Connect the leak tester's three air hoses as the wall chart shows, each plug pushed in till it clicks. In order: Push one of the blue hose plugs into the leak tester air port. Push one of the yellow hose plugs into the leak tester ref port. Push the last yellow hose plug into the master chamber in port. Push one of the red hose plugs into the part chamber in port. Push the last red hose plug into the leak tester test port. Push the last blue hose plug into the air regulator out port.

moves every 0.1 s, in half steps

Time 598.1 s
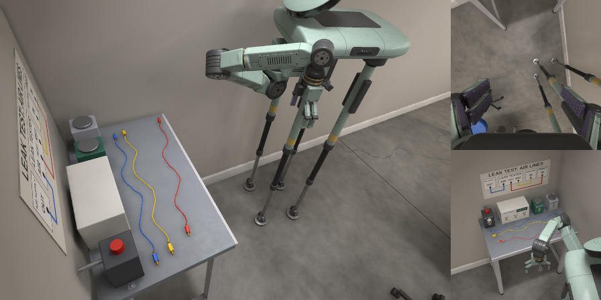C545 R585650445500600500481500598120e507623478

hold
B501502501
B505507504
B511514507
B516521510
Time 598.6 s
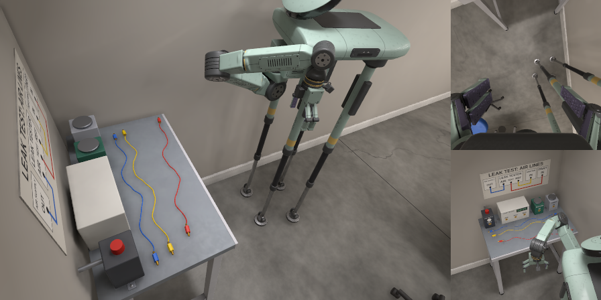C545 R584650441500600500480500598120e507623473

B520528513
B524534516
B526537519
B528539520
B529540520
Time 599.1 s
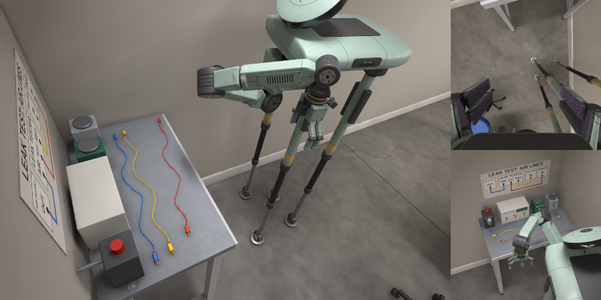C545 R581650417500600500474500596120e502623446

B530542520
B528540520
B526537518
B523533516
B520528514
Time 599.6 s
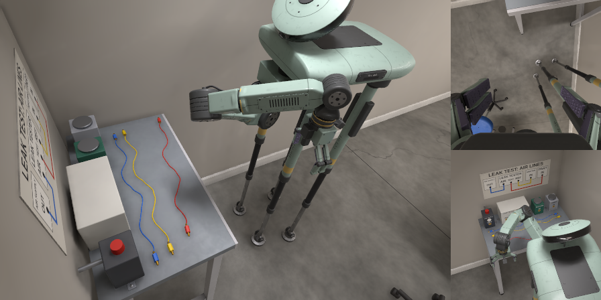C545 R579650391500600500467500594120e498623414

B516522511
B512516508
B506508504
hold
hold
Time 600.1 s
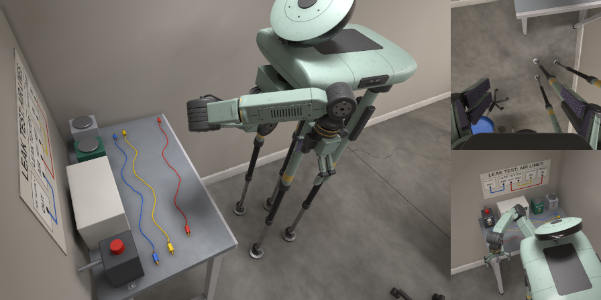C545 R579650384500600500465500594120e497623403

R492510494506512492460 B500500500
R483524483515526482460
R472534474522542473460
R469534471526552465460
R468530469526558459460
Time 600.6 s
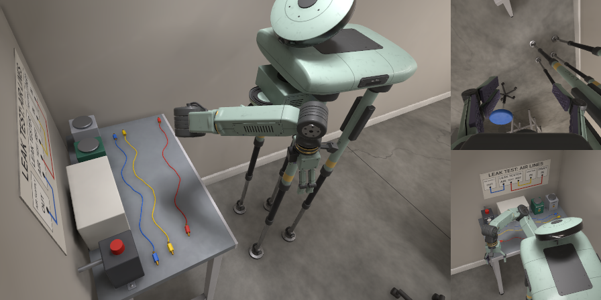C545 R573657379525596513497487599093e487634407

R468524469525560457460
R470514468521560457460
R471504466520560455460
R472492463518560454460
R472482461518562454500
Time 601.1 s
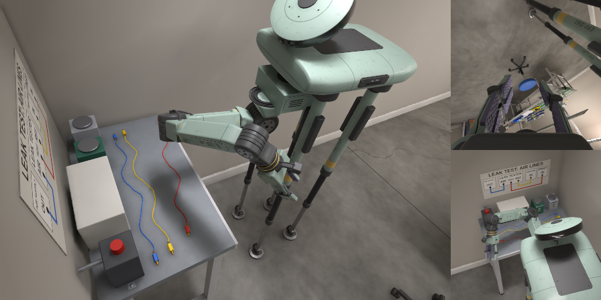C545 R565658369567574504539461583047e471654424

R472472461517560452500
R468464458516558448500
R463454454514558449500
R456446454513558447500
R451438456512556443500
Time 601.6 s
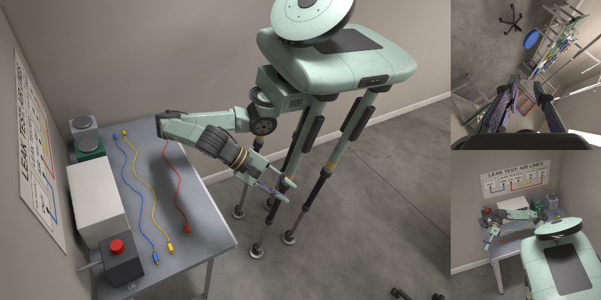C545 R555647358587537468549429550030e465669443

R442432455512556438500
R434426457512554438500
R427424462510552437500
R424428470508548438500
R417432476508546438500
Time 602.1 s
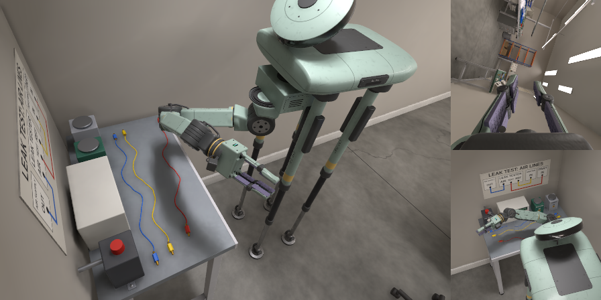C545 R536627347572495430517404524030e464675461

R411438483508542438500
R413446488507540440500
R415460494509538442500
R418472497512534443500
R422488500514532444500
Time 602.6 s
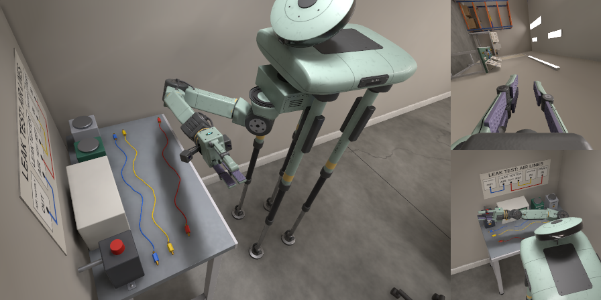C545 R513616345534473410471406517030e467660482

R423504499517532447500
R426522501523532450500
R429536502526532448500
R428554506532534446500
R430568512535534448500e569390527
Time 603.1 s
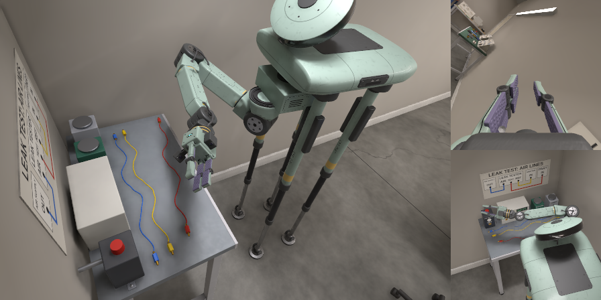C545 R495623346499485401436424512030e480630496

R435582521536536447500e564408520
R437590531540538446500e562422514
R444588541537538449500e548444511
R453584546534536452500e531470508
R456586556535540449500e517486511
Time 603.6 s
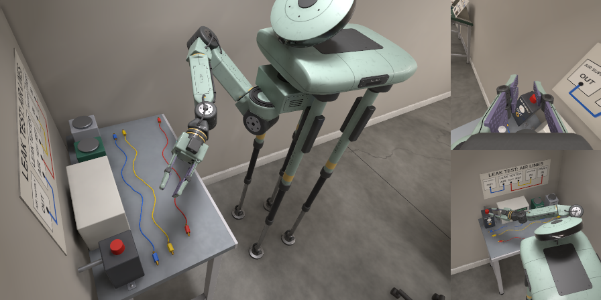C545 R478648357466529411411460521030e492615500

R461588571536544447500e508502512
R467588586538548444500e490526514
R471584599538552444500e469552515
R479578609538556444500e457570511
R490568611535556448500e457578505
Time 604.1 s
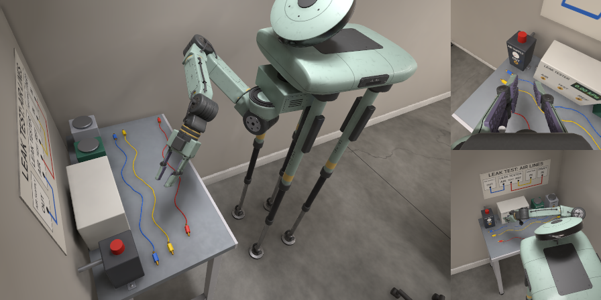C545 R470670383458573447417493555030e488625505

R498558620535560448500e467568503
R500542621533562450500e480548505
R502528608530554458500e499514504
R502516584525544468500
R502506554516530479500
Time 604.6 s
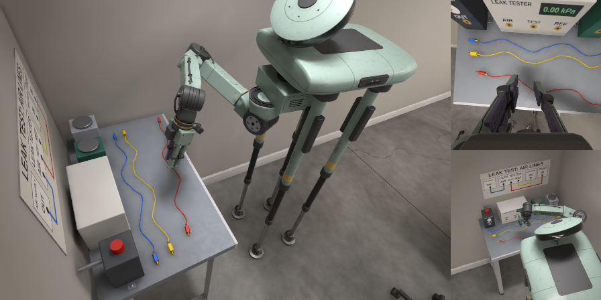C545 R471679410475596485450501587030e485635509

R500502525509516490500
R498500507503506497500
hold
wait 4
R499500498
hold
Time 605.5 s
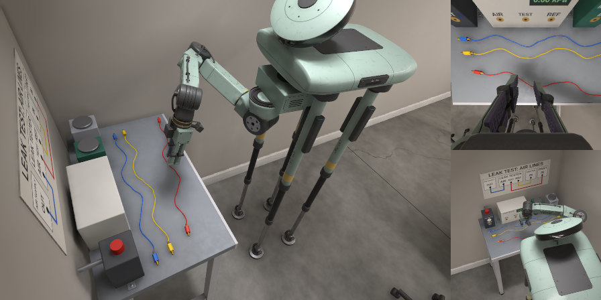C545 R471679412477597488454500589030e486634509

hold
hold
R490504508500506500500
R479506518499512498500
R464510532499520496500
R454516544499528496500
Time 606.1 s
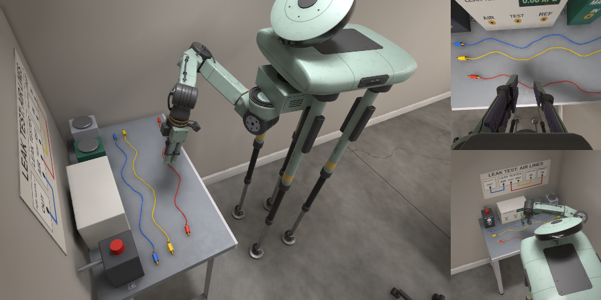C545 R467680416477597489462501592030e487635511

R444518552498534494500e521508529
R440518553498536494500
R438518554499536496500
R441518555501536496500
R441518555501536496500
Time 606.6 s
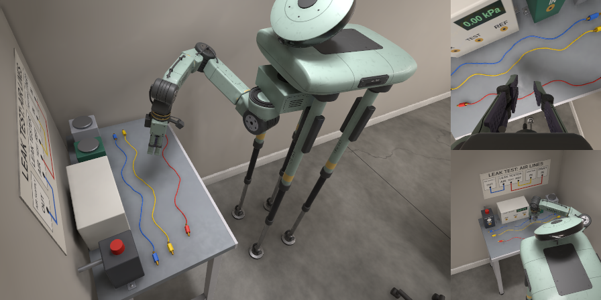C545 R451685430480598495494504600030e491638518

R440518553499536496500e511504513
R439520555498536494500e511504513
R443518554498536494500
R441518555499536496500
R440518553499536496500
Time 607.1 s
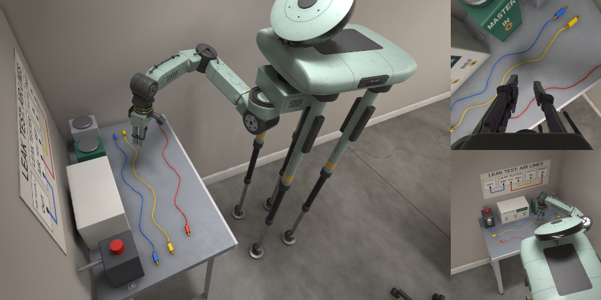C545 R435690445484599499527505596030e493640521

R442518552499536496500e497502499
R440518553499536496500
R439518555499536496500
R439518555499536496500
R440518553501536496500
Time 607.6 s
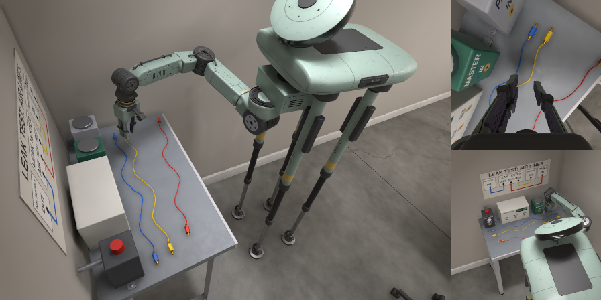C545 R421695458489599502555505584030e491643520

R440520553501538496500e484506484
R439522551499538496500
R443526548499536496500
R446536540499534496500
R447546531499532496500
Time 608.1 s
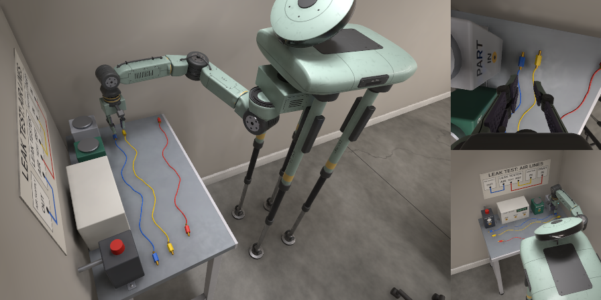C545 R404702472496600503582501558030e485648514

R458546519499526498500
R472540512500520500500
R485526505
R494512500500502500500e495496493
Re499492496
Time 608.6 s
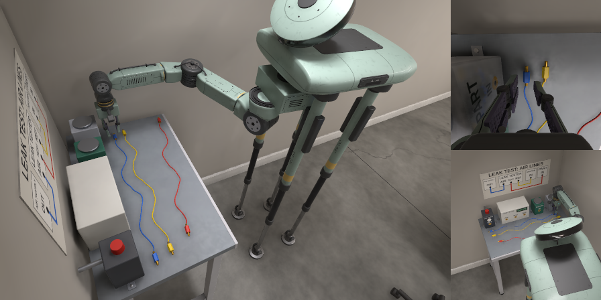C545 R397711476498600503589500545030e480652510

hold
hold
R501508497
R504518494
R506530494
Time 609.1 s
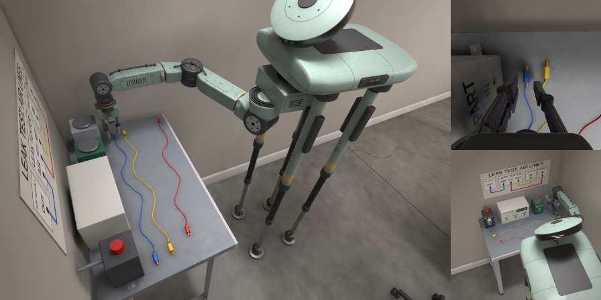C545 R397712475498600503589500545030e481653510

R506536494
R504534494500498500500
R503528497
R500518500
R498510501500500500470
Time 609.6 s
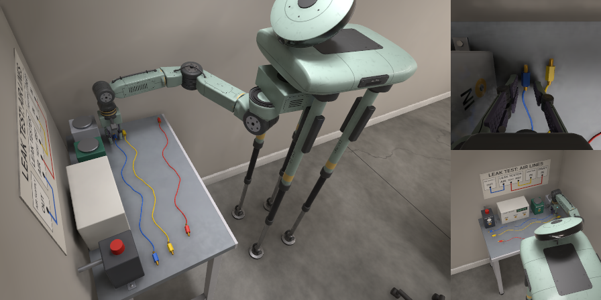C545 R398720474498600503589500546030e481657511

R500506500
R500508500
hold
hold
hold
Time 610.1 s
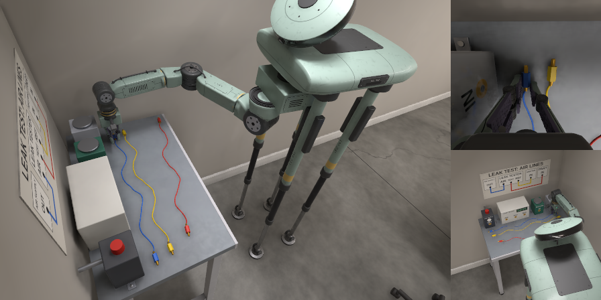C545 R398721474498600503589501546015e480657511

R505498502
R507488502
R515466495500494500500
R530448487500484500500e513466512
R546438475500476500500e524458521
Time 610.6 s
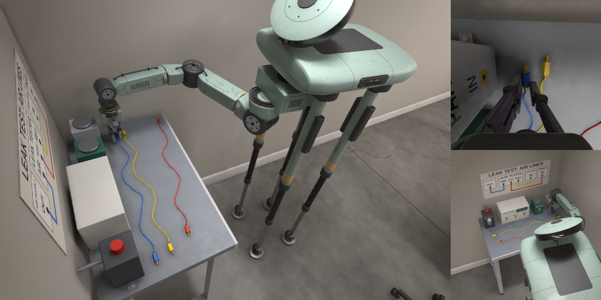C545 R401714473497600503586501550014e483654513

R558440465500470500500
R566454447499466498500
R568472434499466498500
R570486422501466497500e504486501
R572492415499464498500e497486492
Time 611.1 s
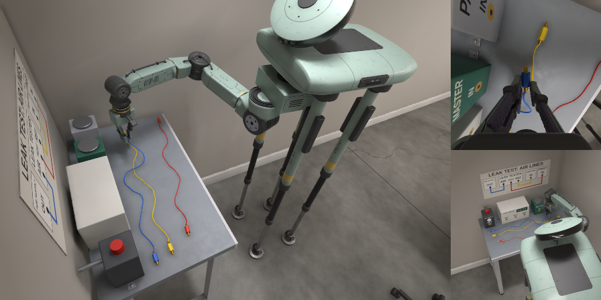C545 R418704458496600503568500574014e487647517

R573494413499464498500e494490489
R574496410499464498500e488494483
R574496410499466498500e484494478
R575496412499466498500e481496475
R573496413499466498500e479494471
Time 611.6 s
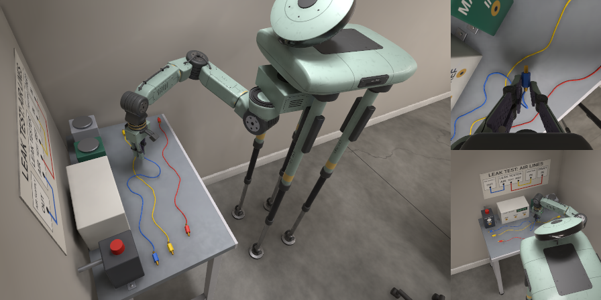C545 R438703434496600502540500591014e484645512

R571494413499466498500
R571494413500464500500
R573496413498464501500
R572496415497466499500e471496447
R568496417499466498500e471488436
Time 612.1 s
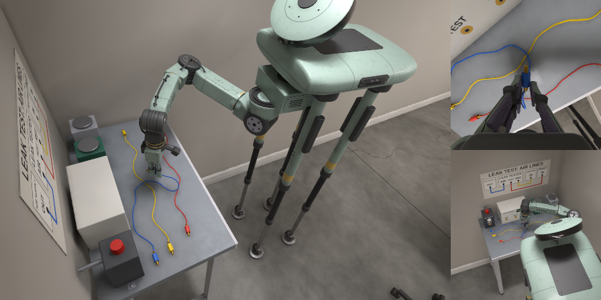C545 R457701411495600500509500600014e476644500

R558496412499466498500
R538500415499466498500
R501506413499466498500
R468514414498466501500
R450522424498466501500e480518431
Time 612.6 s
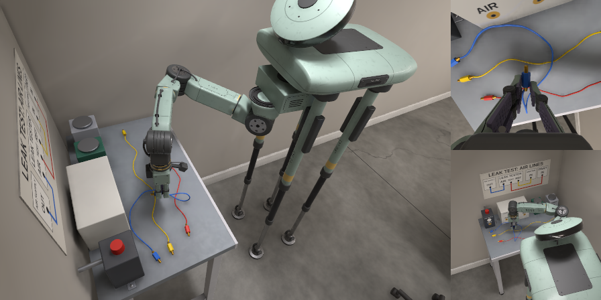C545 R463702388497600499477500597014e468645479

R446528438499466503500
R449530457499472503500
R459528474498478501500
R467520484498486501500
R478510491499494503500
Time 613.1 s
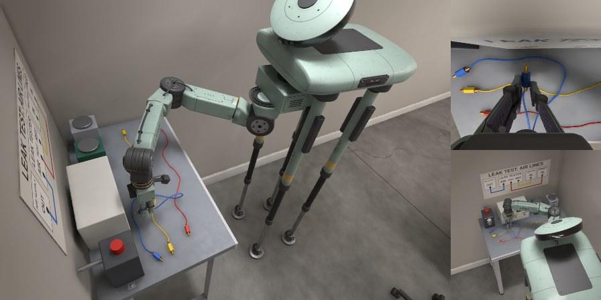C545 R451709377497600498455500589014e465651468

R488502496
R495500498
hold
hold
hold
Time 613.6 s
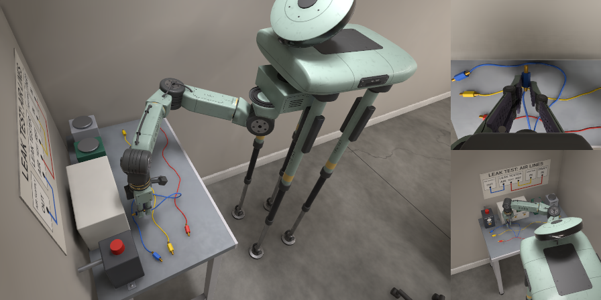C545 R450710376496600498454500589014e465651467

hold
hold
hold
R493502498500498500500
R485502495
R482502491
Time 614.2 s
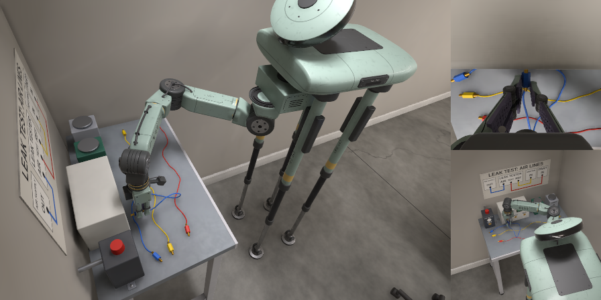C545 R448710376496600498454500589014e465652466

R484500491
R485500493e500494487
R485500493
R484500491
R479500488
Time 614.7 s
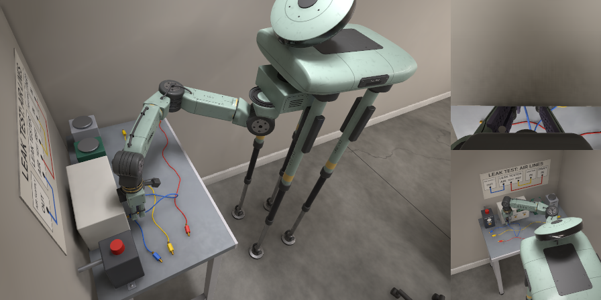C545 R445710374497600498454500589014e465652463

R476500487
R477500489
R480502490
hold
R493500498
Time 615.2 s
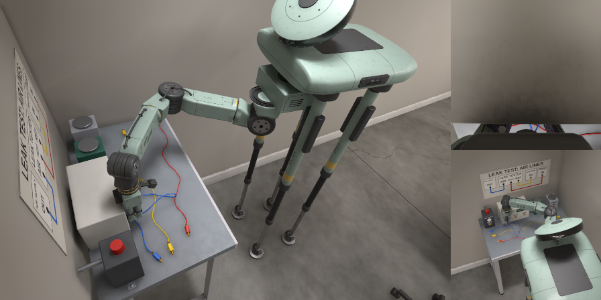C545 R443710373498600499453500588014e464652461

R501500502
R503500501
hold
hold
R501500502500502500516
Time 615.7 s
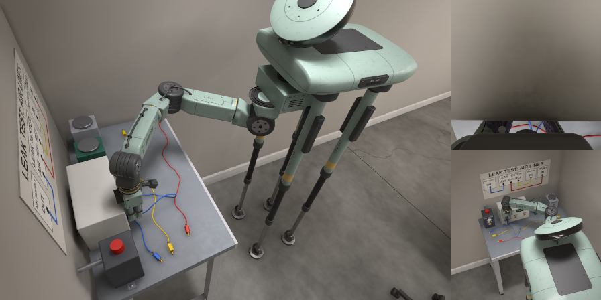C545 R443710373496600498453500589014e464652462

hold
hold
hold
hold
hold
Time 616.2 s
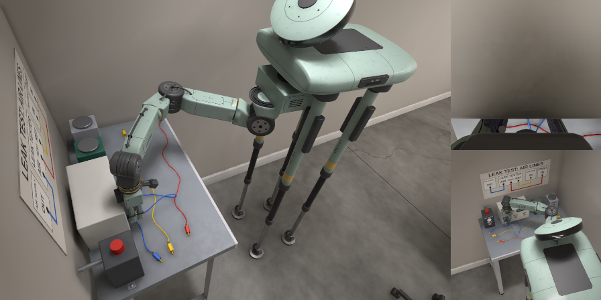C545 R443710373496600498454500589030e464652463

R502496499
R504488501
R512476504500496500500
R525464506500492500500e505478513
R542458506500484500500e507470513
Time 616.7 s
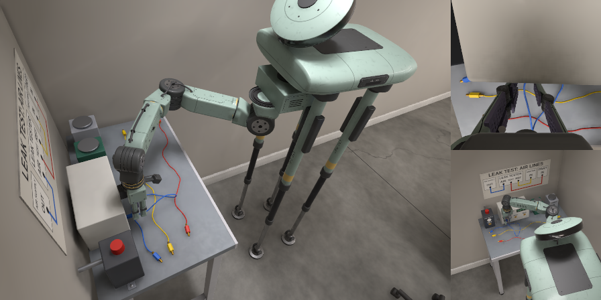C545 R447704374496600497451500587030e465650464

R554460504500476500500
R553468500500468500500
R540480492502466499500
R529492486502464499500
R521500482499464498500
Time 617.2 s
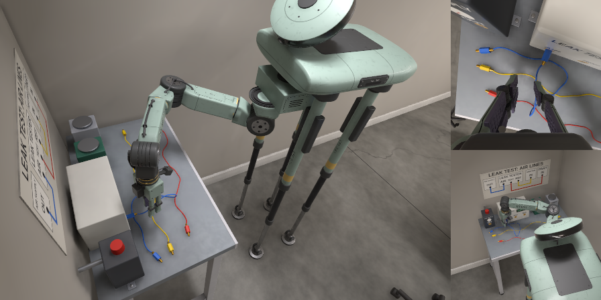C545 R458698372496600497427500568030e466646464

R517502481499464498500e498504484
R514500480500464500500
R514500480500464500500
R514502480500464500500
R516502479500464500500
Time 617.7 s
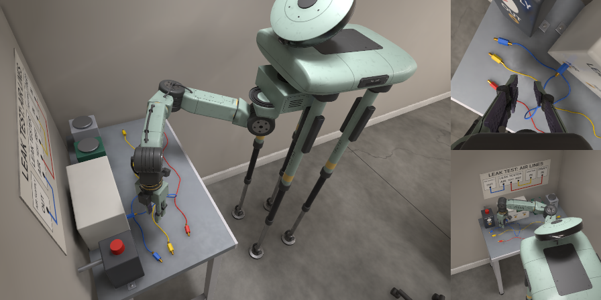C545 R462698367498600496410500543030e465648460

R514502480500464500500
R514502480500464500500e500502481
R514502480500464500500e500500483
R514502480500464500500e500502483
R514502480500464500500
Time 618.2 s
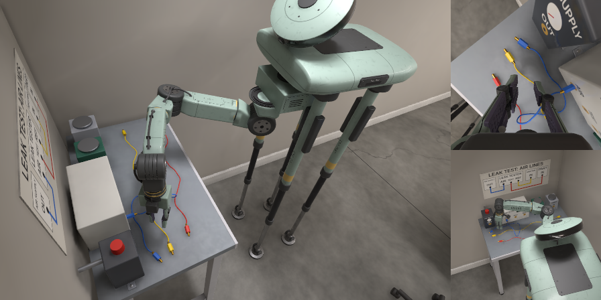C545 R466699361500600496400500506030e465650454

R514502480500464500500
R514500480500466500500
R516504479500464500500
R516510479498464501500
R519522474498464501500e501510474
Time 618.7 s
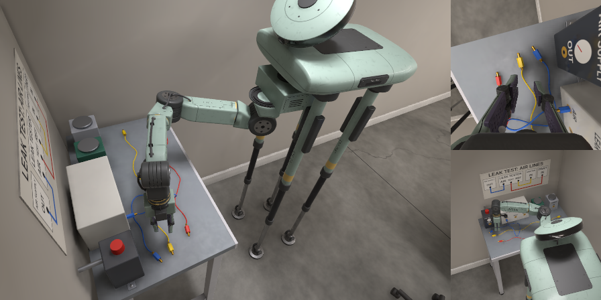C545 R470701356501600495404500473030e465652449

R524534471500466500500
R524542471500472500500
R519542474500478500500
R509532484500486500500
R504518494
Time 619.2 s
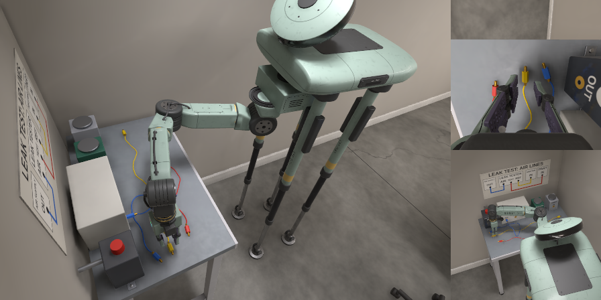C545 R475710350502600496411500454030e465657442

R502508499
hold
hold
hold
R499506503
R498516505
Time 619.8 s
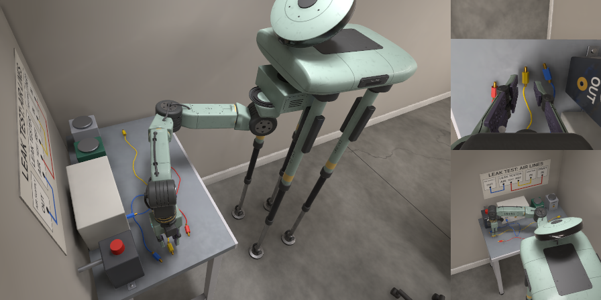C545 R475711350502600496411500454030e465658442

R497526510
R496534512e496512514
R496534508e498508511
R499528503e499512503
R500520500e499510503
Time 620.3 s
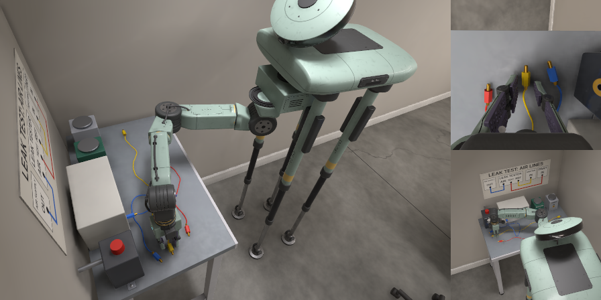C545 R474719352502600496411500454030e465662444

R500512500500500500470
R500508500
hold
hold
R498504501
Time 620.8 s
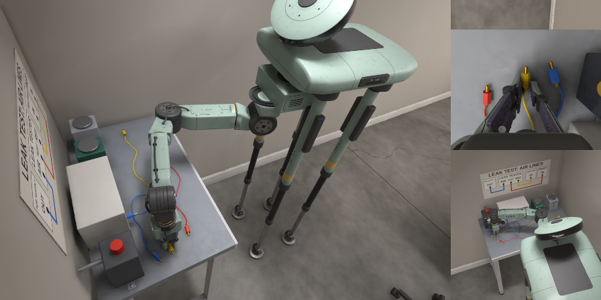C545 R474721352503600496411501454015e465662444

hold
hold
R498496501
R499486503499502503500
R495468510498508501500
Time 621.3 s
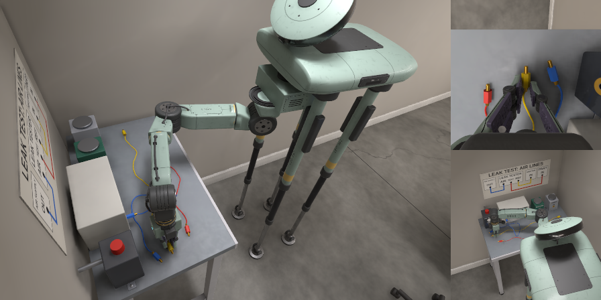C545 R474720352502600496411500454014e464662445

R490452519500516500500
R483444531502524499500
R479444541502532499500e499464540
R479456554500536500500
R479466567500536500500
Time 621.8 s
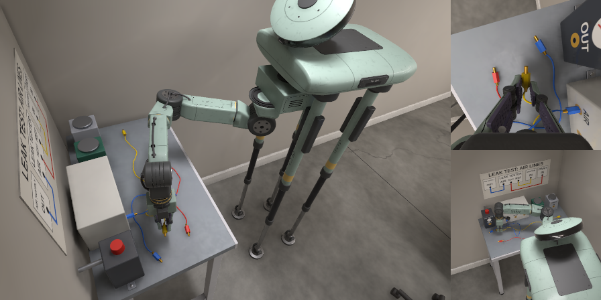C545 R469705363500600495402499480014e464655454

R482478581500536500500
R483490589501538497500e505490587
R481494591501540497500
R483494591502538499500
R483496591502538499500
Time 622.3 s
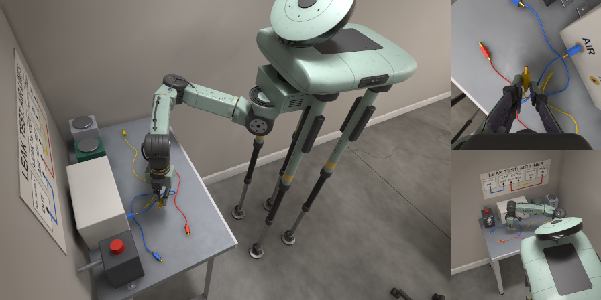C545 R465703384499600495401500512014e466653477

R483496591502538499500e524494587
R481494591502538499500e530490585
R481494590502538499500e533494582
R482494587501536497500e535496577
R478496582500536500500e538496571
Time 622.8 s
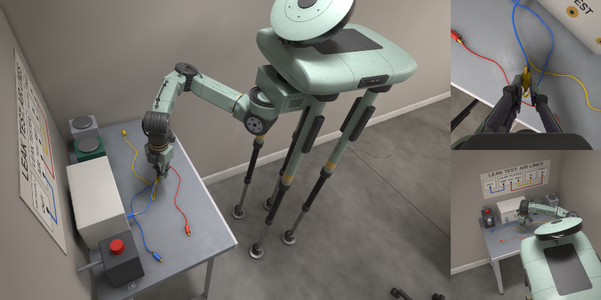C545 R460701411498600496412500548014e474652500

R464498566500538500500
R448504544502538499500
R431510520502536499500
R420514503500536500500
R423518493501536502500e484498474
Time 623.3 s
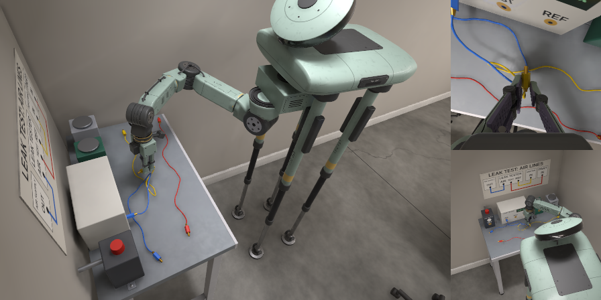C545 R443703419498600497434501576014e477653505

R430526489501536502500e483498470
R445528483501532502500
R458528483501526502500
R471518485499514503500
R481510488499506503500
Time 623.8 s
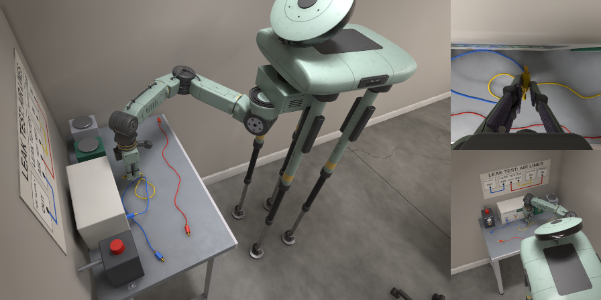C545 R431709415497600498453500588014e473654498

R489504493
R494500496
hold
hold
hold
R494502496
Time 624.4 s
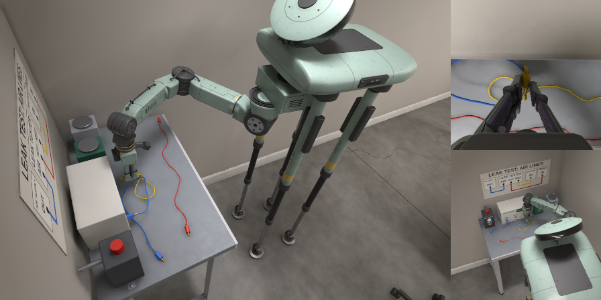C545 R430709414496600498453500588014e472655497

R486502490
R483502489
R484500491
R485500493
R484500491
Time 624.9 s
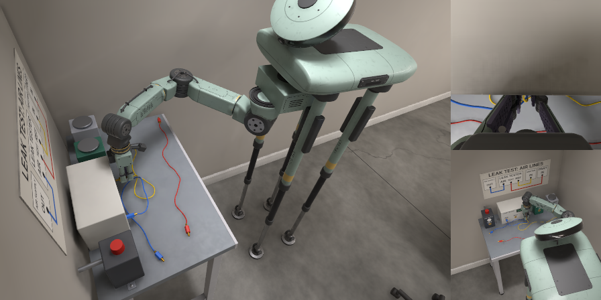C545 R426710412496600498453500588014e471655493

R484500491
R479500488
R476500487
R476500487e494496483
Re497494491
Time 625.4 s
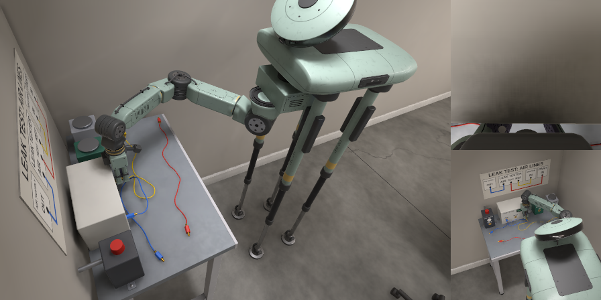C545 R423710410498600499453500588014e469655489

hold
R495500498
R503500501
hold
R503498501
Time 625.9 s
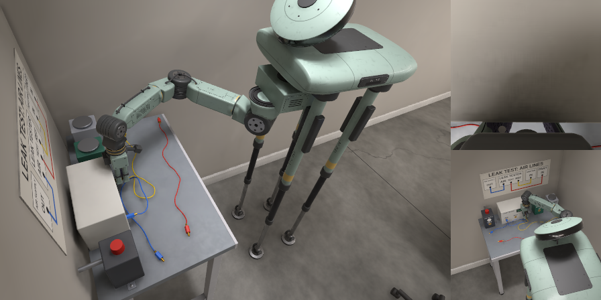C545 R423710410496600498453500588014e469655490

hold
hold
R503498501500500500516
hold
hold
hold
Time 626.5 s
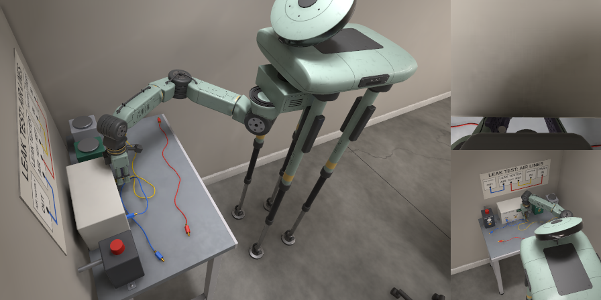C545 R423710410496600498453500588029e470655491

hold
hold
R502496499
R503488501
R510478509500504500500
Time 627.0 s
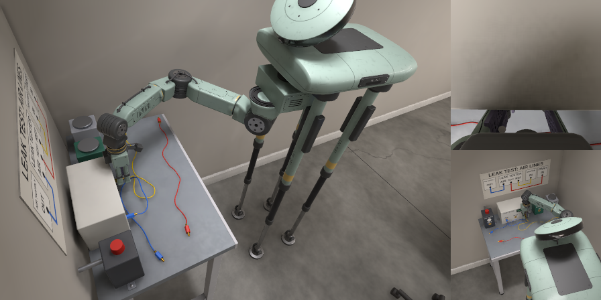C545 R424708411496600498453500589030e470655491

R519466519500508500500
R528460532499516498500e518474532
R532462548499524498500e527470546
R524468557500532500500
R510480560500536500500
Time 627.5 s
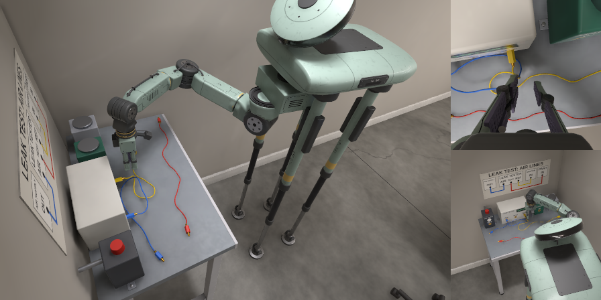C545 R430699422495600498473500596030e475649501

R493492558499536498500
R480500558501536497500
R476502557502536499500
R476502557500536500500e518496526
R474502560500536500500e519490525
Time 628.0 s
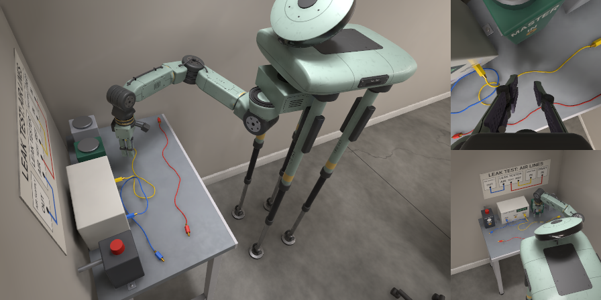C545 R425698437496600500506501600030e481648509

R474502558500536500500
R474502558500538500500
R476502557500536500500
R476502557500536500500
R475502555502536499500e514494514
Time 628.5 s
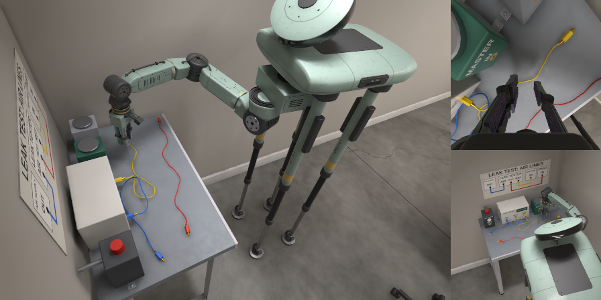C545 R419699451496600501536501593030e485648515

R476502557502536499500e513492512
R476500557500536500500e510496511
R476500557500536500500e510500511
R475502555501536502500e507496508
R475504555501536502500
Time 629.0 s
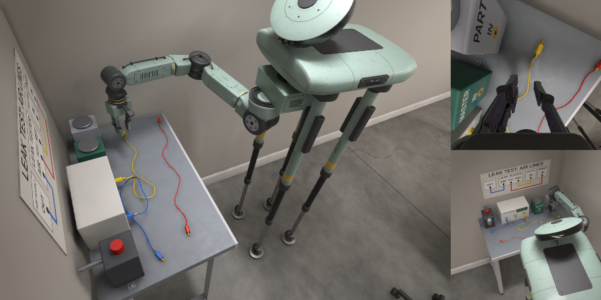C545 R412700468497600503568500573030e488647518

R475508555500536500500
R477522555500536500500
R479536550500534500500
R482544540500528500500
R487542528503522501500
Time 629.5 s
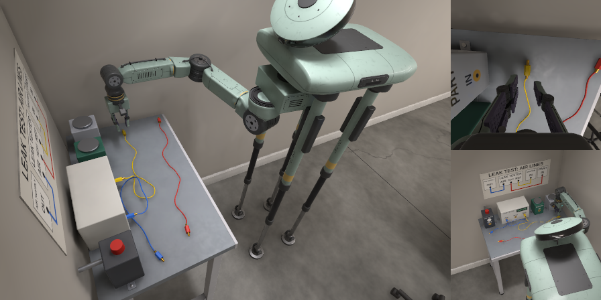C545 R406707481498600503587500550030e488651520

R491532518503514501500e501508502
R496518508
R499506503
R502502499500500500500
hold
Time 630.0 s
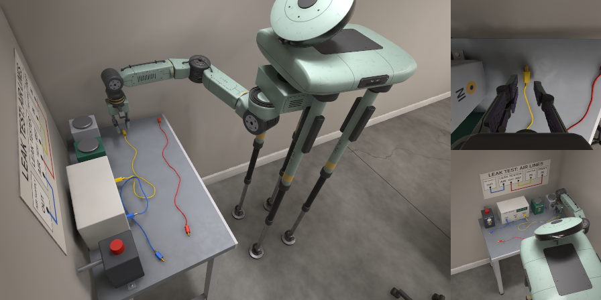C545 R406711483498600504589500546030e488653520

R500500500
hold
R502508499
R505520496
R506532494
R504540494
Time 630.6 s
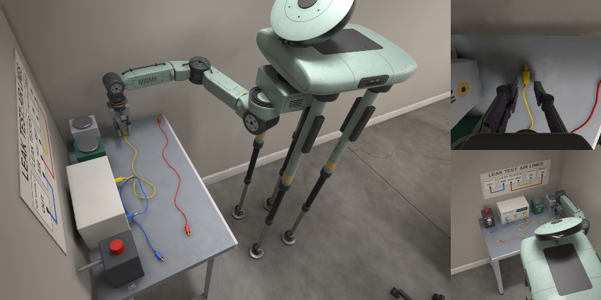C545 R406716482498600504589500546030e488655520

R503538497
R502526499
R500514500500500500470
R500508500
R500506500
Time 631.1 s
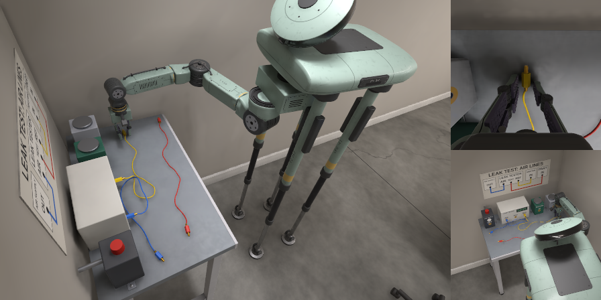C545 R406720481497600504589501546025e488658521

hold
hold
hold
hold
hold
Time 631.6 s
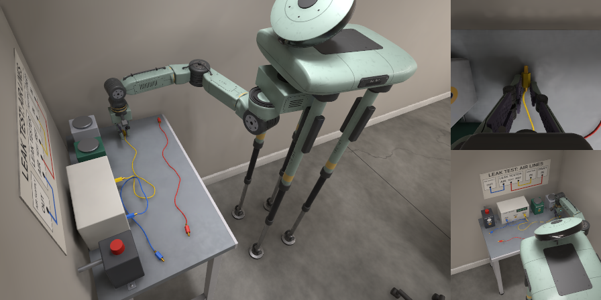C545 R406721481497600504589501546014e488658521

R503498501
R503490501499498498500e499488498
R503476497500492500500
R503466490500484500500
R507464485500474500500
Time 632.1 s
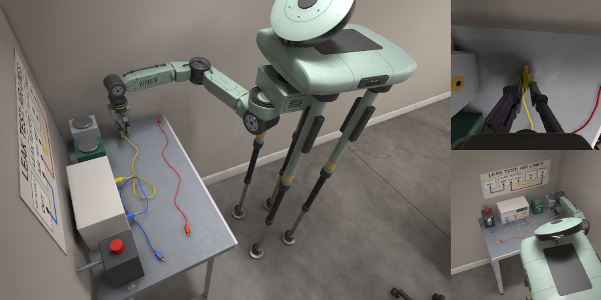C545 R407715480498600503584500554014e489655521

R510468480500468500500
R510470480500464500500
R509468478500462500500e501482497
R511470477500462500500e501480497
R513472476500462500500
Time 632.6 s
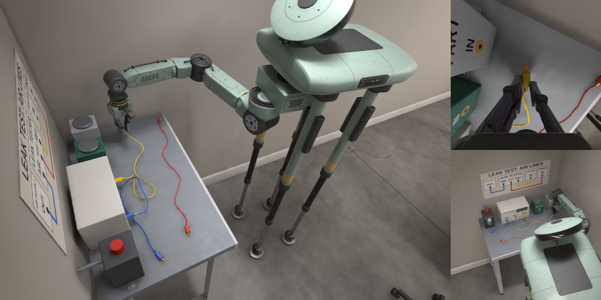C545 R410707474496600503562500579014e489651521

R517476477499462498500
R521480476499462498500
R525486474500462500500
R528490471500462500500
R530490470500462500500e508490506
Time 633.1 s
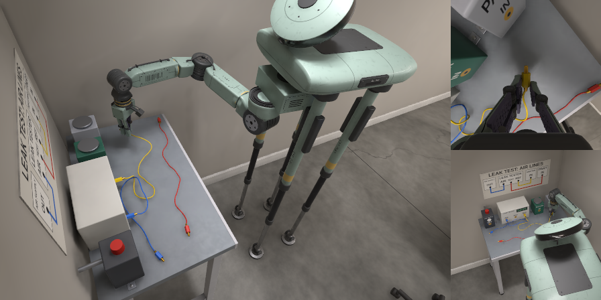C545 R416703467496600501530500595014e490651522

R531490472500464500500e506492504
R528490471500462500500e503498503
R524494471499462498500e497500497
R514500468499464498500
R508504461500462500500
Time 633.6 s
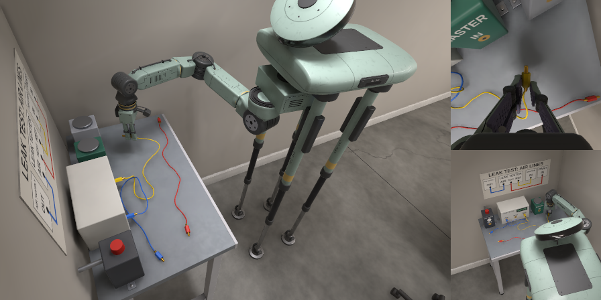C545 R422701459496600500496500600014e491650522

R499510460500462500500
R494514460500462500500
R487520464500464500500
R481524469500466500500
R472528474498470501500e476514474
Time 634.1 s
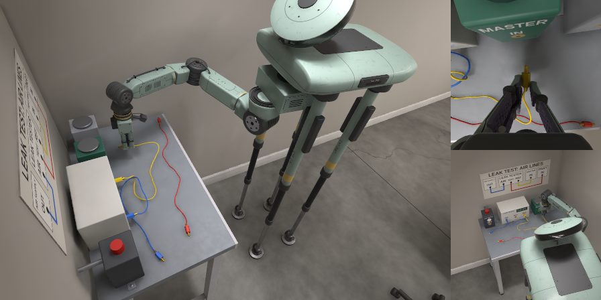C545 R419706450497600498463500593014e485654516

R467528480499476503500
R473518484501484502500
R481508490500492500500
R490502495
R495500498
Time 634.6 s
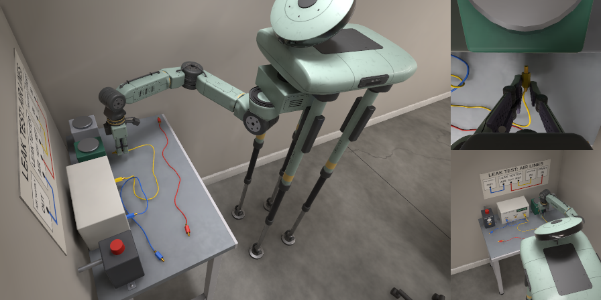C545 R414710447497600498454501589014e480656511

hold
hold
hold
R492500494
R483498489
R481500488
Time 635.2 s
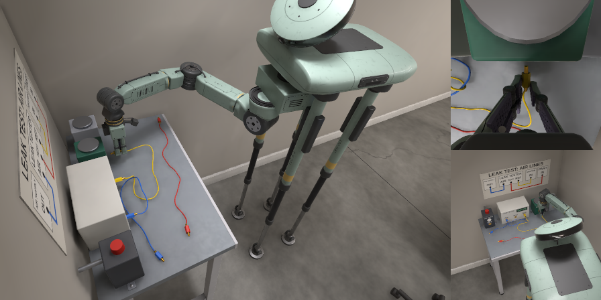C545 R412709445497600497454501589014e479656509

R484500491501500502500
R485500493
R485500493
R482500491
R479498488
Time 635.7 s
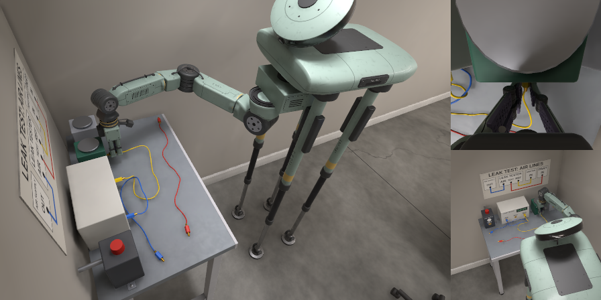C545 R408710443497600498454500589014e476657505

R477498489
R476498487e492492484
hold
hold
R495498498
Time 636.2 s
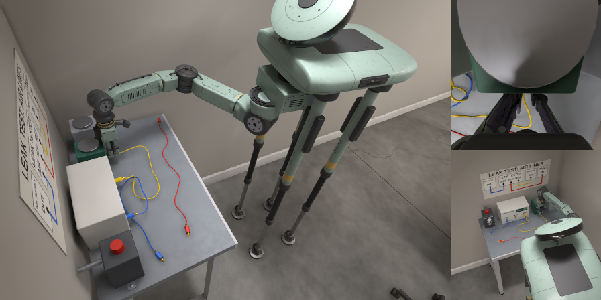C545 R406710442498600499454500589014e475656502

R503498501
R503498501
hold
hold
R502498499500500500516
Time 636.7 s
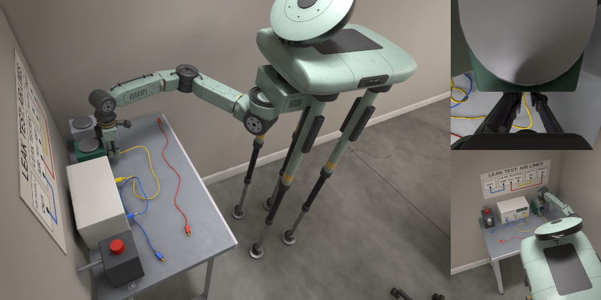C545 R406710442496600498454500589014e476656504

hold
hold
hold
hold
hold
R503496501
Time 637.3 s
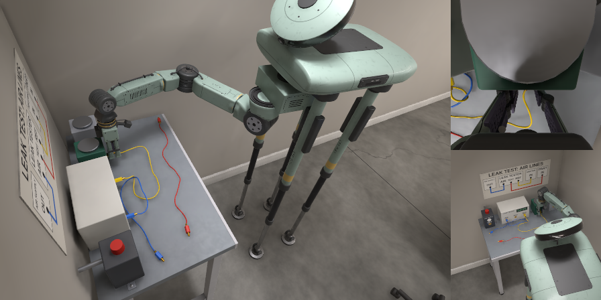C545 R407710442496600498454500589030e476656504

R505488502
R512476509500502500500
R521464518500508500500
R534458530500518500500
R542462542500526500500e535476545
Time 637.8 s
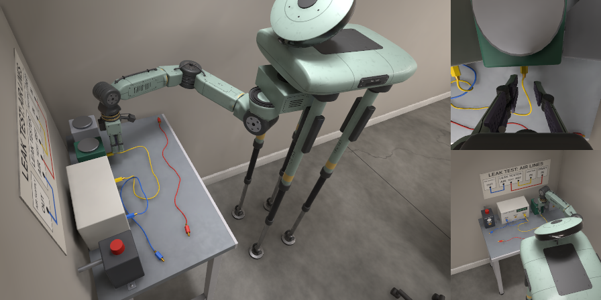C545 R411702446496600498460500592030e480653509

R540472547499532498500e537478544
R535484551499536498500e536486542
R528494550499536498500e535492539
R524498549499536498500
R521500548499536498500
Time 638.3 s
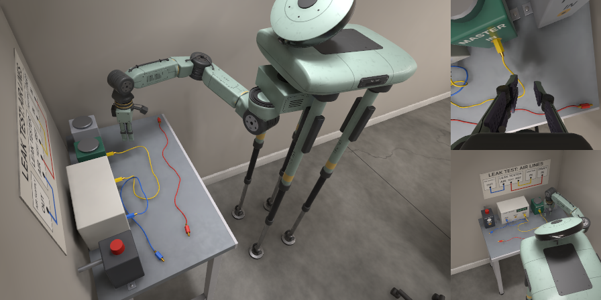C545 R420698459495600499491500600030e489649520

R519502548500538500500
R518502547500536500500
R518502547501536497500e530492525
R519502548501536497500e532490525
R519502548500536500500e535492526
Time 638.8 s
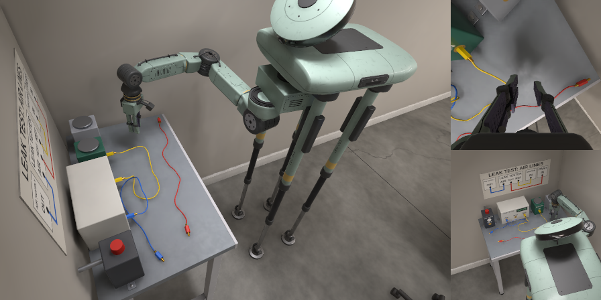C545 R425699471496600501522500598030e498648528

R521502548500536500500
R521500548500536500500
R518502547500536500500
R519502548500538500500
R519502548499538498500
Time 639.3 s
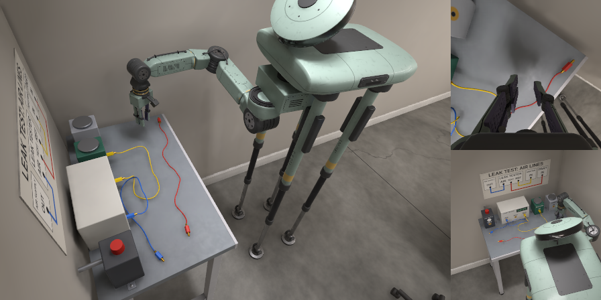C545 R431699485496600502556501583030e508648535

R521502548499536498500e536488517
R521502548500536500500e538486516
R520500546502536499500e533494516
R519504548502536499500e531500515
R519508548500536500500e532500514
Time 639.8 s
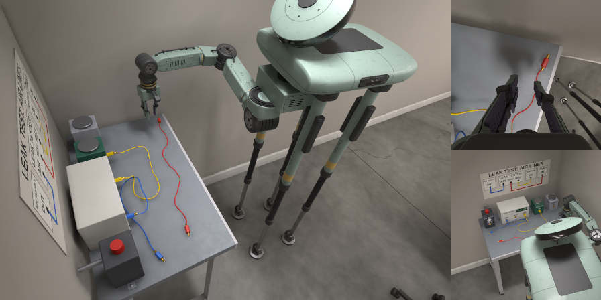C545 R436700498497600504581500559030e517646539

R519520548500536500500e535502515
R520534546499534498500
R518544538499530498500
R513542530500522500500
R507532519500514500500
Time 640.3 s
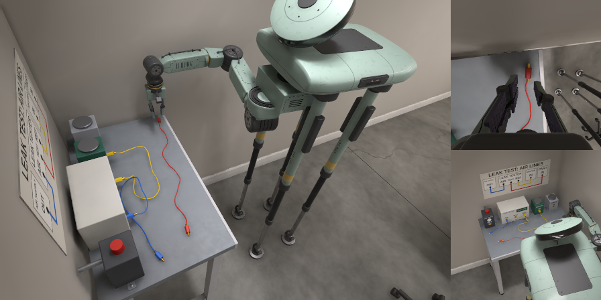C545 R441708509499600504594500533030e525649543

R503518508
R501508502
R500502500
hold
hold
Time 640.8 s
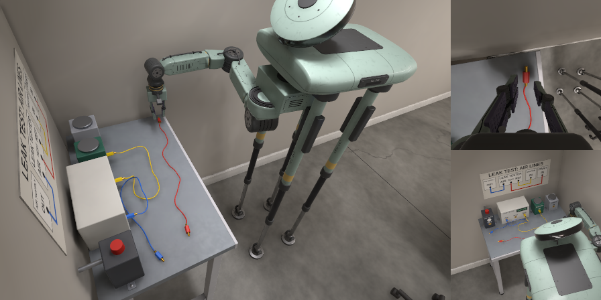C545 R442711510499600504595500531030e525651543

R501512496
R504526492
R506538492
R504542494
R503534497e501510502
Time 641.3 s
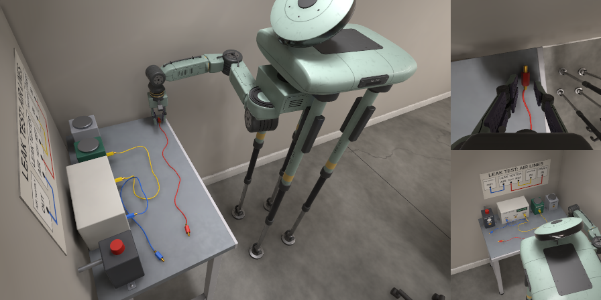C545 R442719508499600503595500531030e525655544

R499520498501498502470
R500510500
R500506500500500500500
hold
hold
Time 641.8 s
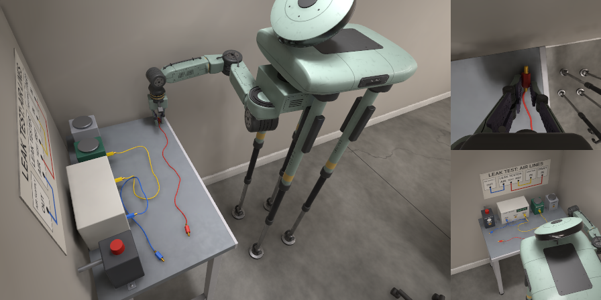C545 R442721508498600504595501531015e525655544

R503506501
hold
hold
hold
R503498501
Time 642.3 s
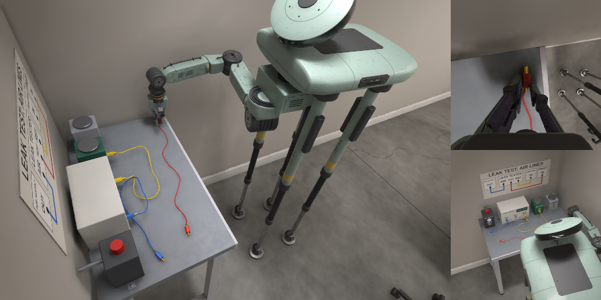C545 R442721508498600504595501531014e525655544

R502490499501498497500
R497476497500492500500
R492466494500484500500
R486464490500474500500
R480466486500468500500
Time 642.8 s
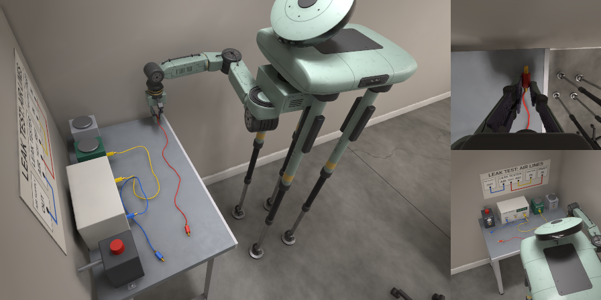C545 R440713507498600503589500545014e524653543

R480468486500464500500e481482490
R478470486500462500500
R478470486500462500500
R478474485500462500500
R473478482500462500500
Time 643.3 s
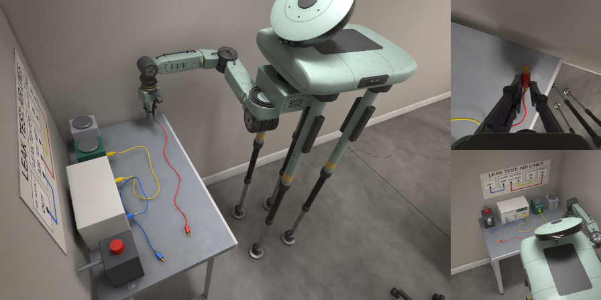C545 R434706503497600502568500573014e518650541

R469486479500462500500
R466494476501462502500
R464498475501462502500e464500481
R464500475500462500500e463498479
R464500475500462500500
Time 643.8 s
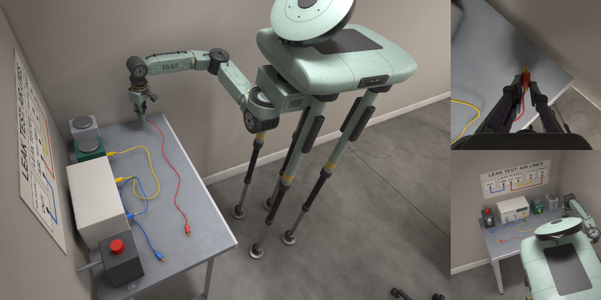C545 R425704496497600501538500592014e509651536

R464500475501464502500
R462498475501462502500
R464498475500462500500
R464500475500462500500
R464500475501462502500e468500475
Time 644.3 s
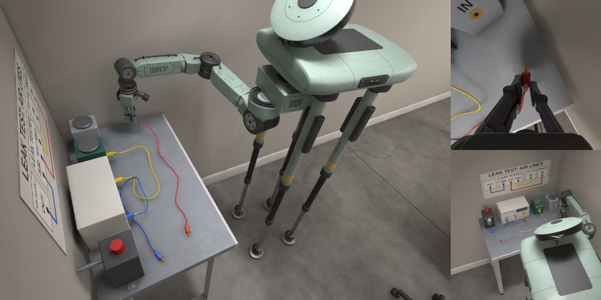C545 R415704490496600500504500600014e499653530

R464498475501462502500e467500473
R464498475501464502500e469500473
R464500475501464502500e469506473
R462508475500462500500e468506469
R462518477500464500500
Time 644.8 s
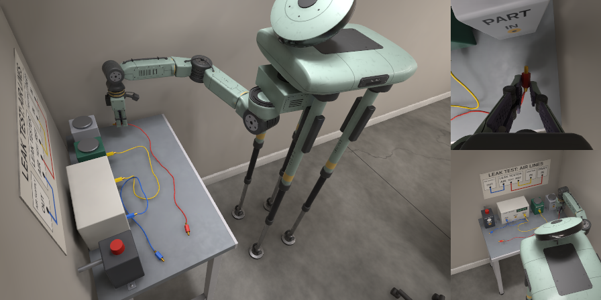C545 R406704483496600499472500596014e490653522

R463524479501468502500
R466526480501474502500
R473518484500486500500
R480508490500494500500
R488502496
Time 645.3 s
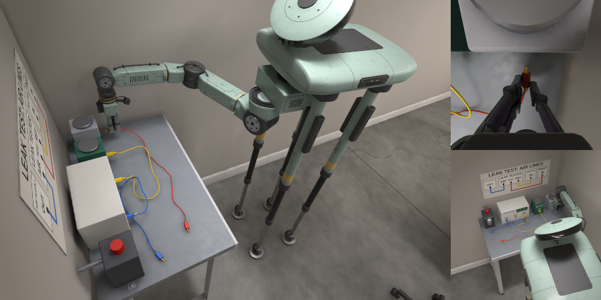C545 R397710479497600498454500589014e483657514

hold
R499500498
hold
hold
hold
R492500494
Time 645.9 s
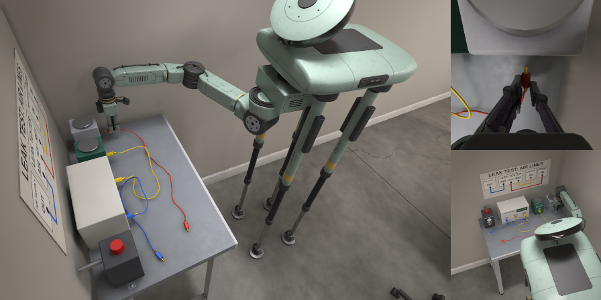C545 R397710479496600498454500589014e482657514

R485502488
R483502487
R484500491
R485498493
R485500493
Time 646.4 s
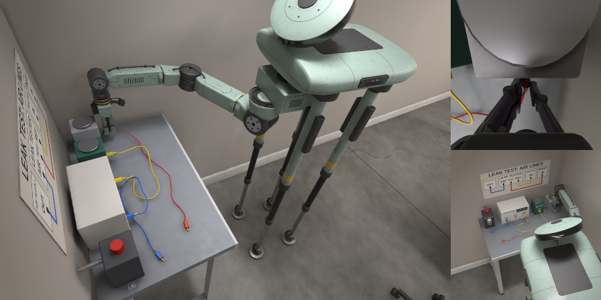C545 R393710476497600498454500589014e479657509

R482500491
R479500488
R476500487
R478502486499500504500e490492482
R479502488e494494489
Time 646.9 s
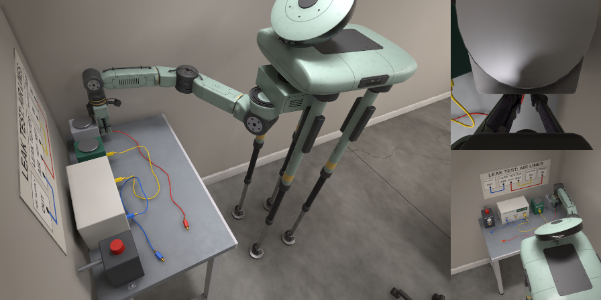C545 R389710474498600499454500589014e476657504

R487500492
R494500496
R502500499
R504500501
hold
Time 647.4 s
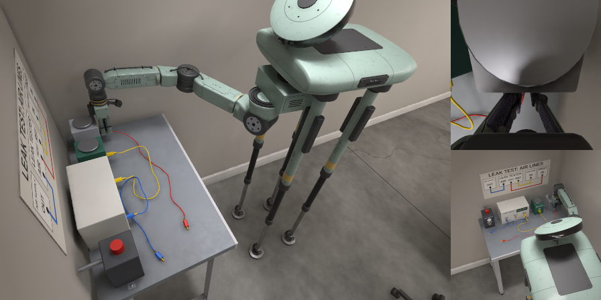C545 R390710475496600498454500589014e477657506

hold
R502498499499498498516
hold
R502500499498500501500
hold
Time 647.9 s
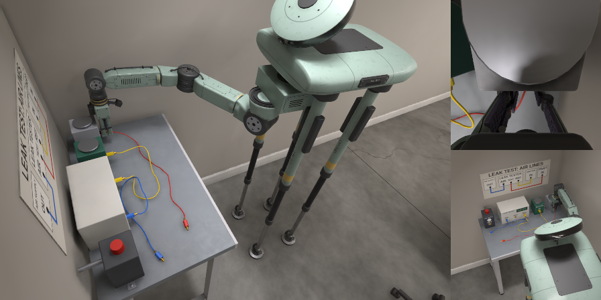C545 R390710474496600497454500589031e477657506

R501498502
R503490501
R508482504
R523470505502494499500
R540458505502488499500
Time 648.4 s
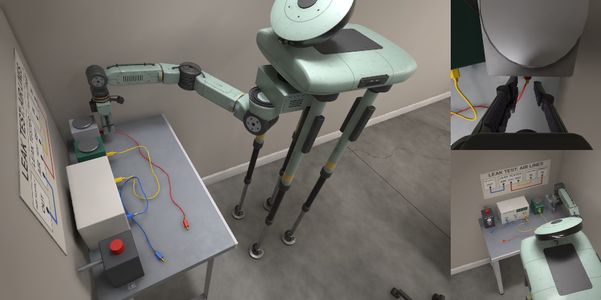C545 R393705475496600498451500587030e479656508

R559456498500480500500e540474547
R573464485500474500500e540476547
R575478461499472498500e532488536
R577490435499470498500e521494522
R573498419499468498500e507498508
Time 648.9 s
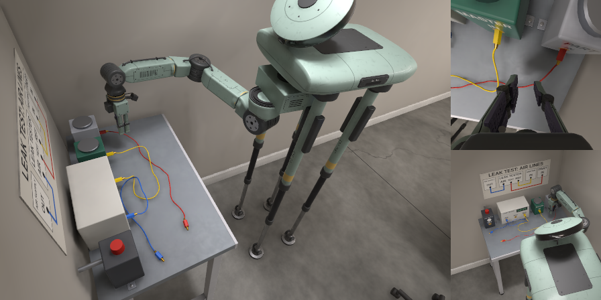C545 R412698465496600497432499573030e487651519

R571502413499468498500e500502500
R570502410499468498500e494502494
R572502409499470498500e490500489
R570502410499470498500e486500484
R571502412499468498500e482502479
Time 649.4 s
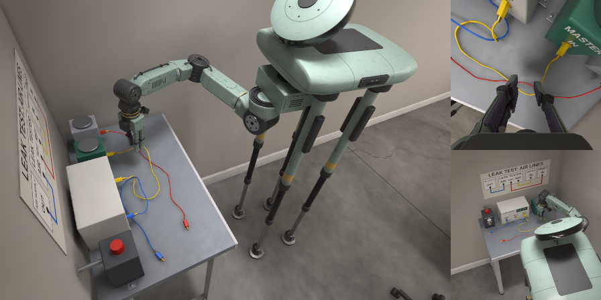C545 R431699442497600497414499551030e486650517

R572500409499468498500e477500472
R572502409499468498500e472500463
R569502412499470498500e472500461
R570502410497468499500e469500454
R572500409497468499500e469494447
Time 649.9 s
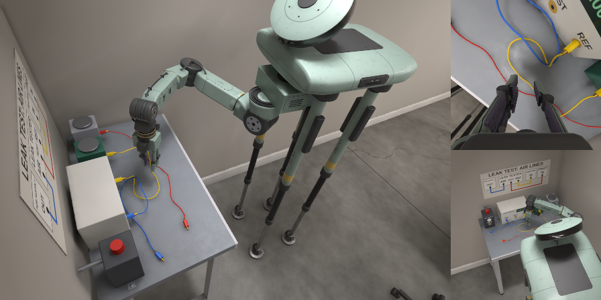C545 R450699418498600496403499523030e479650507

R571500412499470498500e467496444
R571502412499470498500e466496434
R569502412500470500500e468494428
R572502409500468500500e468498422
R571500412500468500500e472496414
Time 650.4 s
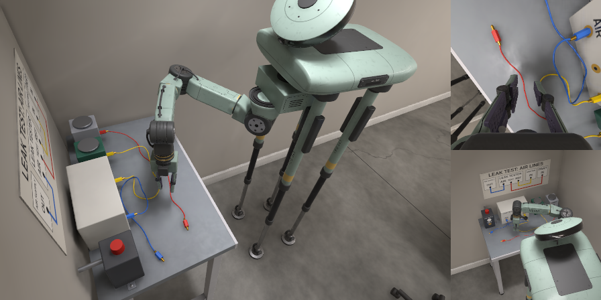C545 R469699394500600496400500495030e470648488

R568504415497470499500e477498417
R564510418497470499500e481504416
R556524429499470498500e485510427
R547538441500470500500
R532544459498476501500
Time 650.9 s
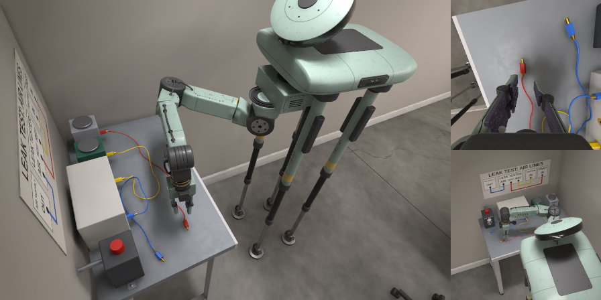C545 R484705375501600496405500468030e465649467

R522542473498484501500
R511528488499492498500
R503514497
hold
R500502500498500501500
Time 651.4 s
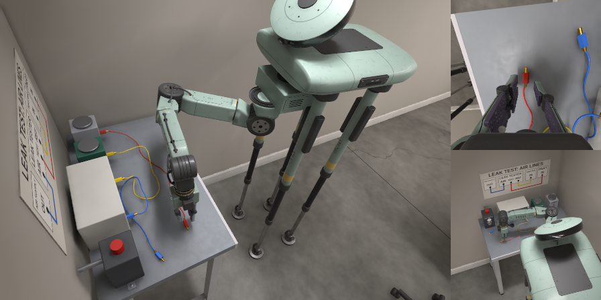C545 R486711372502600496407500463030e464654463

hold
hold
R499506503
R498516507
R497528510500502500500
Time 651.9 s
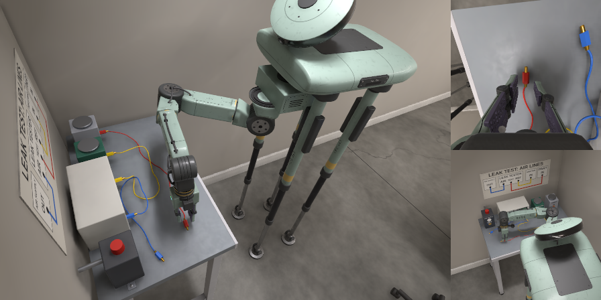C545 R486713373502600495407500463030e464655464

R495534510
R496534508e500508506
R499528504
R501520502
R500512500500502500470
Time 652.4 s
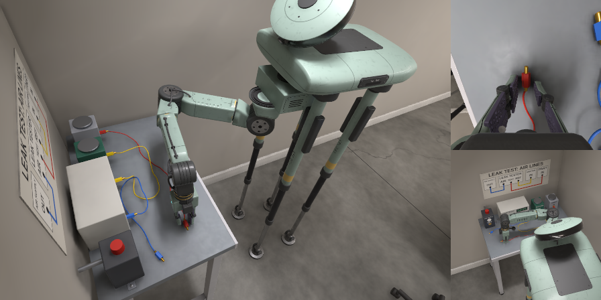C545 R485720374502600495407500463030e464658465

R500506500
R500506500
hold
hold
hold
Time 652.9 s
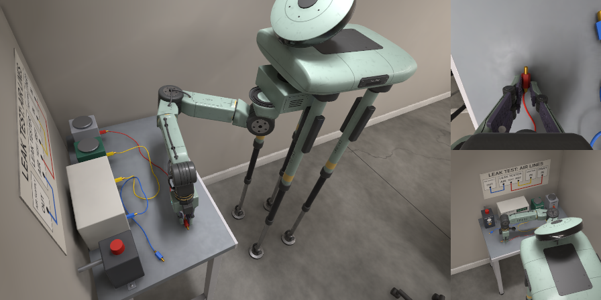C545 R486721375502600496407500464015e464658465

hold
hold
R496496499
R496486499
R493472505500508500500
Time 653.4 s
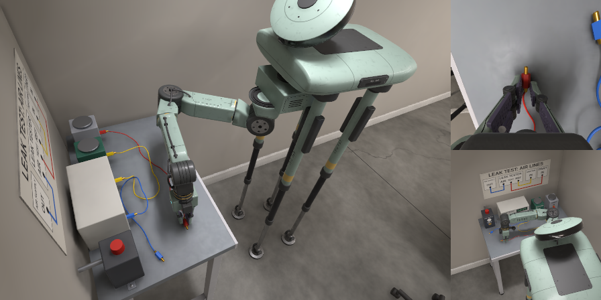C545 R485719374502600496407500464014e464658465

R488460508500516500500
R479456514500526500500
R472456518500534500500
R469458521500538500500e508470523
R473462524502538499500e509468525
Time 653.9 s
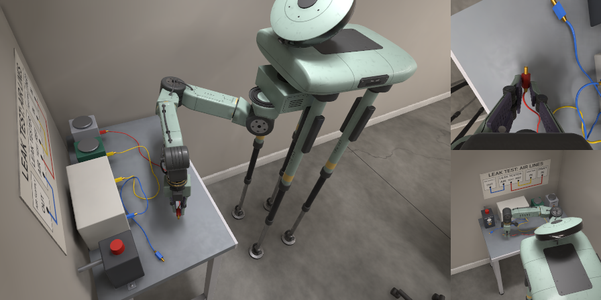C545 R479707379500600495400500492014e465652471

R473470533502538499500e509478537
R475478543500538500500e511484545
R474484552500538500500e515486554
R475488555500540500500e517486555
R475490555500538500500
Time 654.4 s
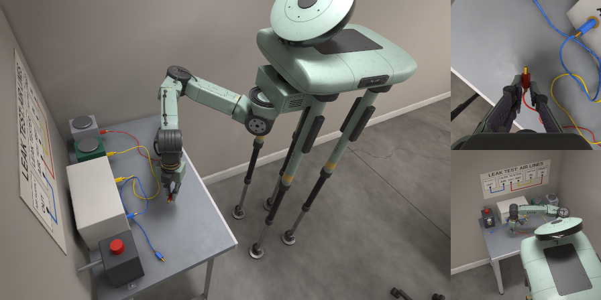C545 R472702392499600495404500528014e469647483

R474490554500538500500
R468494543502538499500
R459498529502538499500
R450504513502538499500e505490507
R442506503500538500500
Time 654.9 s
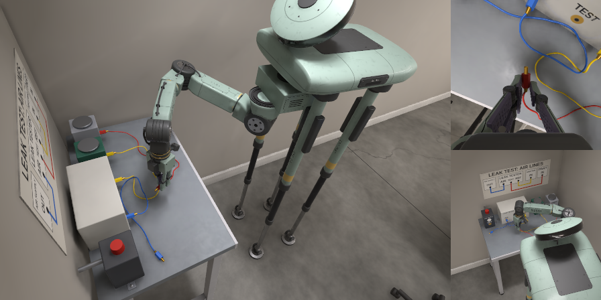C545 R461701400498600497420500560014e472645492

R440508498501538502500
R439510496501538502500
R442516493500538500500
R448522491498536501500e493502481
R453528487499532503500
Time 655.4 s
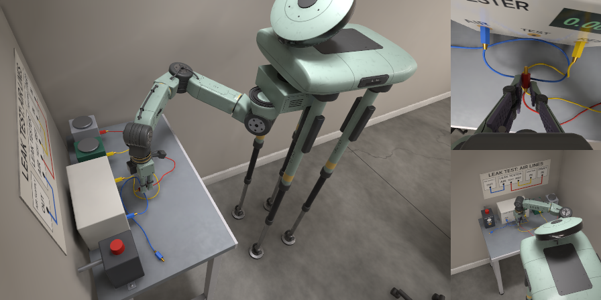C545 R446706398497600498445500584014e470646488

R460526482499526503500
R471520485501516502500
R481510490
R490502495500502500500
R495500498
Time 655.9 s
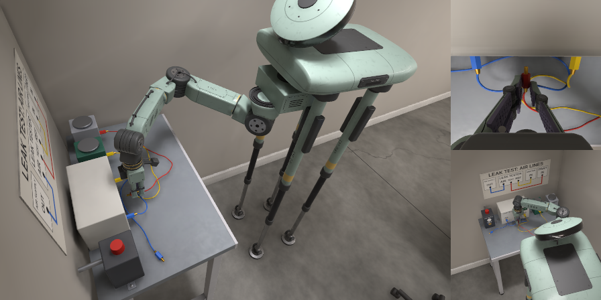C545 R440709395496600498454500589014e468648483

hold
hold
hold
R492500494
R483500489
R481502490
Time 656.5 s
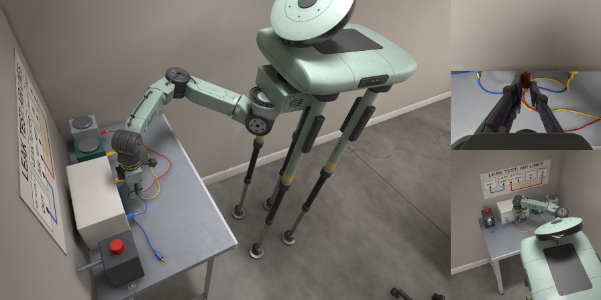C545 R438709394497600498454500589014e468649482

R482500491
R485500493
R486500490
R484500491
R480498490499500503500
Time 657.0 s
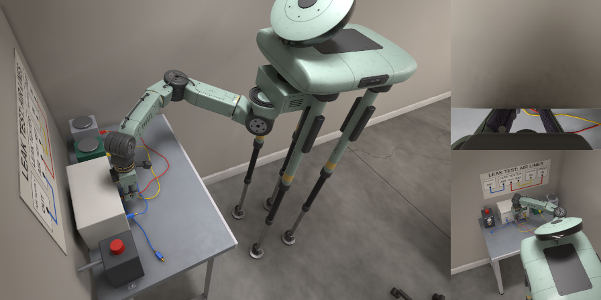C545 R434710392497600499454500589014e467650478

R476500487e498498488
R476500487e498496488
Re499496492
hold
R495500498
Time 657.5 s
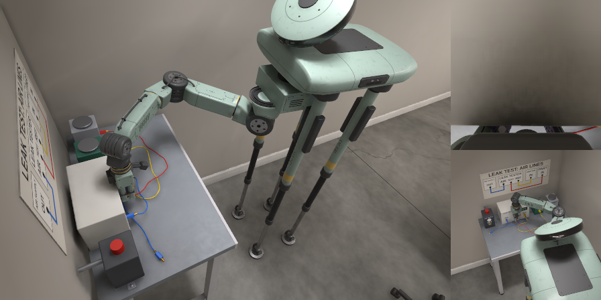C545 R432710391498600499453500589014e467649476

R503500501
R503498503
R503498501
hold
hold
R503498501500500500516
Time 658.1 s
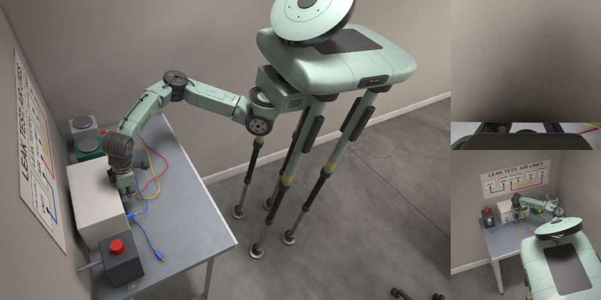C545 R432710391496600498454500589014e467649477

hold
hold
hold
hold
hold
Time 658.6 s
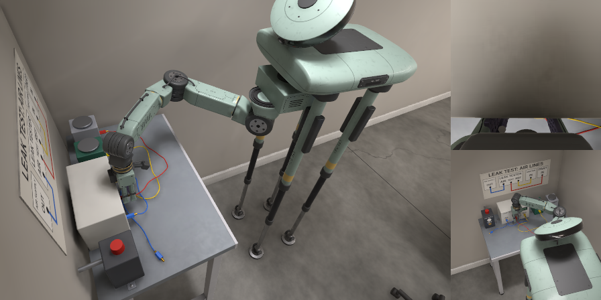C545 R433710391496600498454500589030e467649478

R503496501
R505488502
R514476504500498500500
R529462505500492500500
R544458506500482500500e510474518
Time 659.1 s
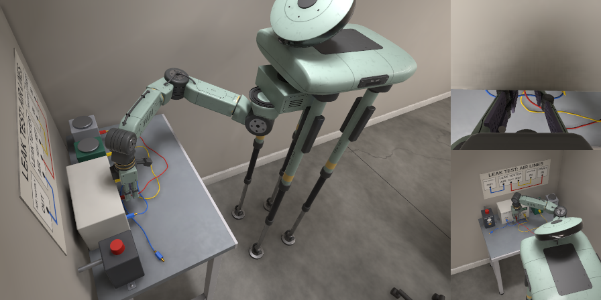C545 R436705392496600498451500587030e468647479

R558460503500472500500e510474518
R559470492500466500500
R542484481500464500500
R531496472502462499500
R522500467500462500500
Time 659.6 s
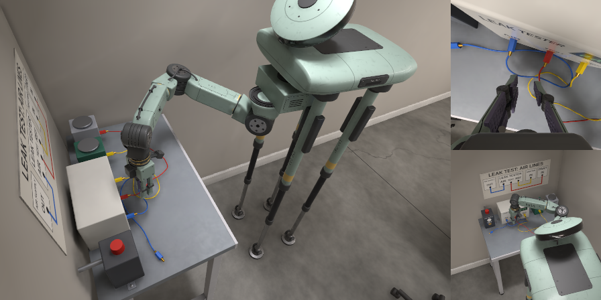C545 R449698389496600497427499569030e469644480

R520500466501462502500e494500470
R516500467501464502500
R517500464501464502500
R517502464500462500500
R518502466500462500500
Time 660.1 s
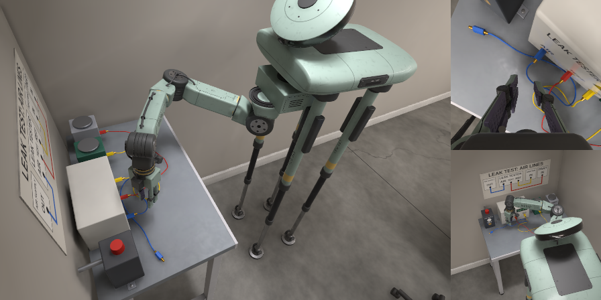C545 R454698380496600496408498539030e467645472

R518502466499462503500e496502470
R517502464499462503500
R518502466501464502500
R518502466500464500500
R517500464500462500500
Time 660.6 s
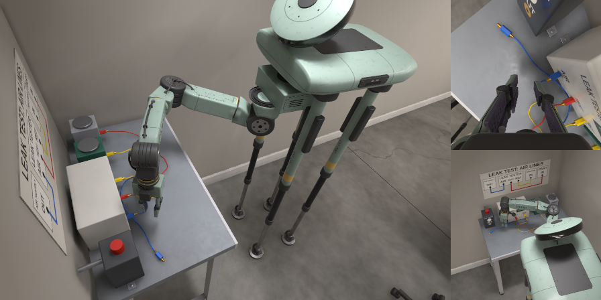C545 R458699370497600494400497505030e465647464

R517500464499462503500
R519502464499462503500e499500468
R520502466501464502500
R518500466501462502500
R518502466500462500500
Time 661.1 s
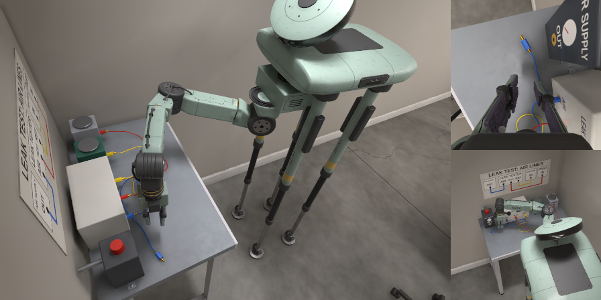C545 R463699362497600494404496474030e465648455

R517502464498462501500
R517504464499464503500
R515506463501464502500e504502465
R509518459501464502500e505506460
R500534451499464503500e504518458
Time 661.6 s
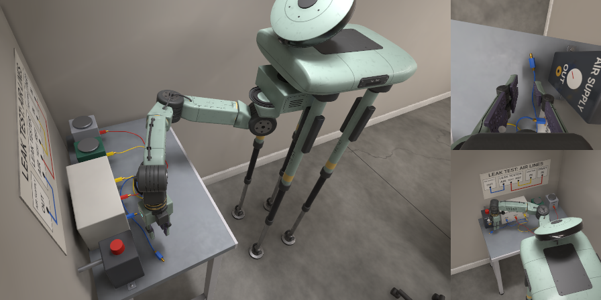C545 R467701351499600493421495439030e466651445

R496542453498470501500
R495542461500476500500
R496532476501484502500
R499518490
R499506498
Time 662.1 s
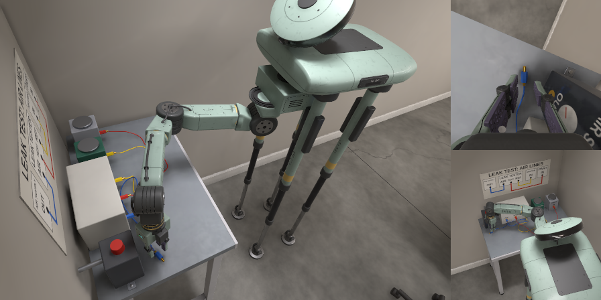C545 R466710342499600493434494425030e467656437

R500502500
hold
hold
hold
R497508503499500498500
R496516506501502497500
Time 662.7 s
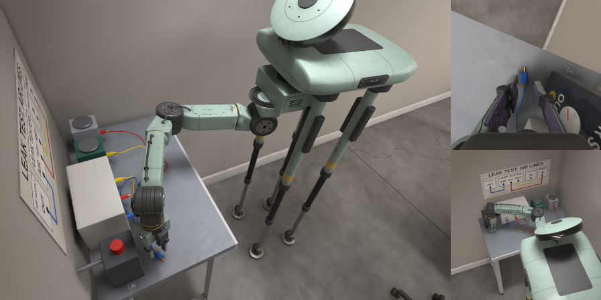C545 R466711343500600493433495426030e466657437

R494528508505504496500
R494536508505504496500
R496536506503502497500e499514503
R497528503e499508503
R498518501
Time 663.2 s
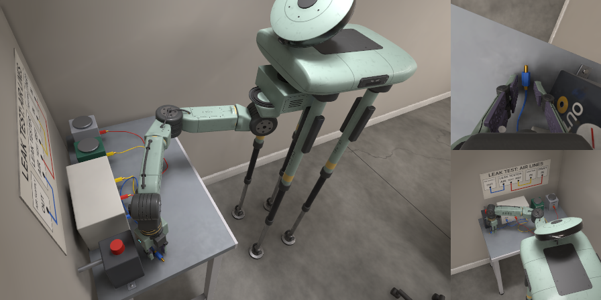C545 R465719344502600496432498427030e466660437

R500512500500500500470
R500508500
R500504500
hold
hold
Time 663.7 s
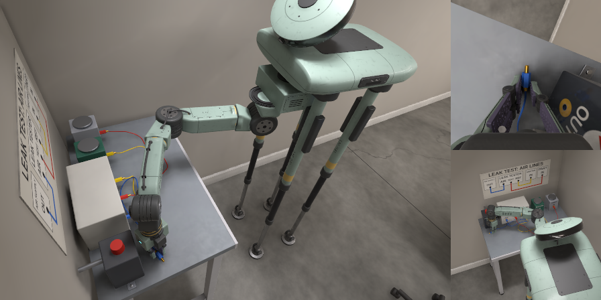C545 R465720344502600496432499427015e466661437

hold
hold
hold
hold
R502496499
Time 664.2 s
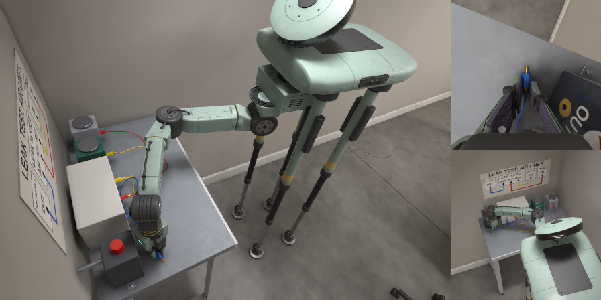C545 R465720344502600496432499427014e466661437

R504488501500502500500
R508478504500508500500
R508472506500516500500
R508478504500526500500
R507484502500534500500e501486502
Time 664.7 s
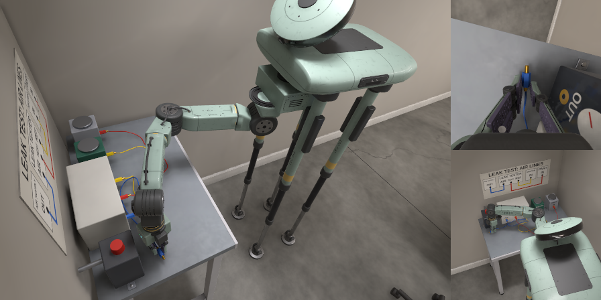C545 R466716345502600495424498435014e466659438

R507488502499538498500e500486506
R506488504499540498500e499490504
R506490504501540497500e501490502
R507488502502538499500
R507488502500538500500
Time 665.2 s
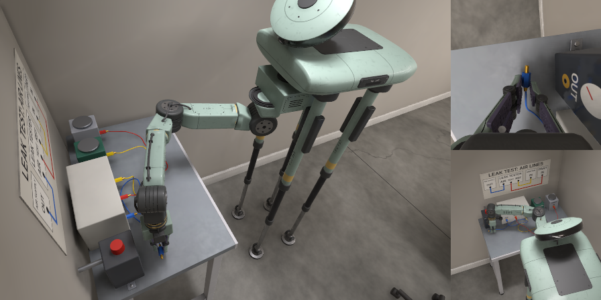C545 R468712346501600495405499470014e466656439

R507488502500538500500
R505490502500538500500
R505490502500538500500
R505490502500538500500e501484504
R505488502499538498500
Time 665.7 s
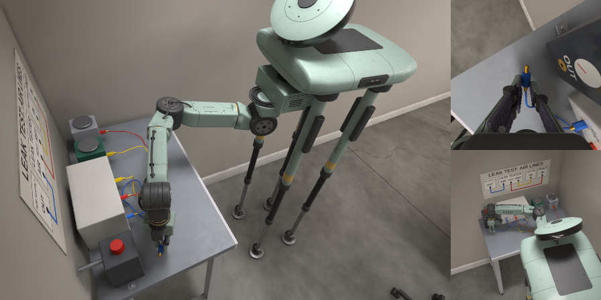C545 R470709346499600495400499505014e466653440

R507488502499540498500
R508490504500538500500
R506490504500538500500
R505488502500538500500e503486501
R505488502501538497500e504482499
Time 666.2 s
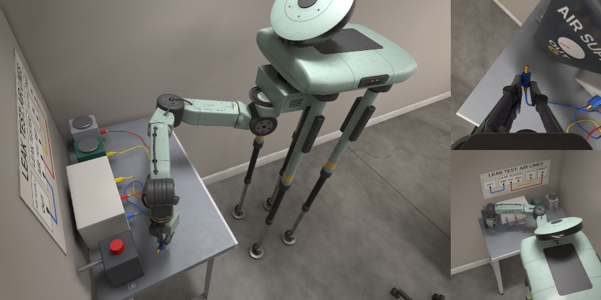C545 R472706347497600495409499541014e467650440

R507488502502538499500
R507490502500538500500
R510492503500538500500
R511492500499540498500
R510496499499538498500e503488497
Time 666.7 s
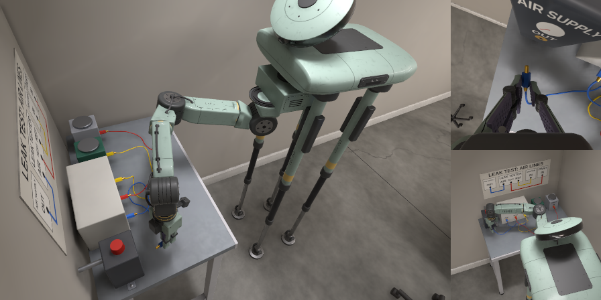C545 R474704348497600497426500568014e467647440

R502504495500538500500
R493514492500536500500
R479524488500532500500
R469528485500526500500
R471518485500516500500
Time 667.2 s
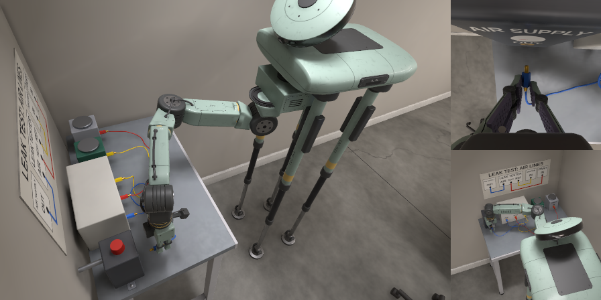C545 R469709345497600498452500588014e468648437

R481508488498508501500
R489504493
hold
R498500501
hold
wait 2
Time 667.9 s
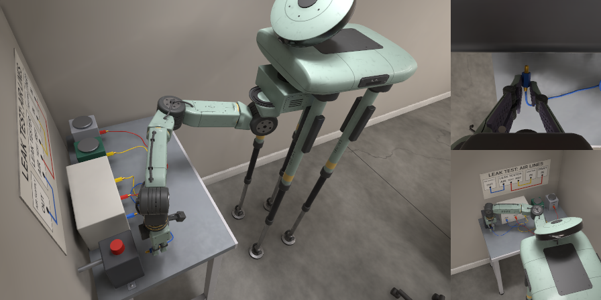C545 R467709344496600497454501589014e468649436

R492500494502496499500
R484502491502492499500
R482504491500494500500e503498490
R483502493
R482498491
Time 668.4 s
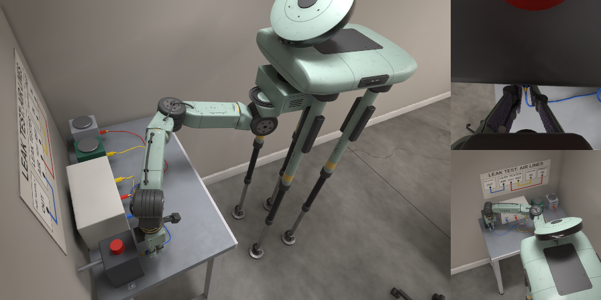C545 R464710342496600498451500587014e468649434

R484498491
R484500491
R480500490
R477500489
R477500489499500503500
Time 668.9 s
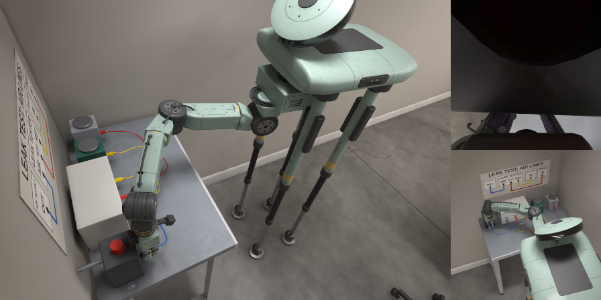C545 R461710340498600499450500587014e469651431

R478500491
R487500494
R496500499
R503500503
R503498503
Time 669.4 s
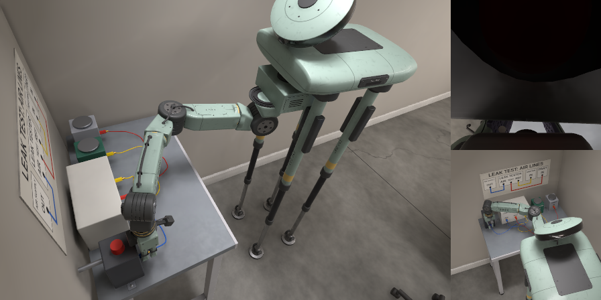C545 R460710339496600498450500587014e469651431

R503498503
hold
hold
R503498503500500500516
hold
hold
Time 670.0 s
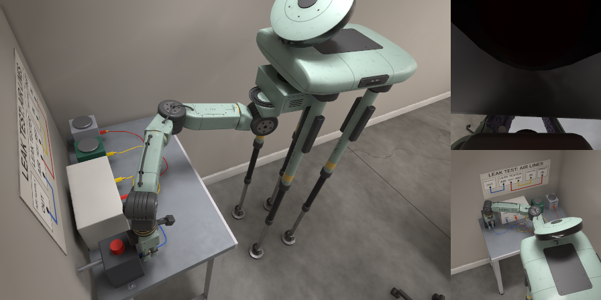C545 R460710340496600497450500587021e469651432

hold
hold
hold
R501494502
R503486503
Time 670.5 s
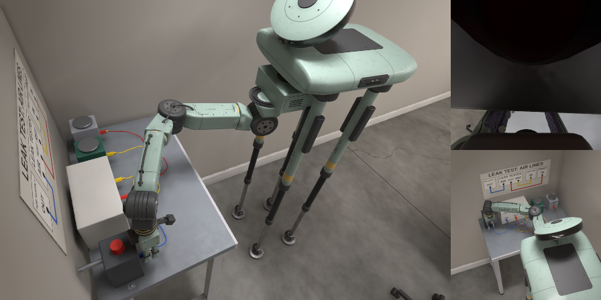C545 R460709340496600497450500587031e469651432

R513474506500500500540e502480506
R526458512500500500540e502472512
R538448525500500500540e501466521
R547446538500500500540e499464534
R550450557501502502540e497464556
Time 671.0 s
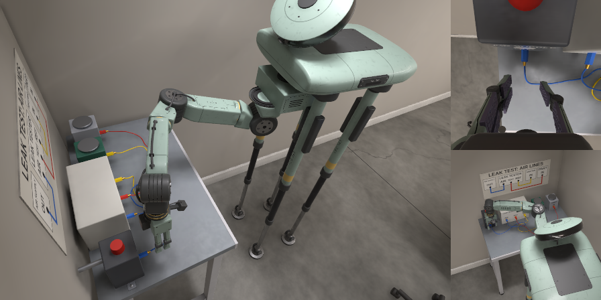C545 R468698345495600497450500587053e469643437

R547460574499502503540e495468570
R546466588499502503540e496472584
R545468597497502503540e501472593
R543468597498502505540
R541468598499502504500
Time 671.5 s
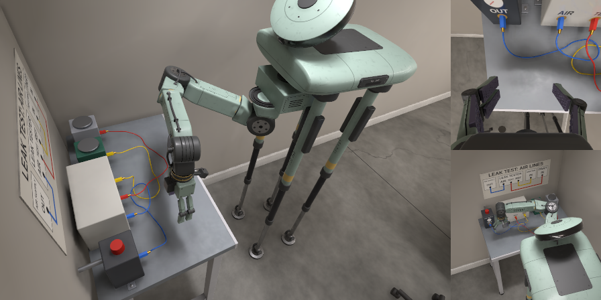C545 R481688368490599494452501588098e469635461

R540470596499502503500
R543470597499502503500
R543470599499502504500e526482591
R542470595499502504500
R534476577501502502500
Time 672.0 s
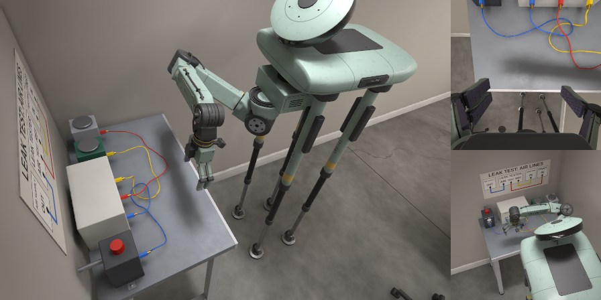C545 R493679396485598491453501589120e475631485

R522484558501502502500
R514490533
hold
hold
hold
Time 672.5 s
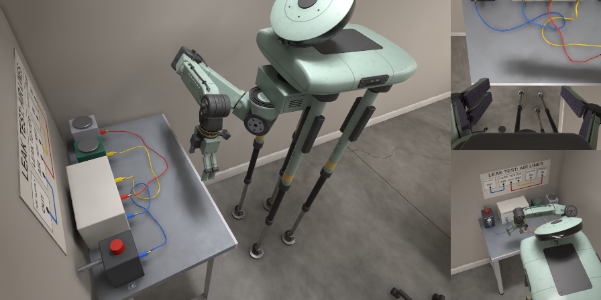C545 R495677402484598492454500589120e477631492

hold
hold
hold
hold
hold
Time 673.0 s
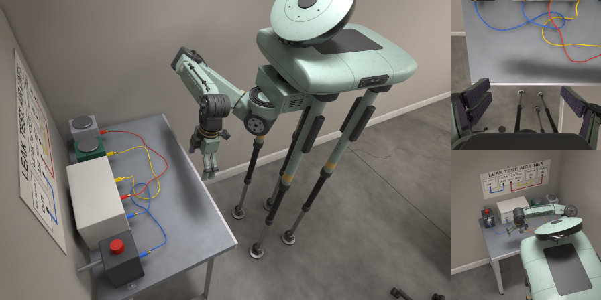C545 R495677402484598492454500589120e477631492

hold
hold
hold
hold
hold
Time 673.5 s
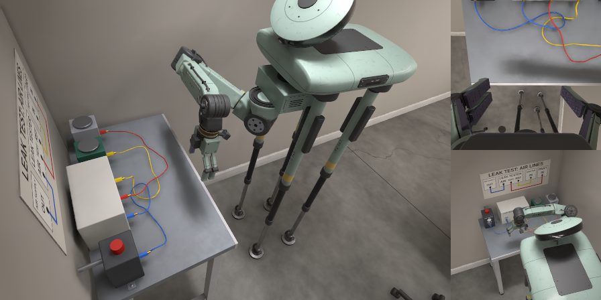C545 R495677402484598492454500589120e477631492

done
